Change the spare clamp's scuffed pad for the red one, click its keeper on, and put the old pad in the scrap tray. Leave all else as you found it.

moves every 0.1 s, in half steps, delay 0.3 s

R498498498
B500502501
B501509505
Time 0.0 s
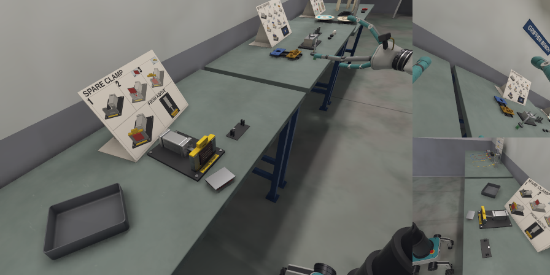C539 R613574463452507587587490549175t500404700i583548700m417548700e680599322

B503519510
B505528514
B506537519
B506544523
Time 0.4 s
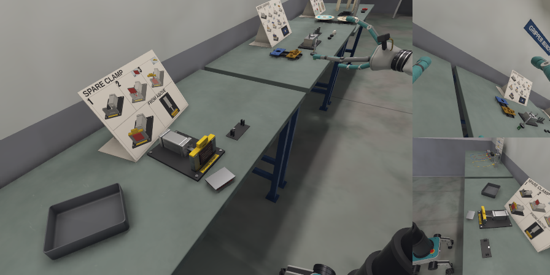C539 R612574463451507587586491549175t500404700i583548700m417548700e680599321

B507551527
B508556530
B508561533
B509565535
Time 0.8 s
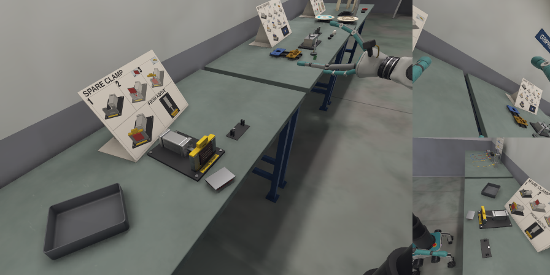C539 R590574448446507584583490555175t500404700i583548700m417548700e669599312

B509568536
B509570537
B509570537
B509568536
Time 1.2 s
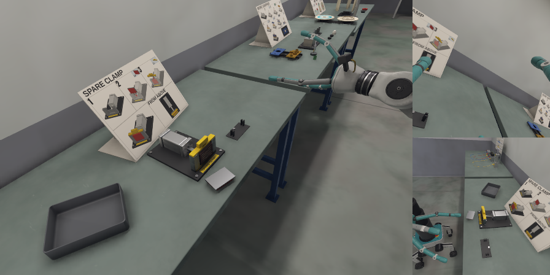C539 R564574427439507579578490562175t500404700i583548700m417548700e652599297

B509565534
B508561533
B508557530
B507551527
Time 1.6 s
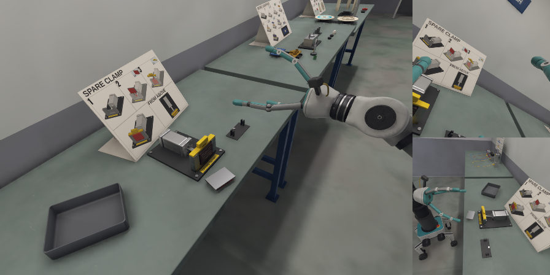C539 R532574397430507572571490570175t500404700i583548700m417548700e635599278

B506544523
B505536519
B504528515
B503519510
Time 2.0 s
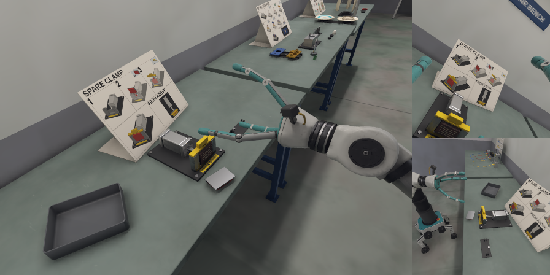C539 R507574367424507564564490577175t500404700i583548700m417548700e622599261

B502509505
hold
hold
hold
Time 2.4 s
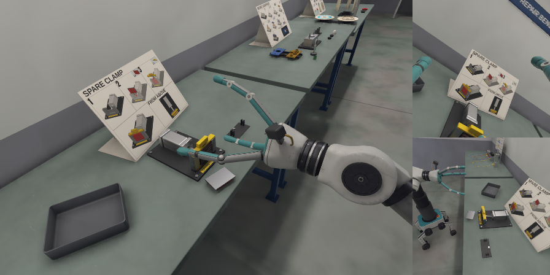C539 R499574355421507561561490579175t500404700i583548700m417548700e616599252

hold
hold
hold
hold
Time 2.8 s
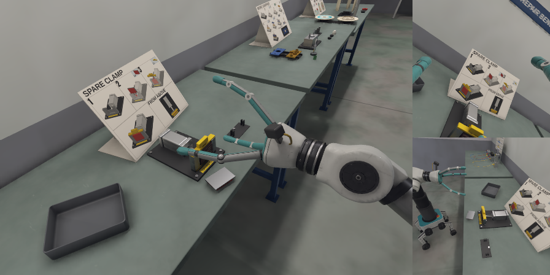C539 R498574355421507561560491579175t500404700i583548700m417548700e616599252

hold
hold
R500498504498500500500
R509498541486500505500t500506500i495497500m505497500
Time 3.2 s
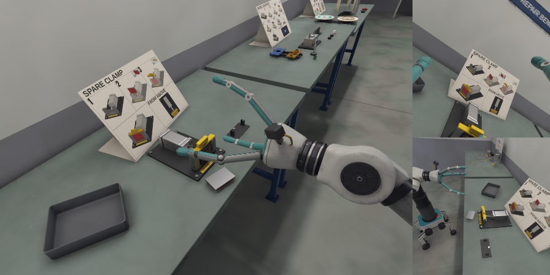C539 R498574355421507561560490579175t500404700i583548700m417548700e616599251

R521498585475502508500t500512500i490494500m510494500
R529498614463504513500t500512500i490494500m510494500
R532498622457504515500t500511500i491495500m509495500
R529500612455506516500t500511500i490495500m510495500
R524502600455508516500t500511500i490495500m509495500
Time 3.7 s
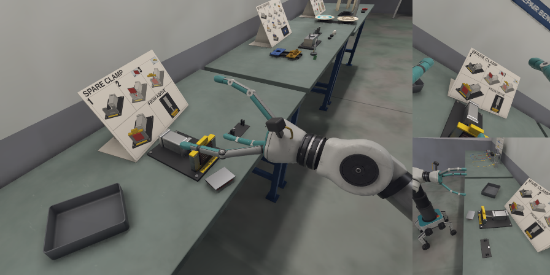C539 R499574358421508561560494579171t500408700i580546700m420546700e616599256

R519502587455510516500t500511500i491495500m509495500
R512504577455510516500t500511500i491494500m509494500
R507506568455510514500t500511500i491494500m509494500
R501508560455512512500t500511500i490494500m510494500
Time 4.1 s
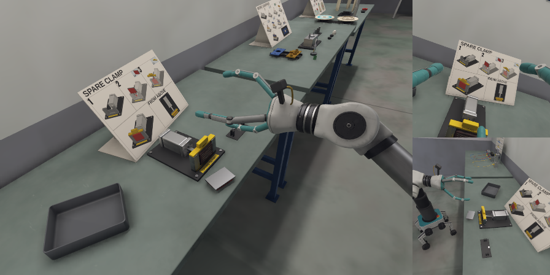C539 R505575379421517559562520576135t500426700i564537700m436537700e614599273

R496508550455512512500t500511500i490495500m510495500
R491510543453514512500t500511500i490494500m510495500
R487512537455514512500t500511500i490494500m510494500
R483514533455516510500t500505499i493496499m507496499
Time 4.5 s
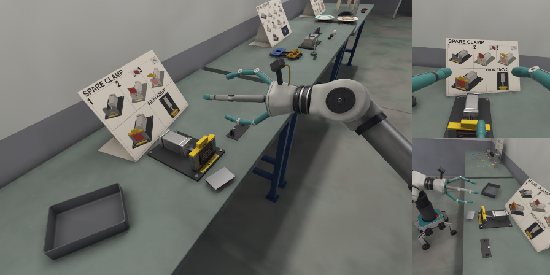C539 R506577391422525558562544565107t500441700i552530700m447530700e611599284

R480514528455516510500t500523496i472484495m528484495
R478516522455518510500t500501500i498499500m502499500
R475516516455518510500t500496501
R473518512456520507500e460498547
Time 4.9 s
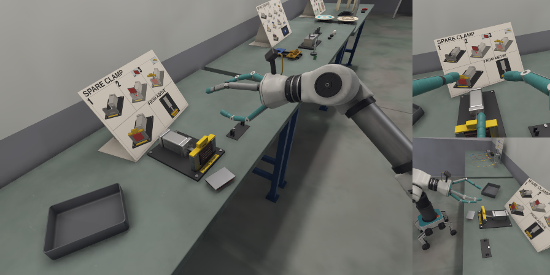C539 R505580398425534556563562547080t500454700i540523700m460523700e607597294

R471518508456520507500
R468518506456522507500
R470520502456522507500
R470520500458524507500
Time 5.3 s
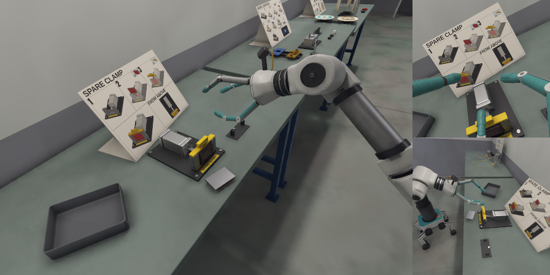C539 R502584401428544553562575523074t500456699i537521699m463522699e603596302

R470522496458524507500
R469522494458526505500
R469524492458526505500
R471522492462526505500
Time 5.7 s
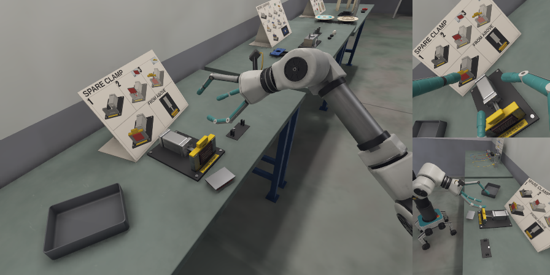C539 R497588402432553550560580497075t500456699i538522699m462522699e596596308

R479516492472520504500
hold
hold
hold
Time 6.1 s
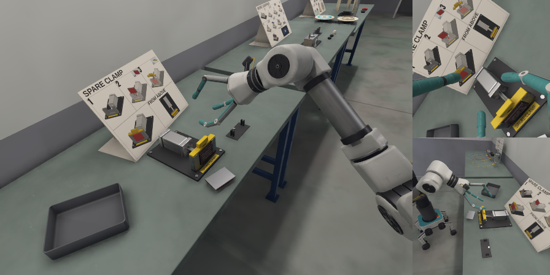C539 R492593401436562546555578470075t500456699i538522699m462522699e590596312

hold
hold
hold
hold
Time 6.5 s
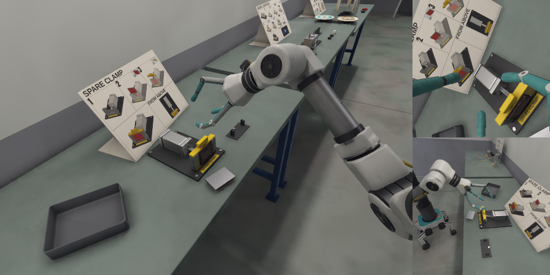C539 R491594400438564545552577462075t500456699i538522699m462522699e588596313

R500496494
R500494494
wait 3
R497538486500498500500
R492578477e500532450
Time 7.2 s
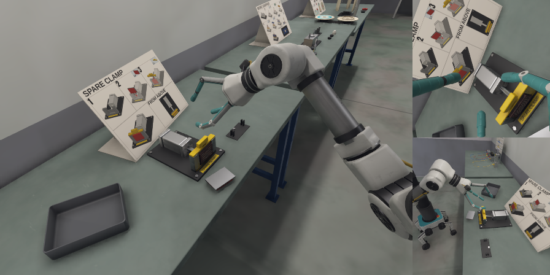C539 R491594400438564545552577462075t500456699i538522699m462522699e588596313

R488608473e497542436
R484606479i499500500m501500500
R483590489t500506499i493496499m507496499
R484566497t500502500i499499500m501499500
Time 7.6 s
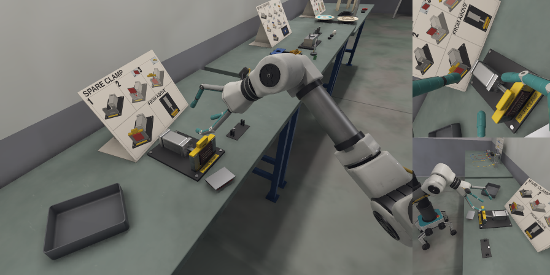C539 R490601398438565544553576462075t500456699i538522699m462522699e589598310

R490540501t500508499i491495499m509494499
Rt500498501i503502501m497501501
hold
Rt500502501i498499501m502499501
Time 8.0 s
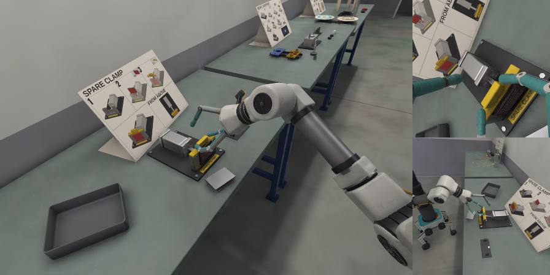C539 R488615397438564544552577463067t500459699i534520699m465520699e588603302

Rt500511500i490494500m510494500
Rt500513500i489494500m511494500
Rt500513500i499499500m506497500
Rt500504499i492496498m508496498
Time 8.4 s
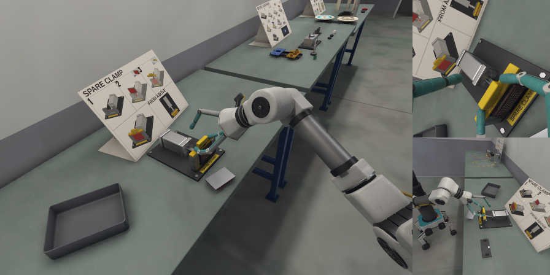C539 R487617397438564544553576463068t500459700i535520700m465520700e587604302

Rt500516494i472484491m528485491
Rt500531486i451472477m548473477
Rt500541479i437465463m563466463
Rt500526486i438469464
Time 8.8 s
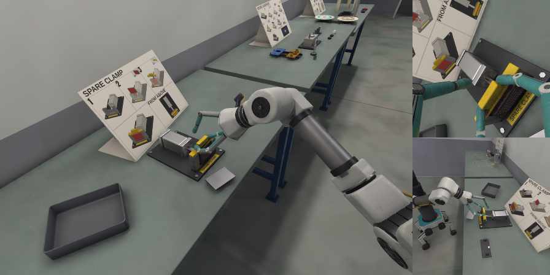C539 R487617397438565544553576463048t500475699i530516700m471516700e587604301

Rt500518491i438475466m562475466
Rt500517492i438476466m562476466
hold
hold
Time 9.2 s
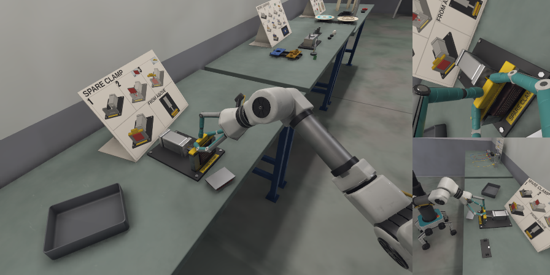C539 R488617397438565544553576462026t500498689i528506698m472506698e588604301

R496482500
R496466500i438477466
R496452500t500517492m563477466
R490452505
R468472521i437477466m563479466
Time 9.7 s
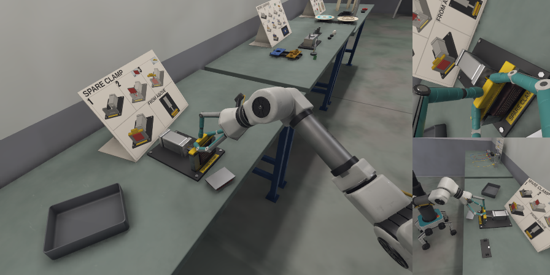C539 R488617397438565544553576462027t500498689i528506698m472506698e588604302

R441494539t500517493e445490546
R418516555i437478466m564479466
R409526561
R412532559
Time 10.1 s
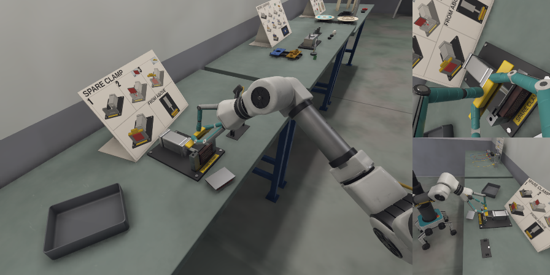C539 R487611398438564545552577463026t500498689i528506698m472505698e586602306

R424536552t500512495i450482477m548479477
R445540536t500504498i482494495m519494495
R464538523t500499500i501500500m500501500
R483524509t500499500i501500500m500502500
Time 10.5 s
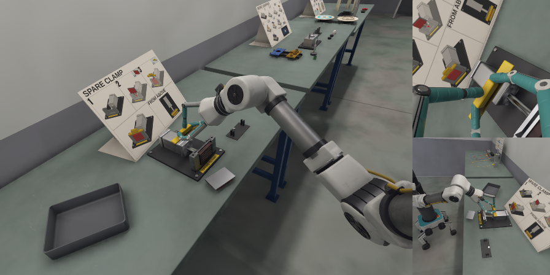C539 R474613406438565544553576462026t500498689i528506698m472505698e575600314

R494512502t500498500i501500500m499501500
Rt500498500i501501500m499500500
Rt500490503i503504500m497504500
Rt500476507i508511501m492511501
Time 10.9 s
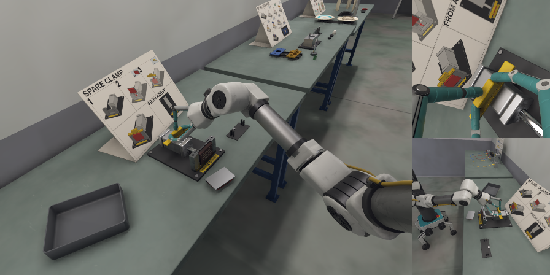C539 R465620413438565544553576462030t500497689i530507698m470506698e569599317

Rt500470508i510513501m491514501
Rt500476506i506509501m495510501
Rt500487502i500504500m500504500
Rt500494501i498501500m502501500
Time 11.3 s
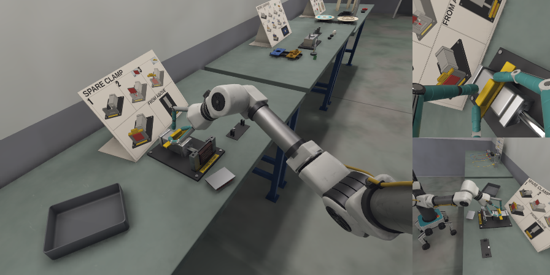C539 R464621413438564544553576463040t500489692i532510698m467509698e569599317

Ri498501500m502501500
Ri498501500m501501500
Rt500499500
Ri498502500
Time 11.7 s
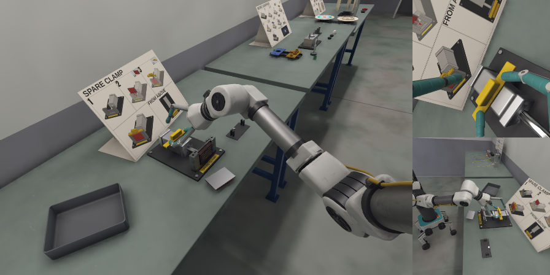C539 R465621413438564544552577463073t500458699i538521699m462521699e569599317

Rm500501500
Rm501502500
hold
R509482491498500498500t500505500i496498500m505498500e496496506
R523456482493500492500e505486518
R536444473489498485500t500505500i496497500m504497500
R546454466482498475500t500505500i496497500m504497500
R549474464477500468500t500505500i496497500m504498500
R549486464475500464500t500504499i494497499m506497499
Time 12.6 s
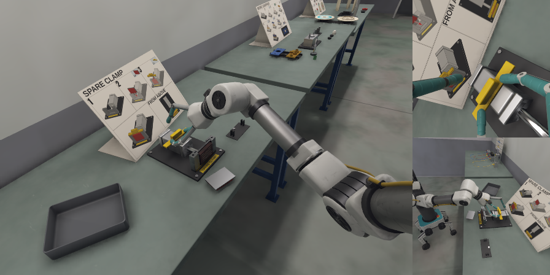C539 R466620412439566544553575462066t500461699i534520699m466520699e569599317

R549492464475500462500t500501500i499499500m502499500
R549494464473500462500
R549496464473500462500e490450549
R549496464473500462500e492444551
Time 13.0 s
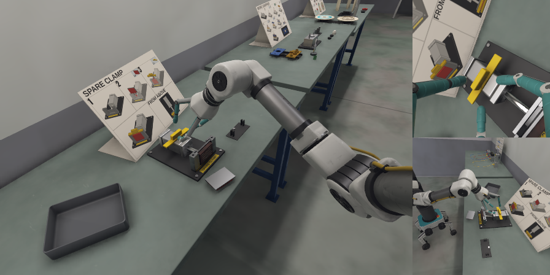C539 R472615407447576537562565456056t500466699i530517699m470517699e572593324

R549498464473500462500e498434552
R549504464473500462500e506424556
R546520468477500468500t500501500i498499500m501499500e514428549
R532546477484500477500t500506499i493496499m507496499e519446533
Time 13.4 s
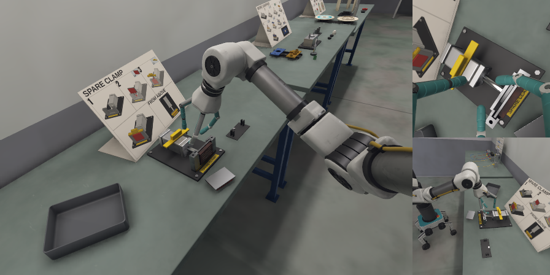C539 R482616400467591523574541447054t500466699i529516699m472517699e572585332

R519564486491500487500t500502500i498499500m502499500e515474515
R510568493t500503499i496498499m505497499e504498502
R502554496t500499501i502501501m498501501
R500532498
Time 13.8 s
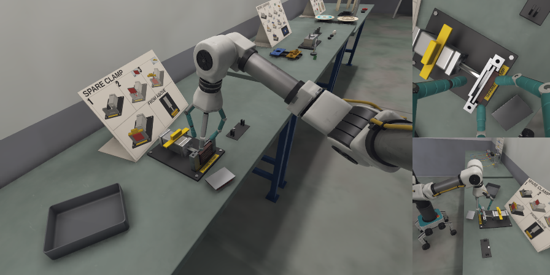C539 R490619395484598511580520443049t500468699i527515699m473515699e574574339

hold
R502502498i501501500
Rt500506500i494497500m506497500
Rt500511500i489494500m511494500
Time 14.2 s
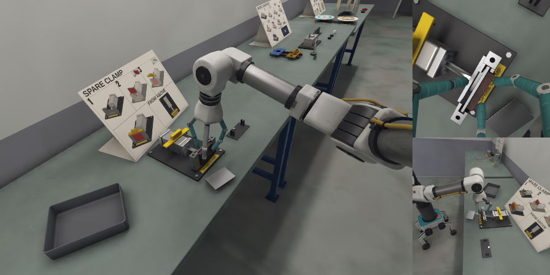C539 R491629394487599509580516443047t500469700i526515700m475515700e575574339

Rt500513500i489494500m511494500
Rt500512500i490494500m505497500
Rt500505499i493496498m507495498
Rt500509496i488492495m513491495
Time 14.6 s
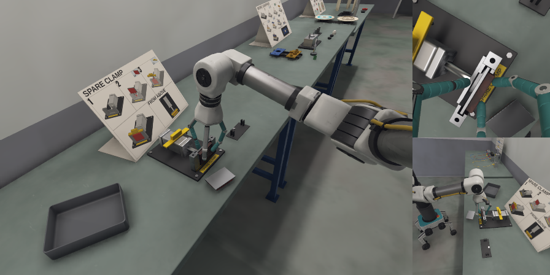C539 R491630394487599509580516443035t500476700i521512700m480512700e575574339

Rt500514494i482488492m520487492
hold
Rt500516495i487489494m513488494
hold
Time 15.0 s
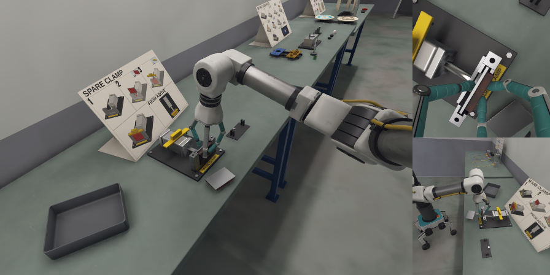C539 R491630394487599509580516443018t500483700i511509699m488509699e575574339

Ri490489495
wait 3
R502468498
R500442498
R500418498
R498408496502498504500
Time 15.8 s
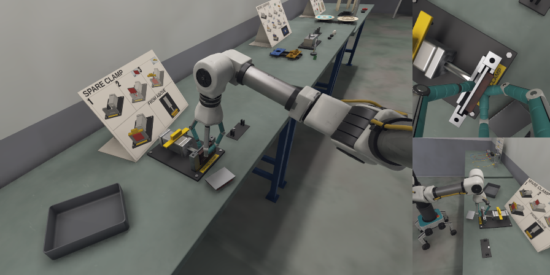C539 R491630394487599509580516443011t500483699i505508697m495508697e575574339

R491404485507498511500e504490506
R480408471514496523500
R458434445518494531500
R438468423519494533500
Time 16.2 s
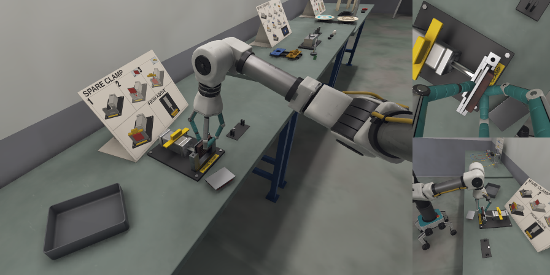C539 R491620394487599509581516443011t500484699i505509697m495509697e575571341

R422492406519494533500
R414504398519494535500e506570443
R412508397521492534500e503572438
R412514397521492534500e503574434
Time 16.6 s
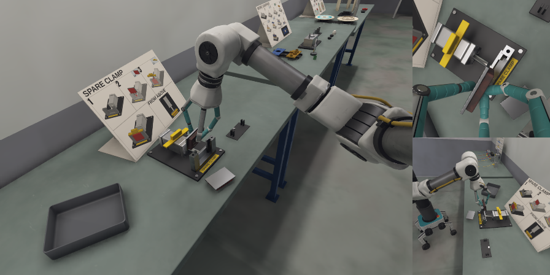C539 R484609388473595517579532447011t500484699i505508697m496508697e578575338

R416524400521492536500
R423540408521492538500
R442566426521492538500
R464594447521492538500
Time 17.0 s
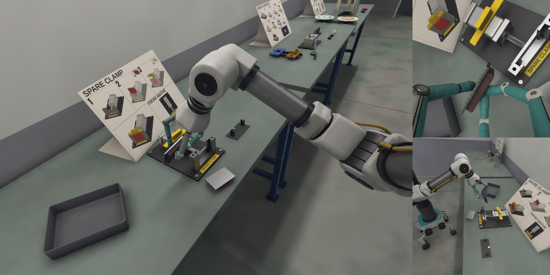C539 R469611373456586526573551455011t500484699i505508697m496508697e579585329

R484616469521492538500
R499624484521494534500
R506608494516496525500
R508584495t500512496i493491496m507492496
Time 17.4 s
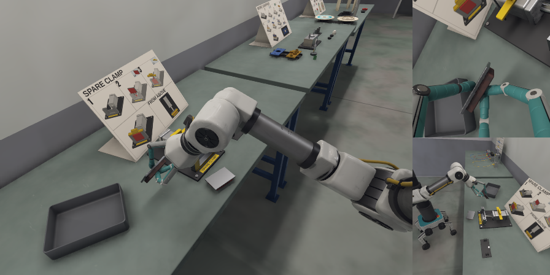C539 R457619362439572533562570465011t500484699i505508697m496509697e583597314

R510550497505500508500t500504499i497497499m502497499
R510526495t500499500i501500500m499500500
Rt500499500i501500500m499500500
Rt500498500i502501500m499501500
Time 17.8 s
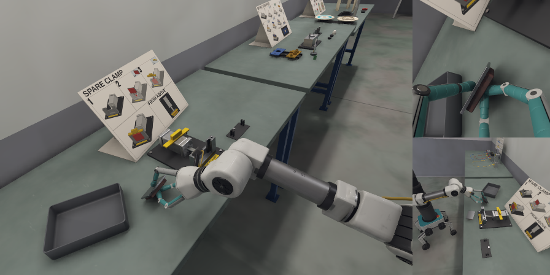C539 R455635360428559537552581473011t500484699i505508697m496509697e591603300

Rt500498500i502501500m498501500
Rt500494500i508503500m492503500
Rt500494500i513503501m486503501
Rt500497500i515502502m484502502
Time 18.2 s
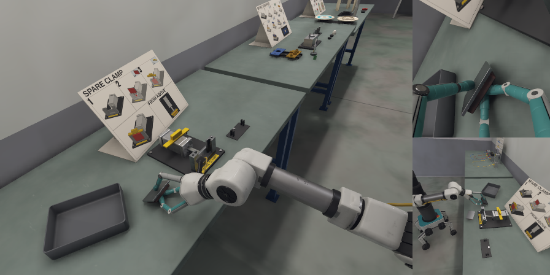C539 R456640360427557538551582474015t500482699i506510697m494510697e592604298

Ri513500502m486500502
Ri509499501m490499501
hold
Ri502498500m498498500
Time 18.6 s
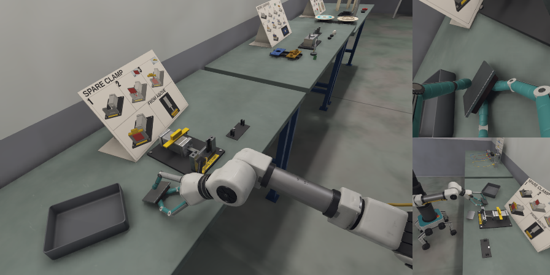C539 R456640360427557538551582474035t500475699i519514699m481514699e592604298

R508496493i499498500m501498500
R523496486i498498500m503498500
R536488479t500491500i505503500m495503500
R544474474500502500500t500485501i512507500m488507500
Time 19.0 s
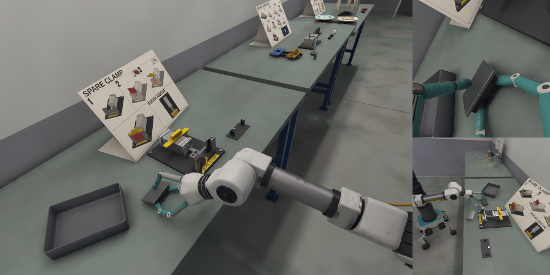C539 R456640360427557538551582474044t500476699i527514700m472514700e592604298

R540446477500508498500t500482500i518511499m482511499
R529410480498514496500t500483500i514509499m486510499e503508482
R525380486498520496500t500483500i511508500m489508500e483514489
R527364492498526496500t500483500i510507500m490507500e472514500
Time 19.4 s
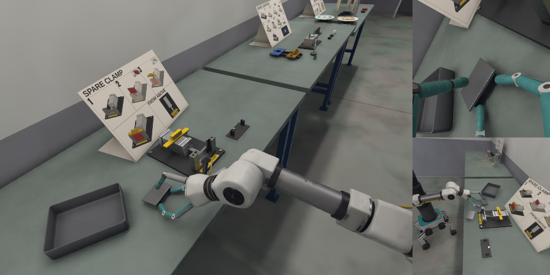C539 R460639358427557538551582474051t500470699i529515700m470515700e597603295

R552378498496528496500t500488500i508506500m492505500e482508499
R583404508496530494500
R612438517496528494500
R628466524498528494500
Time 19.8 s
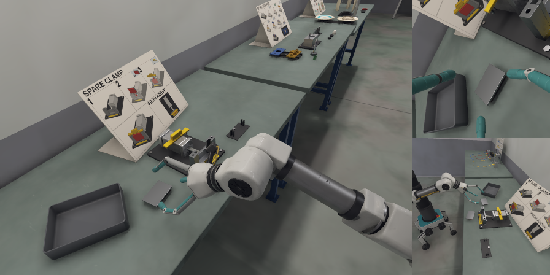C539 R465623356432559544549581468100t500444700i549528699m451528700e596605292

R635484528498526496500
R639494527498526496500
R629510528498524496500
R609536530498520496500
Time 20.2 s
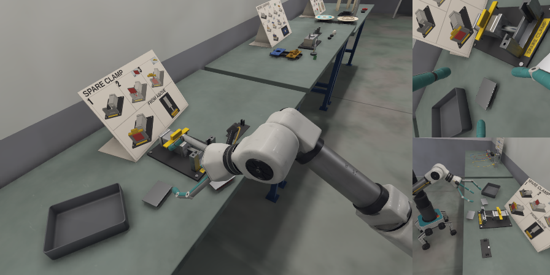C539 R481611359441561552545579459111t500438700i554531699m446531699e600604289

R574566528500516496500
R538592525
R511588517
R501560510e499502486
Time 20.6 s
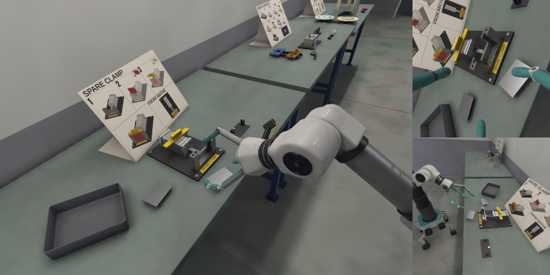C539 R503612364449563558541577452111t500438700i554531699m446531699e611600279

hold
hold
hold
hold
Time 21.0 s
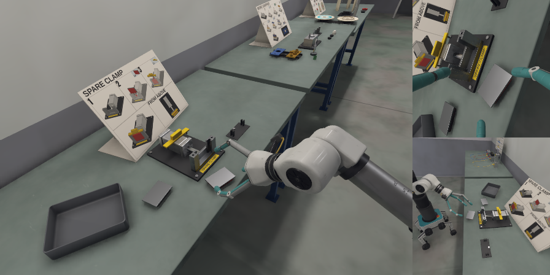C539 R507625367452564560540577450111t500438700i554531699m446531699e613601272

hold
hold
R498498498
R496498498
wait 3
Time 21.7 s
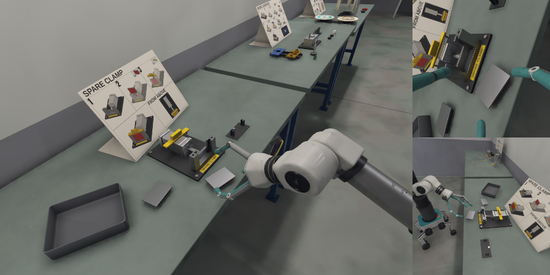C539 R508627368452564560540577450111t500438700i554531699m446531699e613600272

R487522513
R476546528498502500500
R472556530
R480546522
R489528509
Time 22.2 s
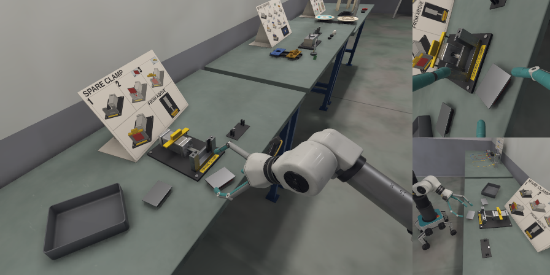C539 R507627368452564560540577450111t500438700i554531699m446531699e612601272

hold
hold
hold
hold
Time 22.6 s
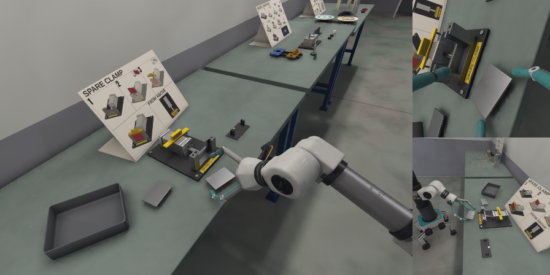C539 R503635372453564560539576449111t500438700i554531699m446531699e608603274

R500498498t500502500i497498500m503499500
Rt500508500i492495500m508496500
Rt500511500i489494500m511494500
Rt500512500i489494501m511494501
Rt500500499i498499500m502499500
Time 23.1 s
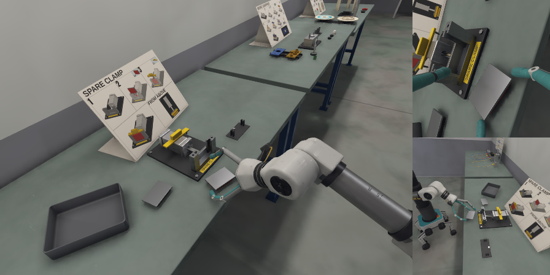C539 R503636372453564560539577449108t500439700i552530699m448530699e608603274

Rt500501500i493496500m507497500
Rt500505500i486493499m514493499
Rt500512499i480490498m519490498
Rm519491498
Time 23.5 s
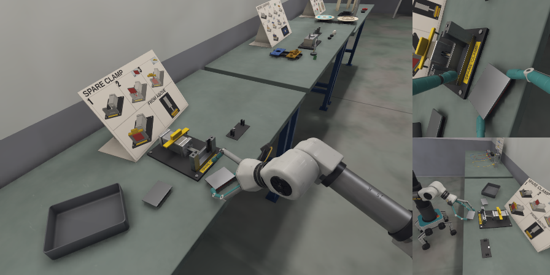C539 R503636372453564560539576449092t500450699i547526700m453526700e608603274

Rt500505499
hold
hold
R500494498
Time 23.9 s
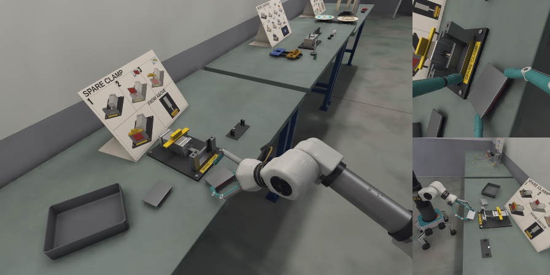C539 R503636372453564560539576449082t500459698i546521700m454521700e608603274

R500482498
R500468498500500498500
R498446498495496492500i482495498
R498430500487494487500t500499500m518495498
R496418504480490479500
R495412508474486472500
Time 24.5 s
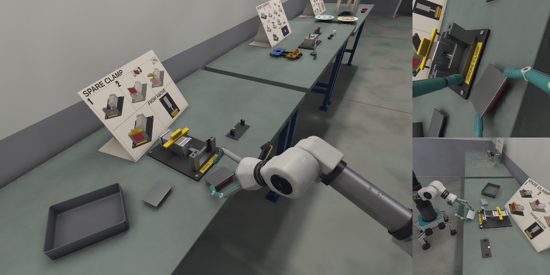C539 R503634373453565560539576449081t500460698i546521700m454521700e608603274

R491412513471484468500t500501500
R486414521469484466500t500501500m519495498
R480420532469484466500
R473424540467484466500e425406670
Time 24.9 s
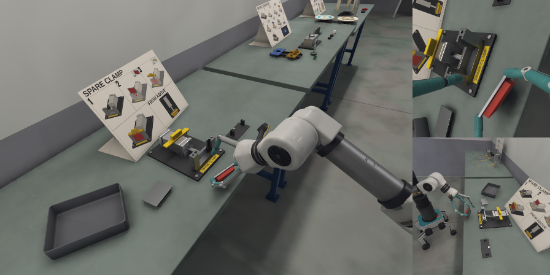C539 R503625373456572554547570445081t500459698i546521700m454521700e607600289

R468434551467484466500t500499500m518495498e429380666
R464444557469484466500i483496498m517496498e428364654
R461460565469484466500e429350640
R459476567469484466500i482496498m518496498e419354619
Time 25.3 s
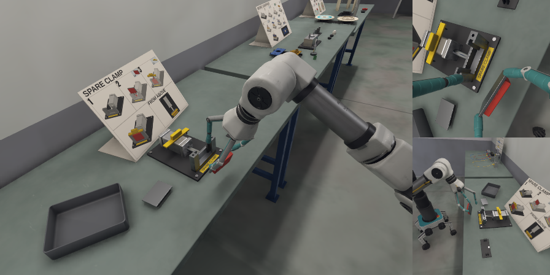C539 R501613377467588535564548440081t500460698i546521699m454521700e597589317

R461496563474486470500i482495498e419376591
R468508555478490476500t500501500m519495498e425402564
R483510535i481496498
hold
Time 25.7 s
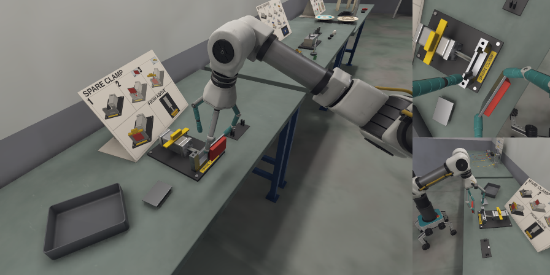C539 R496607385483597515577523440081t500459698i546520699m454520699e586566341

R500498504t500495501i492502500m507502500
Ri491502500m508503500
Ri489503500m510503500
Ri488501499m512501499
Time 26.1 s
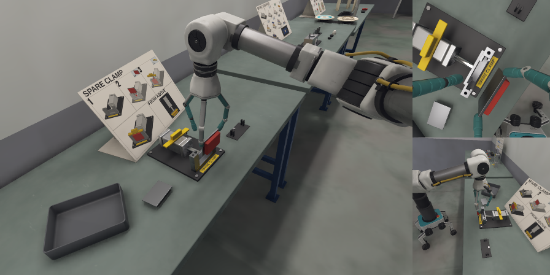C539 R492609392493600505581509442080t500460698i546520699m454520699e577554349

Ri486500499m514500499
Ri485499499m516499499
Ri484498499m517498499
Ri482498498m518497498
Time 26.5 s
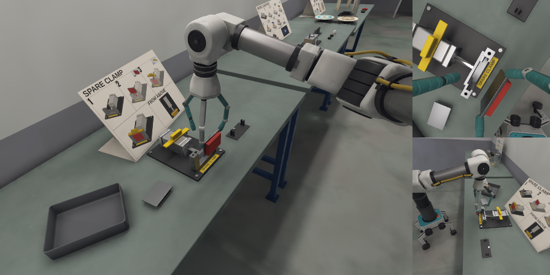C539 R492609392493600505581509442086t500455699i546524700m454524700e577554349

Ri481497498m520497498
Ri480497498m521496498
Ri478496498m522496498
Ri477496497m524495497
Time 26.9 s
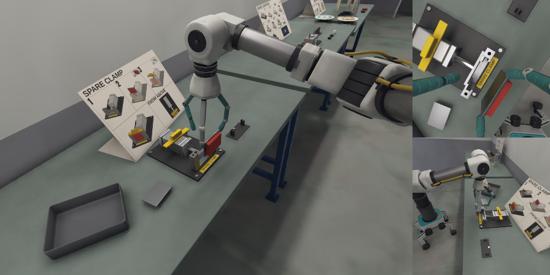C539 R492609392493600505581509442087t500455699i546525700m454525700e577554349

R500494500498498500500i476495497m525495497
R489494509490498507500i474495497m526494496
R479494516483496511500i473495496m527494496
R470494522477496516500i472494496m529494496
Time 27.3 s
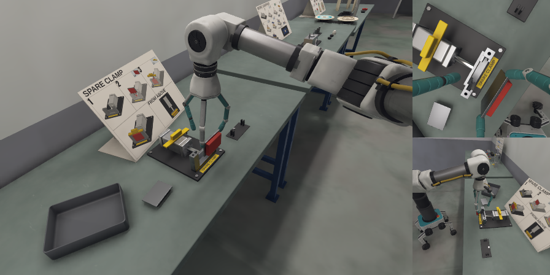C539 R492609392493600505581509442086t500455699i546525700m454525700e577554349

R472496522477496516500i470494496m530494496
R479502520i469493495m531493495
R489506515i468493495m532493495
R495506514i467493495m533493495
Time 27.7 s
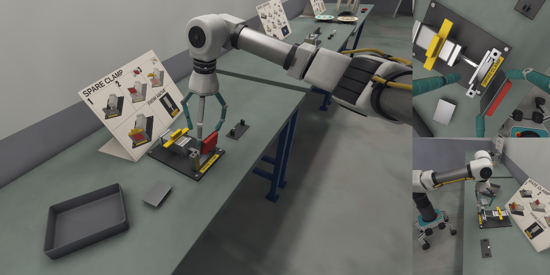C539 R490609394489599499582508443086t500455699i546524700m455524700e574553350

R495500514i465493494m534493494
R497498516i464492494m536492494
R497496518i463492494m537492494
R502496520i462492493m538492493
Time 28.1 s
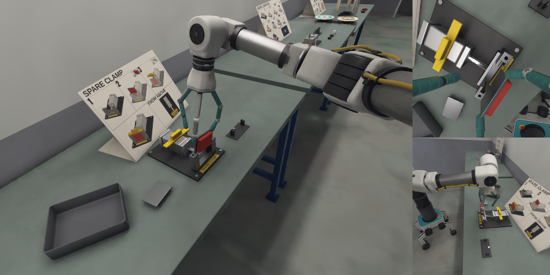C539 R486610397483598491582508443085t500455699i546524700m455524700e570552351

R503494518502500500500i460491493m539492493
R502496506506500496500i459491492m540491492
R500500494511500493500i458491492m541491492
R497502486515500491500i458491491m543492492
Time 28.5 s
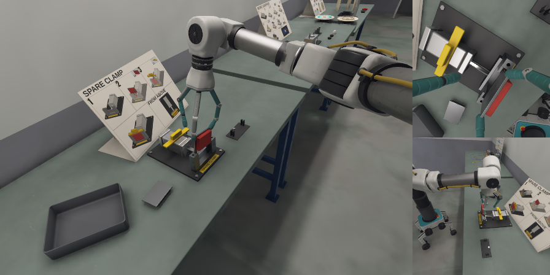C539 R485611401483598491582508443085t500455699i546524700m455524700e568550352

R495504484517500489500i457490491m545492491
R495504484519498488500i456490491m546492491
R495506484517500489500i455490491m547492491
R501510486511502493500m548492491
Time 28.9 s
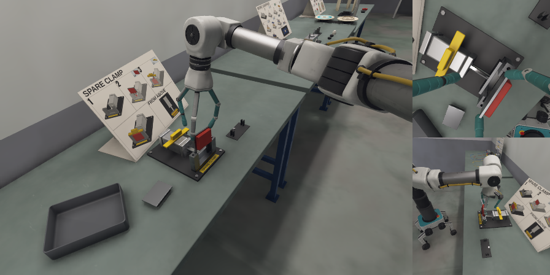C539 R484611402485599494582509443085t500455699i544524700m454522700e567548352

R505516488506504496500i454490490m549492490
R507526489i453490490m549493490
R506532494i453491490m549493490
R504538494i452491490m550494490
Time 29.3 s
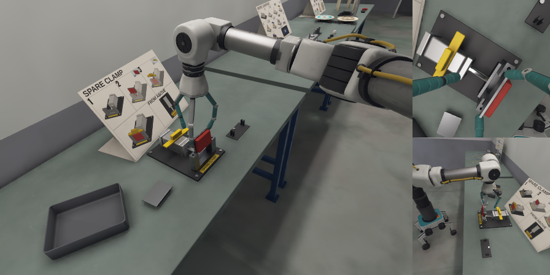C539 R484613400492600504582509444084t500455699i544523700m454523700e568547352

R504534496
R504522496i452491490m550494490
Ri452492490m550494490
R502500496
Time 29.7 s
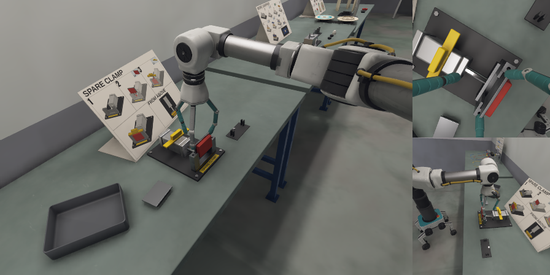C539 R484617400493600505582508443085t500455699i545524700m455523700e568549352

Ri451492490m551494489
hold
Ri451492490m551494490
Ri451493490
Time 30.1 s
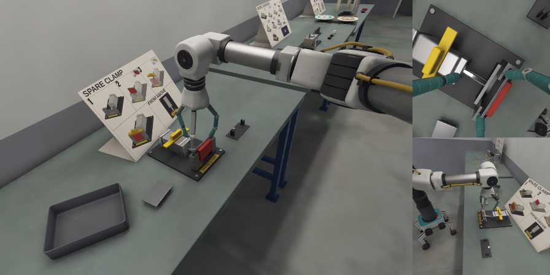C539 R484622400493600505582508443085t500455699i545524700m455524700e568550351

R504496496
R508494495i450493489
Rm551494489
hold
Ri450493489
hold
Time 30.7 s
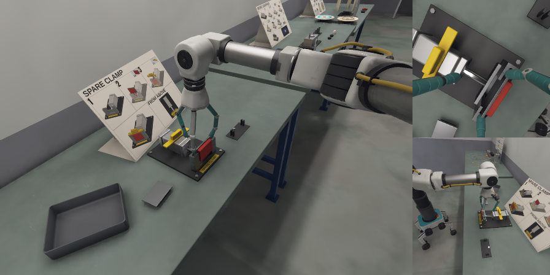C539 R484622399493600505582509443085t500455699i545524700m455525700e568550351

Ri450494489m551495489
hold
hold
Rm552495489
hold
hold
Ri449495489m552496489
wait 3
Rt500494500i454498491m547499491
Rt500488501i459501493m543502493
Rt500484500i465505494m537506494
Rt500485500i470508496m532509496
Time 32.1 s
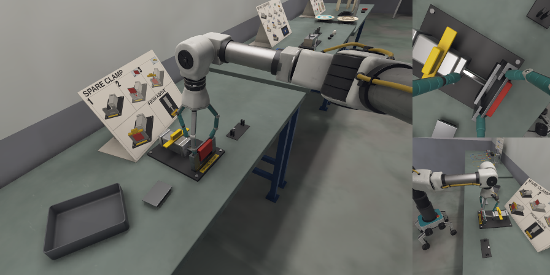C539 R484622399493600505581509443086t500455699i545525700m455525700e569550351

Ri473508497m529509497
Ri475508498m527509497
Ri477507498m525508497
Rt500499500i510503501m486503501
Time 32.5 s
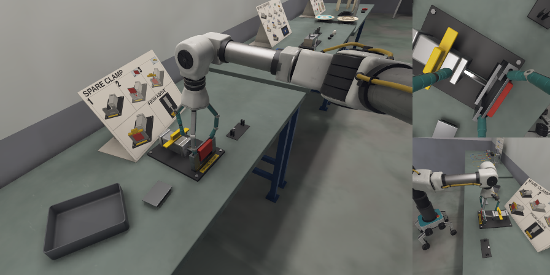C539 R484622400492600505581509443100t500438700i545528700m455528700e568550351

Ri528502502m469501502
Ri529501501m470500501
Ri521496500m480495500
hold
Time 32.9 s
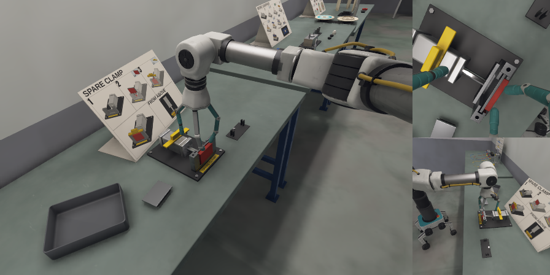C539 R485621399493600505582509443089t500434700i522537698m479538697e569550351

Ri505497500
hold
hold
R498474500507500510500t500505500i495497500m505497500e512512495
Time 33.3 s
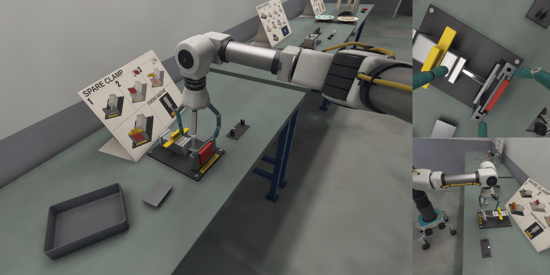C539 R485621399493600505582508443120t500433700i556534700m443534699e568550351

R490454505514502519500t500511500i490494500m510494500e527520490
R483452507520502529500t500512500i490494500m510494500e541538481
R481466512525502534500t500512500i490494500m510494500
R477482514527502538500t500512500i490494500m510494500
R475490516529502540500t500503500i496498500m504497500
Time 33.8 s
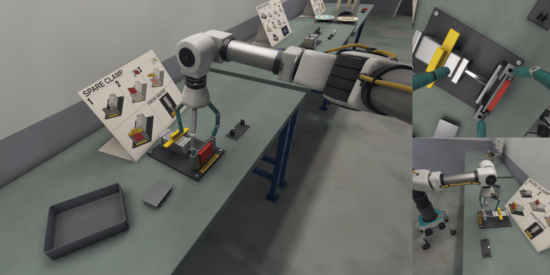C539 R484620400491599506581511443114t500436700i555532700m445532699e570552351

R475494516529502542500t500508499i490494499m510494499
R473494516529502542500t500503500i497498500m503499500
R473496516529502542500t500506499i494496499m506497499
R473496518531502542500t500499500i502501500m498501500
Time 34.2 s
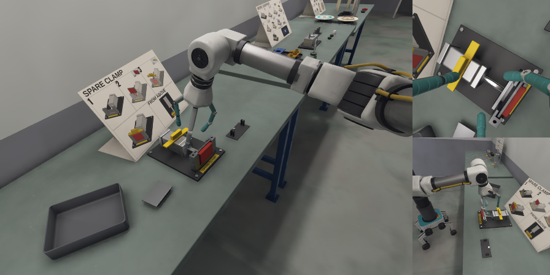C539 R479615403473594519577533445082t500453700i541524700m459524699e578561346

R473498518531502540500
R475496516529502538500m497501501
R481496510520500529500
hold
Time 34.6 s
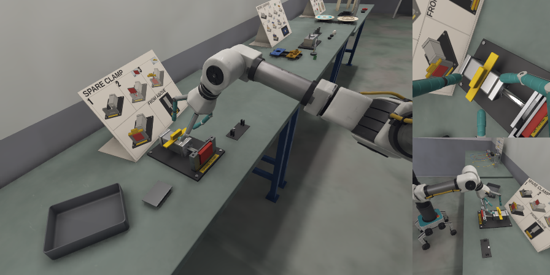C539 R473614407453582534566558452070t500458699i536520699m465521699e585572338

hold
hold
hold
hold
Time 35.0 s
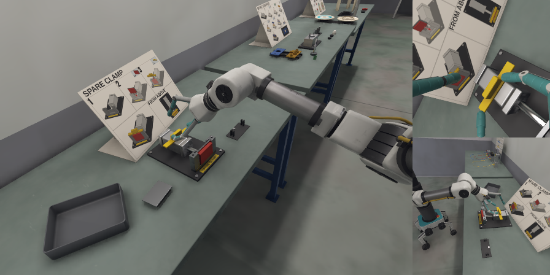C539 R468613410440566545553575461075t500456699i538522699m462522700e588580331

hold
hold
R500498498
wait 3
R485518509
R470538520502500500500t500502500i498499500m503499500
R468548521t500507500i490495499m510495499
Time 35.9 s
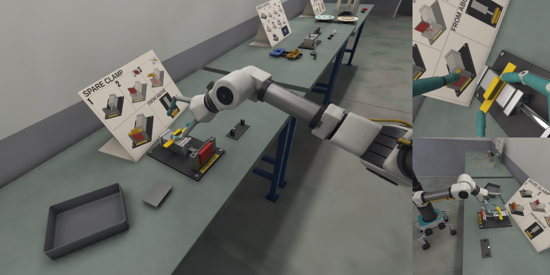C539 R468613411438564545552577462075t500456699i538522699m462522700e588581330

R477544516t500502500i498499500m502499500
R490526505
R496510500
hold
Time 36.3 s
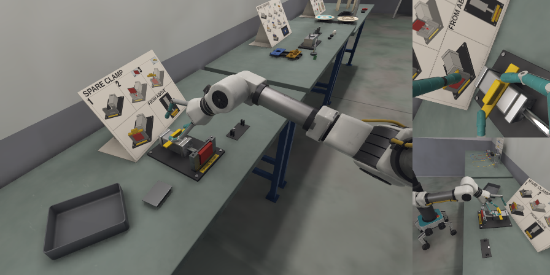C539 R465616413438564545552577462072t500457699i537521699m463521700e584581331

Rt500502500i498499500m503498500
R502498498t500508500i493496500m508496500
Rt500511500i490494500m510494500
Rt500511500i491495500m504497500
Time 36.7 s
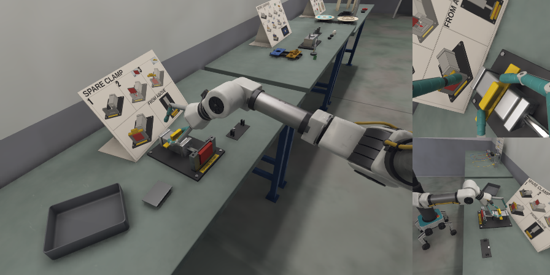C539 R463621414438564546552577462069t500459699i535520699m464521700e582582331

Rt500509498i486492497m514492496
Rt500523492i465481487m536480486
Rt500537484i447471473m556470472
Rt500528488i448476474m553476474
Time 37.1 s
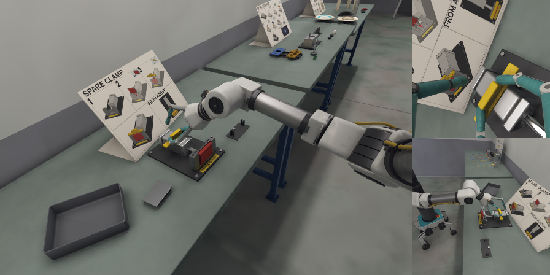C539 R463621415438564546552577462053t500470699i530516700m470516700e582582331

Rt500480508i498505502m501506502
Rt500474511i497507502m502507503
Rt500473510i496508503m503509503
Rt500494502i493508501m506508501
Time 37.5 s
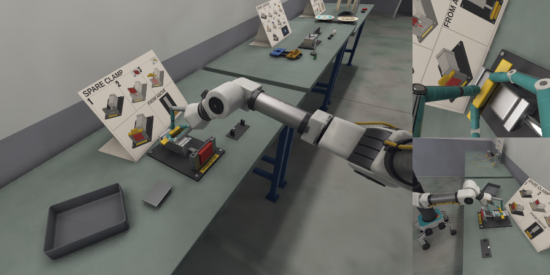C539 R463621415438564546552577462030t500493690i528505698m472504697e582582331

Rt500505498i491507499m509507499
Ri490505499m510505499
Ri489502498m511503498
Rt500501500i488500498m512501498
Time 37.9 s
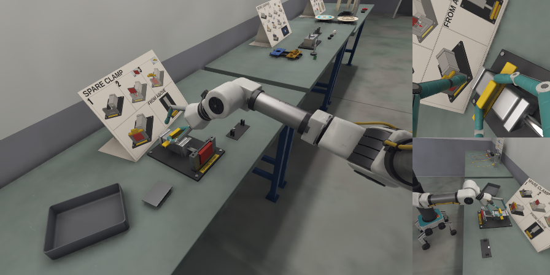C539 R463621415438564546552577462054t500465702i530514701m470514701e582582331

Ri487499497m513499497
Ri486498497m514499497
R502486496i485498497m515498497
R502462496i484497496m516497496
R515442487i483496496m517496496
R538438471m518496496
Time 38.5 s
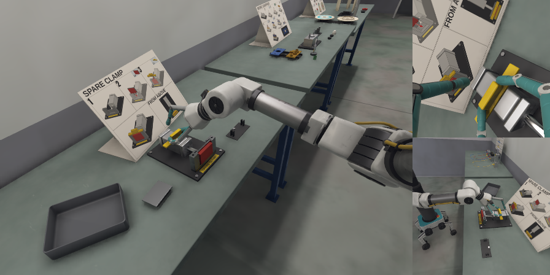C539 R463621415438564546552577462051t500472700i529518701m471518701e582582331

R565448453i482495496m519495496
R586464439i481495495m519495495
R597474432500498500500i480494495m520494495
R601480428i479494495m521494495
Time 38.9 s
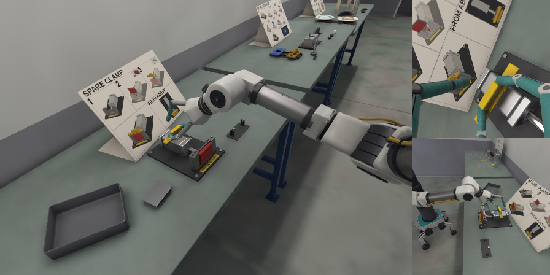C539 R465615413438564546552577462050t500472700i529517701m471517700e585581331

R591490435i478495495m522494495
R574504448500498500500i477495494m523494494
R549514466i476495494m524494494
Rm525495494
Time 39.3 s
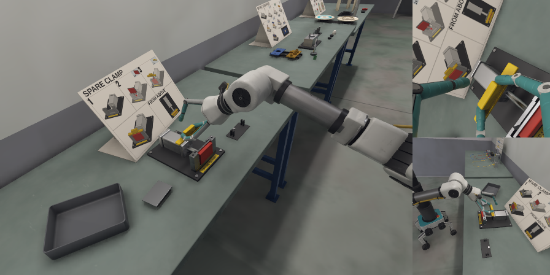C539 R479610403438564546552577463049t500472700i529515700m471516700e598582323

R509506491i475494494m526495494
Ri474494493
R500498496i473494493m527495493
Ri472494493m528495493
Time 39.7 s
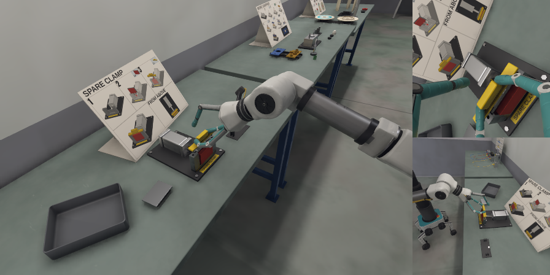C539 R488611397438564545552577463048t500472700i528515700m471514700e607584315

Ri471494493m529495493
R498500498i470494492m530495492
R496504498498500502500
R494506500i469494492m531494492
R494506500i468494491m532494491
R494506500i467494491m533494491
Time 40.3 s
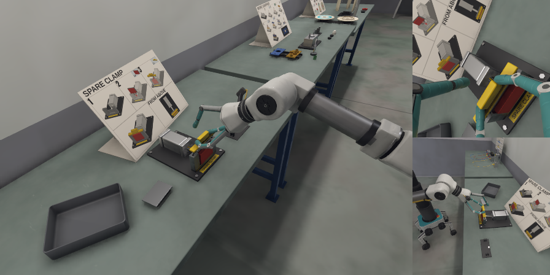C539 R489612396438564545552577463048t500472700i528514700m472514700e607584315

R496506500i466494491m534494491
R498508498
R500512498i465494490m535494490
R500522496i464494490m536494490
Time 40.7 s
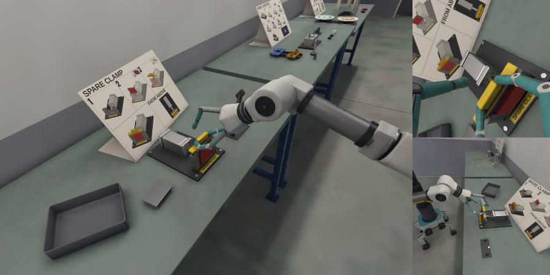C539 R488613397437564544552577462048t500472700i528514700m472514700e607584315

R500530496i463493490m537494490
R500538496i462493489m537494489
R500540498m538494489
R500548498i461495489m538495489
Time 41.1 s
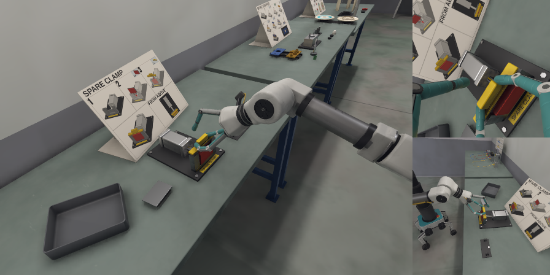C539 R488616397437564544552577462048t500472700i528514700m472514700e606585314

R498550500i460498489m539498489
R498530500i460499490m538500490
R496502502m537502491
R494478502i459504491m537504492
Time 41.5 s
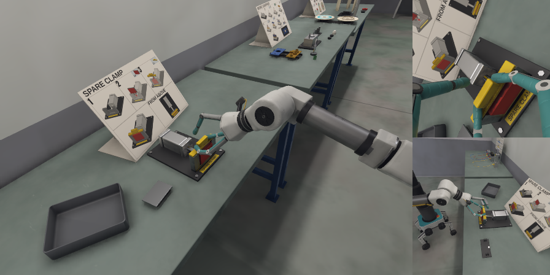C539 R488619396437563545551578463044t500472700i529507698m473507698e606586313

R494462502i458505491m538505492
R496464500500500498500i458504490m540505491
Ri455503488m542503489
R500482496i455499487m543499487
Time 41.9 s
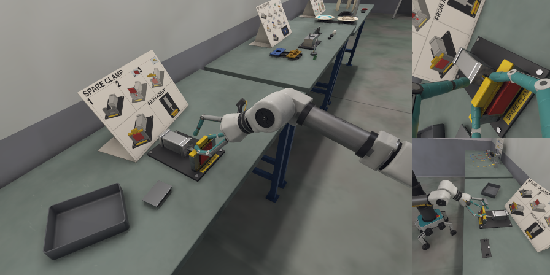C539 R488620396437563545551577463044t500472700i529507699m473507699e606586313

Ri455496486
Ri454493485m544493485
Ri454491484m545492484
R504494494t500494500i459494485m540494485
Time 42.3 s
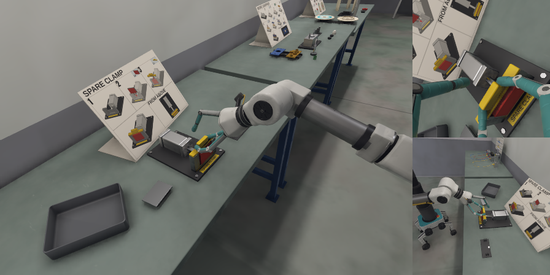C539 R487616397437564544552577463051t500472700i528520702m472520702e606585315

R504502494t500488500i465497487m534497487
R504504494t500485500i471500489m528500489
R503504492i473500490m526500491
Ri475501491m524501492
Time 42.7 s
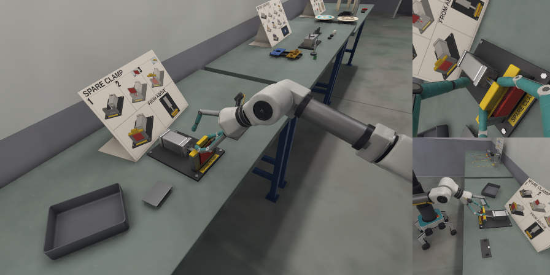C539 R487616397437564545552577463053t500471700i528520702m472520701e606585314

Ri476501492m523501493
Ri478501494m521502494
Ri479502495m519502495
Ri481502495m517502496
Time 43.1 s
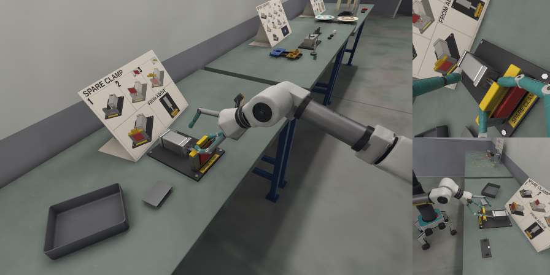C539 R487617397437563545551578463063t500456700i529520698m472520698e606586314

Ri483502496m515503497
Ri484503497m513503497
Ri486503497m511503498
Ri488503498m509504498
R507498491t500502500m509503499
R513466487t500496500i494506499m503506500
R521428480498498498500t500490500i502509500m495509501
R503418458498496498500t500485500i511511501m487511501
R471436434500492498500t500486500i519509501m480508501
R439472414498490496500i520502501m481502500
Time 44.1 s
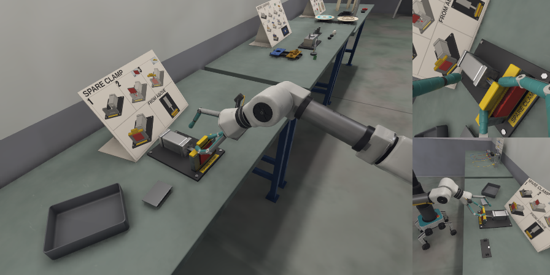C539 R487617397437563545552577463064t500457700i529521698m471522698e606585314

R418496404498490496500i514498500m488498500
R412506401498490498500
R408510399500490498500
R408514399500488498500
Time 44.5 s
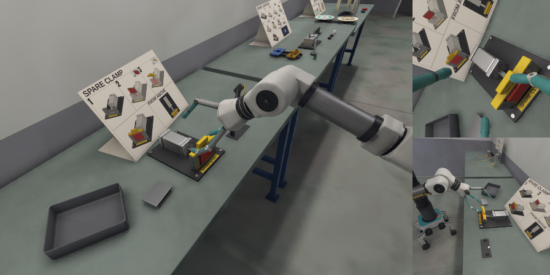C539 R485606388436564542554577464106t500438700i547534699m452534700e607583316

R408518399500488498500
R417536414498490498500
R429558433498492498500
R445582460
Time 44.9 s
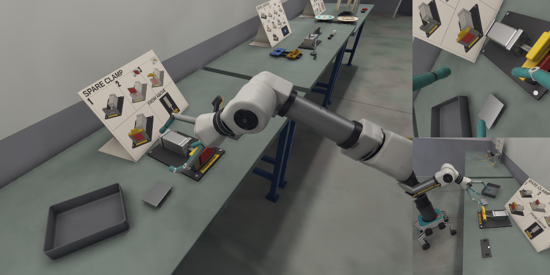C539 R470608373435565539556576467111t500438700i553531699m446531700e600585319

R463596483
R478578496
R492548499
R498518498
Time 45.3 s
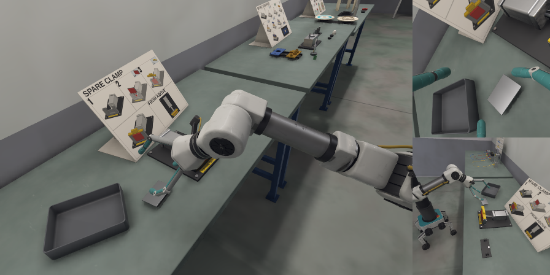C539 R458616361434566535559575469111t500438700i553531699m446531700e591590320

hold
hold
hold
R484524505
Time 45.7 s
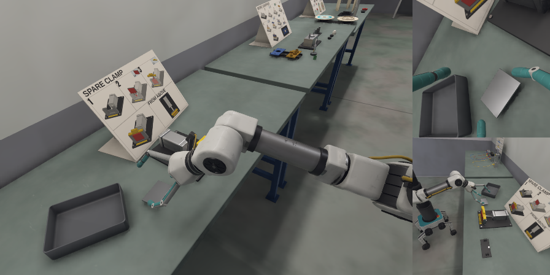C539 R455626361434567535559575469111t500438700i553531699m446531700e590593317

R469548512
R467556513
R475546510
R488528503
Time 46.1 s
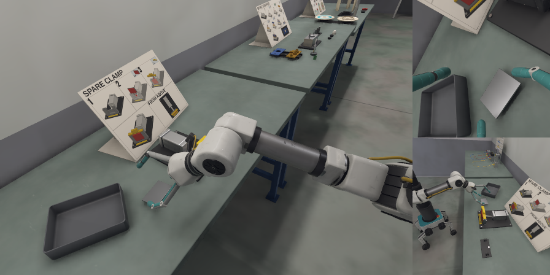C539 R454628361434567535559575469111t500438700i553531699m446531700e589593317

hold
hold
hold
hold
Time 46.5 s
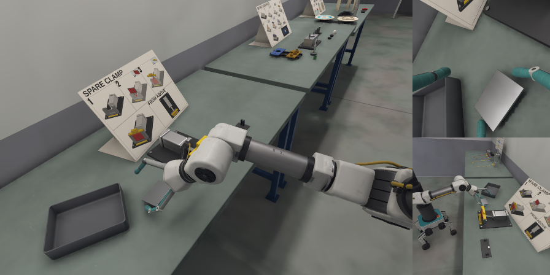C539 R450636363434567535559575469111t500438700i553531699m446531700e585595317

Rt500502500i497498500m502498500
Rt500508500i493495500m507496500
Rt500512500i489493500m510494500
Rt500512500i489494500m510494500
Rt500500499i498499500m501499500
Rt500502500i492496500m508496500
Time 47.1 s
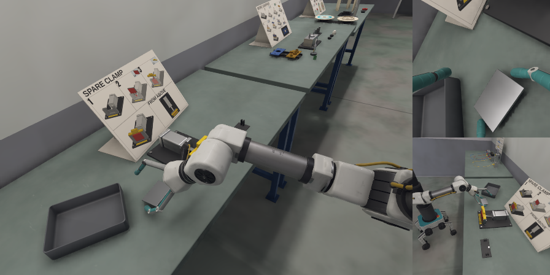C539 R449636363434567535559575469105t500441700i550529699m449529700e585595316

Rt500508499i483491498m517491498
Rt500518498i474486496m526486496
Ri474487496m526487496
hold
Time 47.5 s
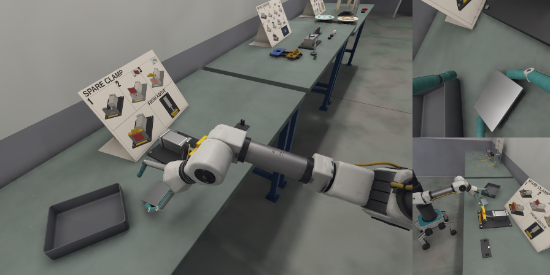C539 R450636363434567535559575469093t500448699i547526699m453526700e585595316

R502492498t500491502i493503500m508502500
R502474498500500498500t500489502i492503500m509503500
R502448498i490504500m511503500
R498416496500498496500i487501500m513501500
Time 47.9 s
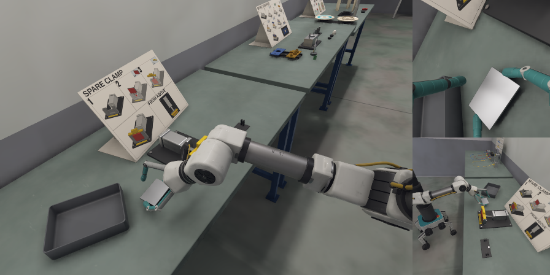C539 R449637363434567535559575469075t500466697i545518699m454518699e585595316

R487396491498498494500i486499500m514500500
R460404481495500490500i484497499m516498499
R429426467495500490500i483495499m517496499
R402456458495500490500i481495498m518495498
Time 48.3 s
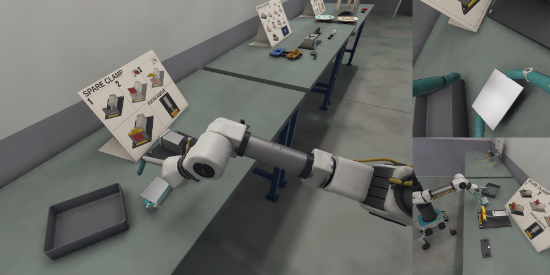C539 R449631363434567534560574469087t500455699i546526700m454525700e584594319

R388478451495500490500i480494498m520494498
R384490449495500490500i479493498m521493498
R382494447495500490500i477492497m522492497
R382496447495500490500i476492497m523492497
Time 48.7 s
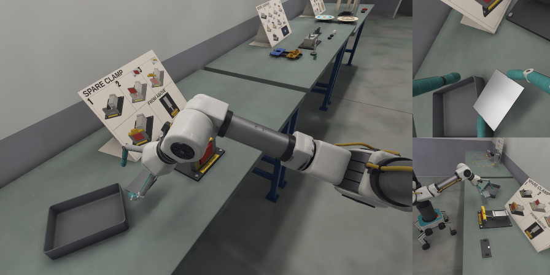C539 R442619360437571533563571468088t500455699i546527700m454527700e572590326

R382496447497500492500i475492497m525492497
R379496445497498492500i474492497m526493496e366486480
R385494447497498492500i472492496m527493496e379468493
R419494460i471492496m529492496e414466503
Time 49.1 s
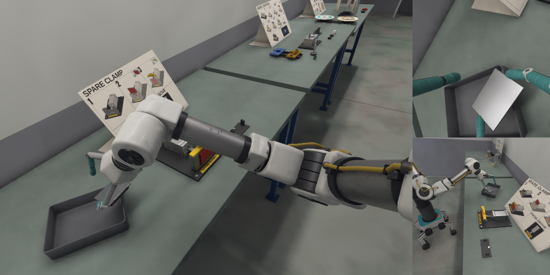C539 R421619352442575530567566465086t500455699i546525700m454524700e549591327

R456494479498500498500i470493496m530492496e454474506
R487494491i469493495m531493495
Ri467492495m532493495
Ri466492495m533492495
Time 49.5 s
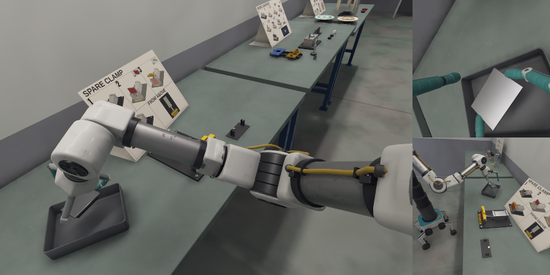C539 R405619344445578529570562465085t500455699i546523700m455524700e529587325

Ri465492494m535492494
Ri464492494m536492494
Ri463492493m537492493
Ri461492493m538492493
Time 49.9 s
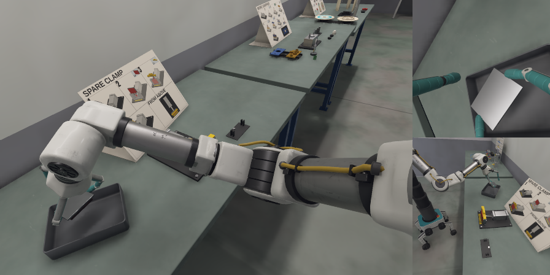C539 R401619343445579528570562464085t500455699i545523700m455523700e528586325

Ri460491493m540492493
Ri459491492m541492492
Ri458491492m542491492
Ri457491491m543491491
Ri456491491m544491491
R502508498i455491491m545491491
R502536500i454491491m546491491
R502566502i453491490m547491490
R502578502i452491490m548491490
R502574502
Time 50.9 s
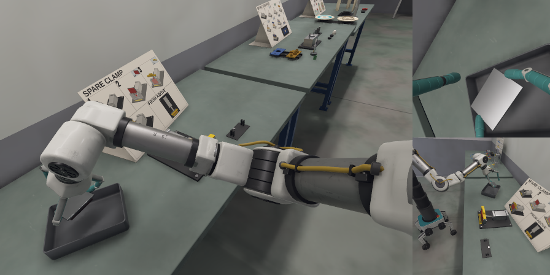C539 R401619343445579528570562464085t500455699i545523700m455523700e528586325

R502558500m548492490
R502538500t500492500i458496492m543496492
Rt500487500i462499494m538499494
Rt500488500i464500494m536500494
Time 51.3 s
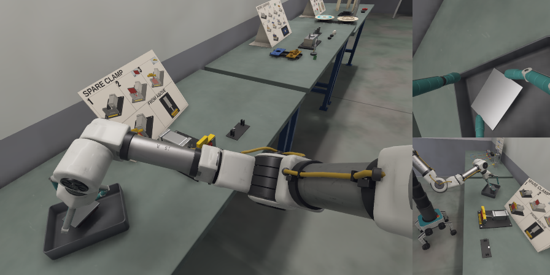C539 R401629344445579528570562464085t500455699i545523700m455523700e530589323

Ri465500495m535499495
Ri466499495m534499495
Ri467498495m533498495
Ri468498495m532498495
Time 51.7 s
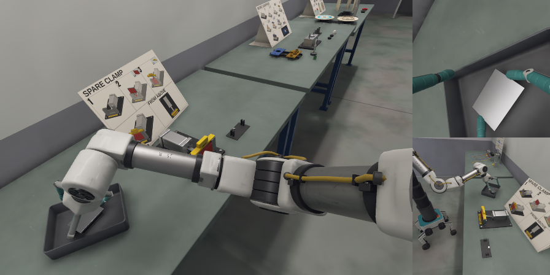C539 R401636344445579528570562464095t500443699i545527700m455527700e530590323

Ri469498496m531498496
Ri470498496m530499496
Ri471498496m529499496
Ri472499496m528499496
Ri473499497m527499497
Rm525499497
Ri474499497
Ri475499497m523499497
Ri477499497
Rm522499498
Ri479499498m521499498
Rm520499498
Ri480499498m519499498
Ri481499499m518500499
Ri482499499m517500499
Ri483499499m516500499
Ri484499499m515500499
Ri485500499m514500499
Ri486500499m513500499
Ri487500499m512500499
Ri488500500m511500500
Ri489500500
Ri490500500m510500500
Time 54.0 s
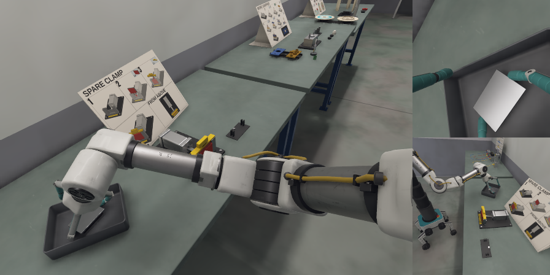C539 R401636344445579528570562464100t500441699i547529700m453529700e530590323

Ri491500500m509500500
Rm508500500
Ri492500500m507500500
Ri493500500m506500500
Ri494500500m505501500
Ri495500500
Ri496500500m504501500
Rm503501500
Ri497500500m502501500
Ri498501500
Rm501501500
Ri499501500m500501500
Ri500501500
Rm499500500
Ri501501500
R504472496m499500500
R508440493i502500500m497500500
R517408491t500494500i507503500m492503500e500482520
R527392486t500489500i511505500m489505500e502478524
R537384481e504476526
R540378477i505502500
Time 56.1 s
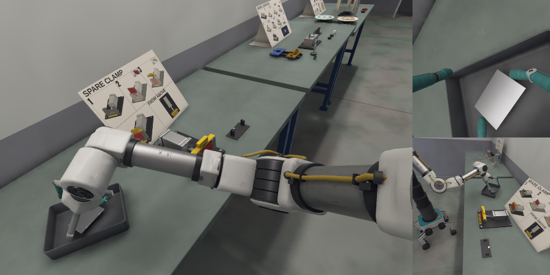C539 R401634344445579528570562464102t500441699i548530700m452530700e530589323

R544374476
R544378474
R535406481
R523444486
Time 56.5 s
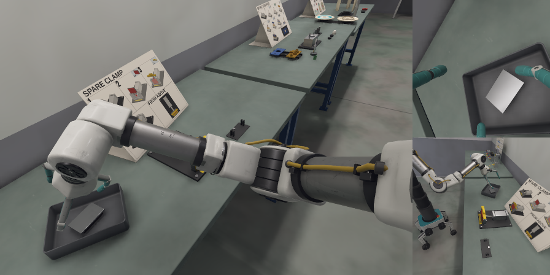C539 R406615341445578528570562464125t500431699i559535700m440534700e531586327

hold
R504490496
hold
hold
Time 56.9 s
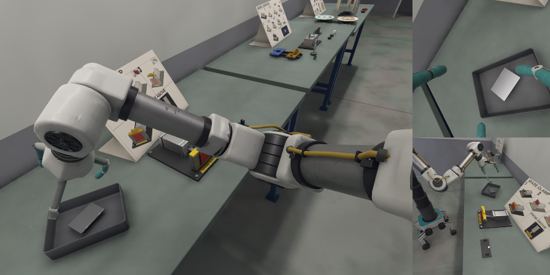C539 R411600339445578529570562464125t500431699i560535700m440534700e531581331

hold
hold
hold
hold
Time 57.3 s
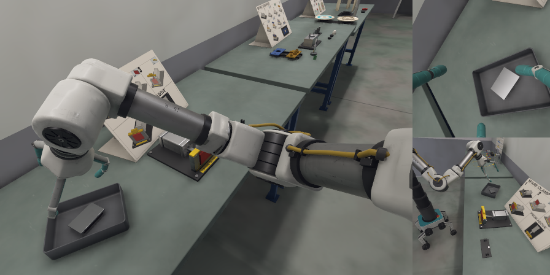C539 R412599338445579528570562464125t500431699i560535700m440534700e531580332

hold
hold
hold
hold
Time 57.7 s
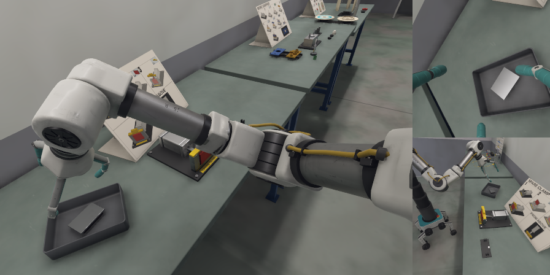C539 R412599338445579528570562464125t500431699i560535700m440534700e531580332

hold
hold
hold
hold
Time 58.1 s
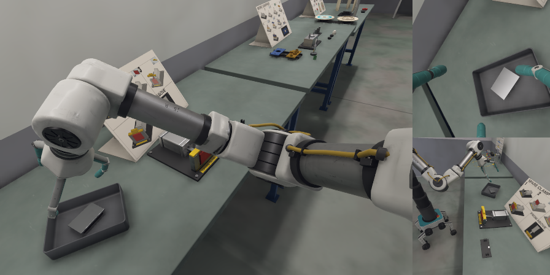C539 R412599338445579528570562464125t500431699i560535700m440534700e531580332

done
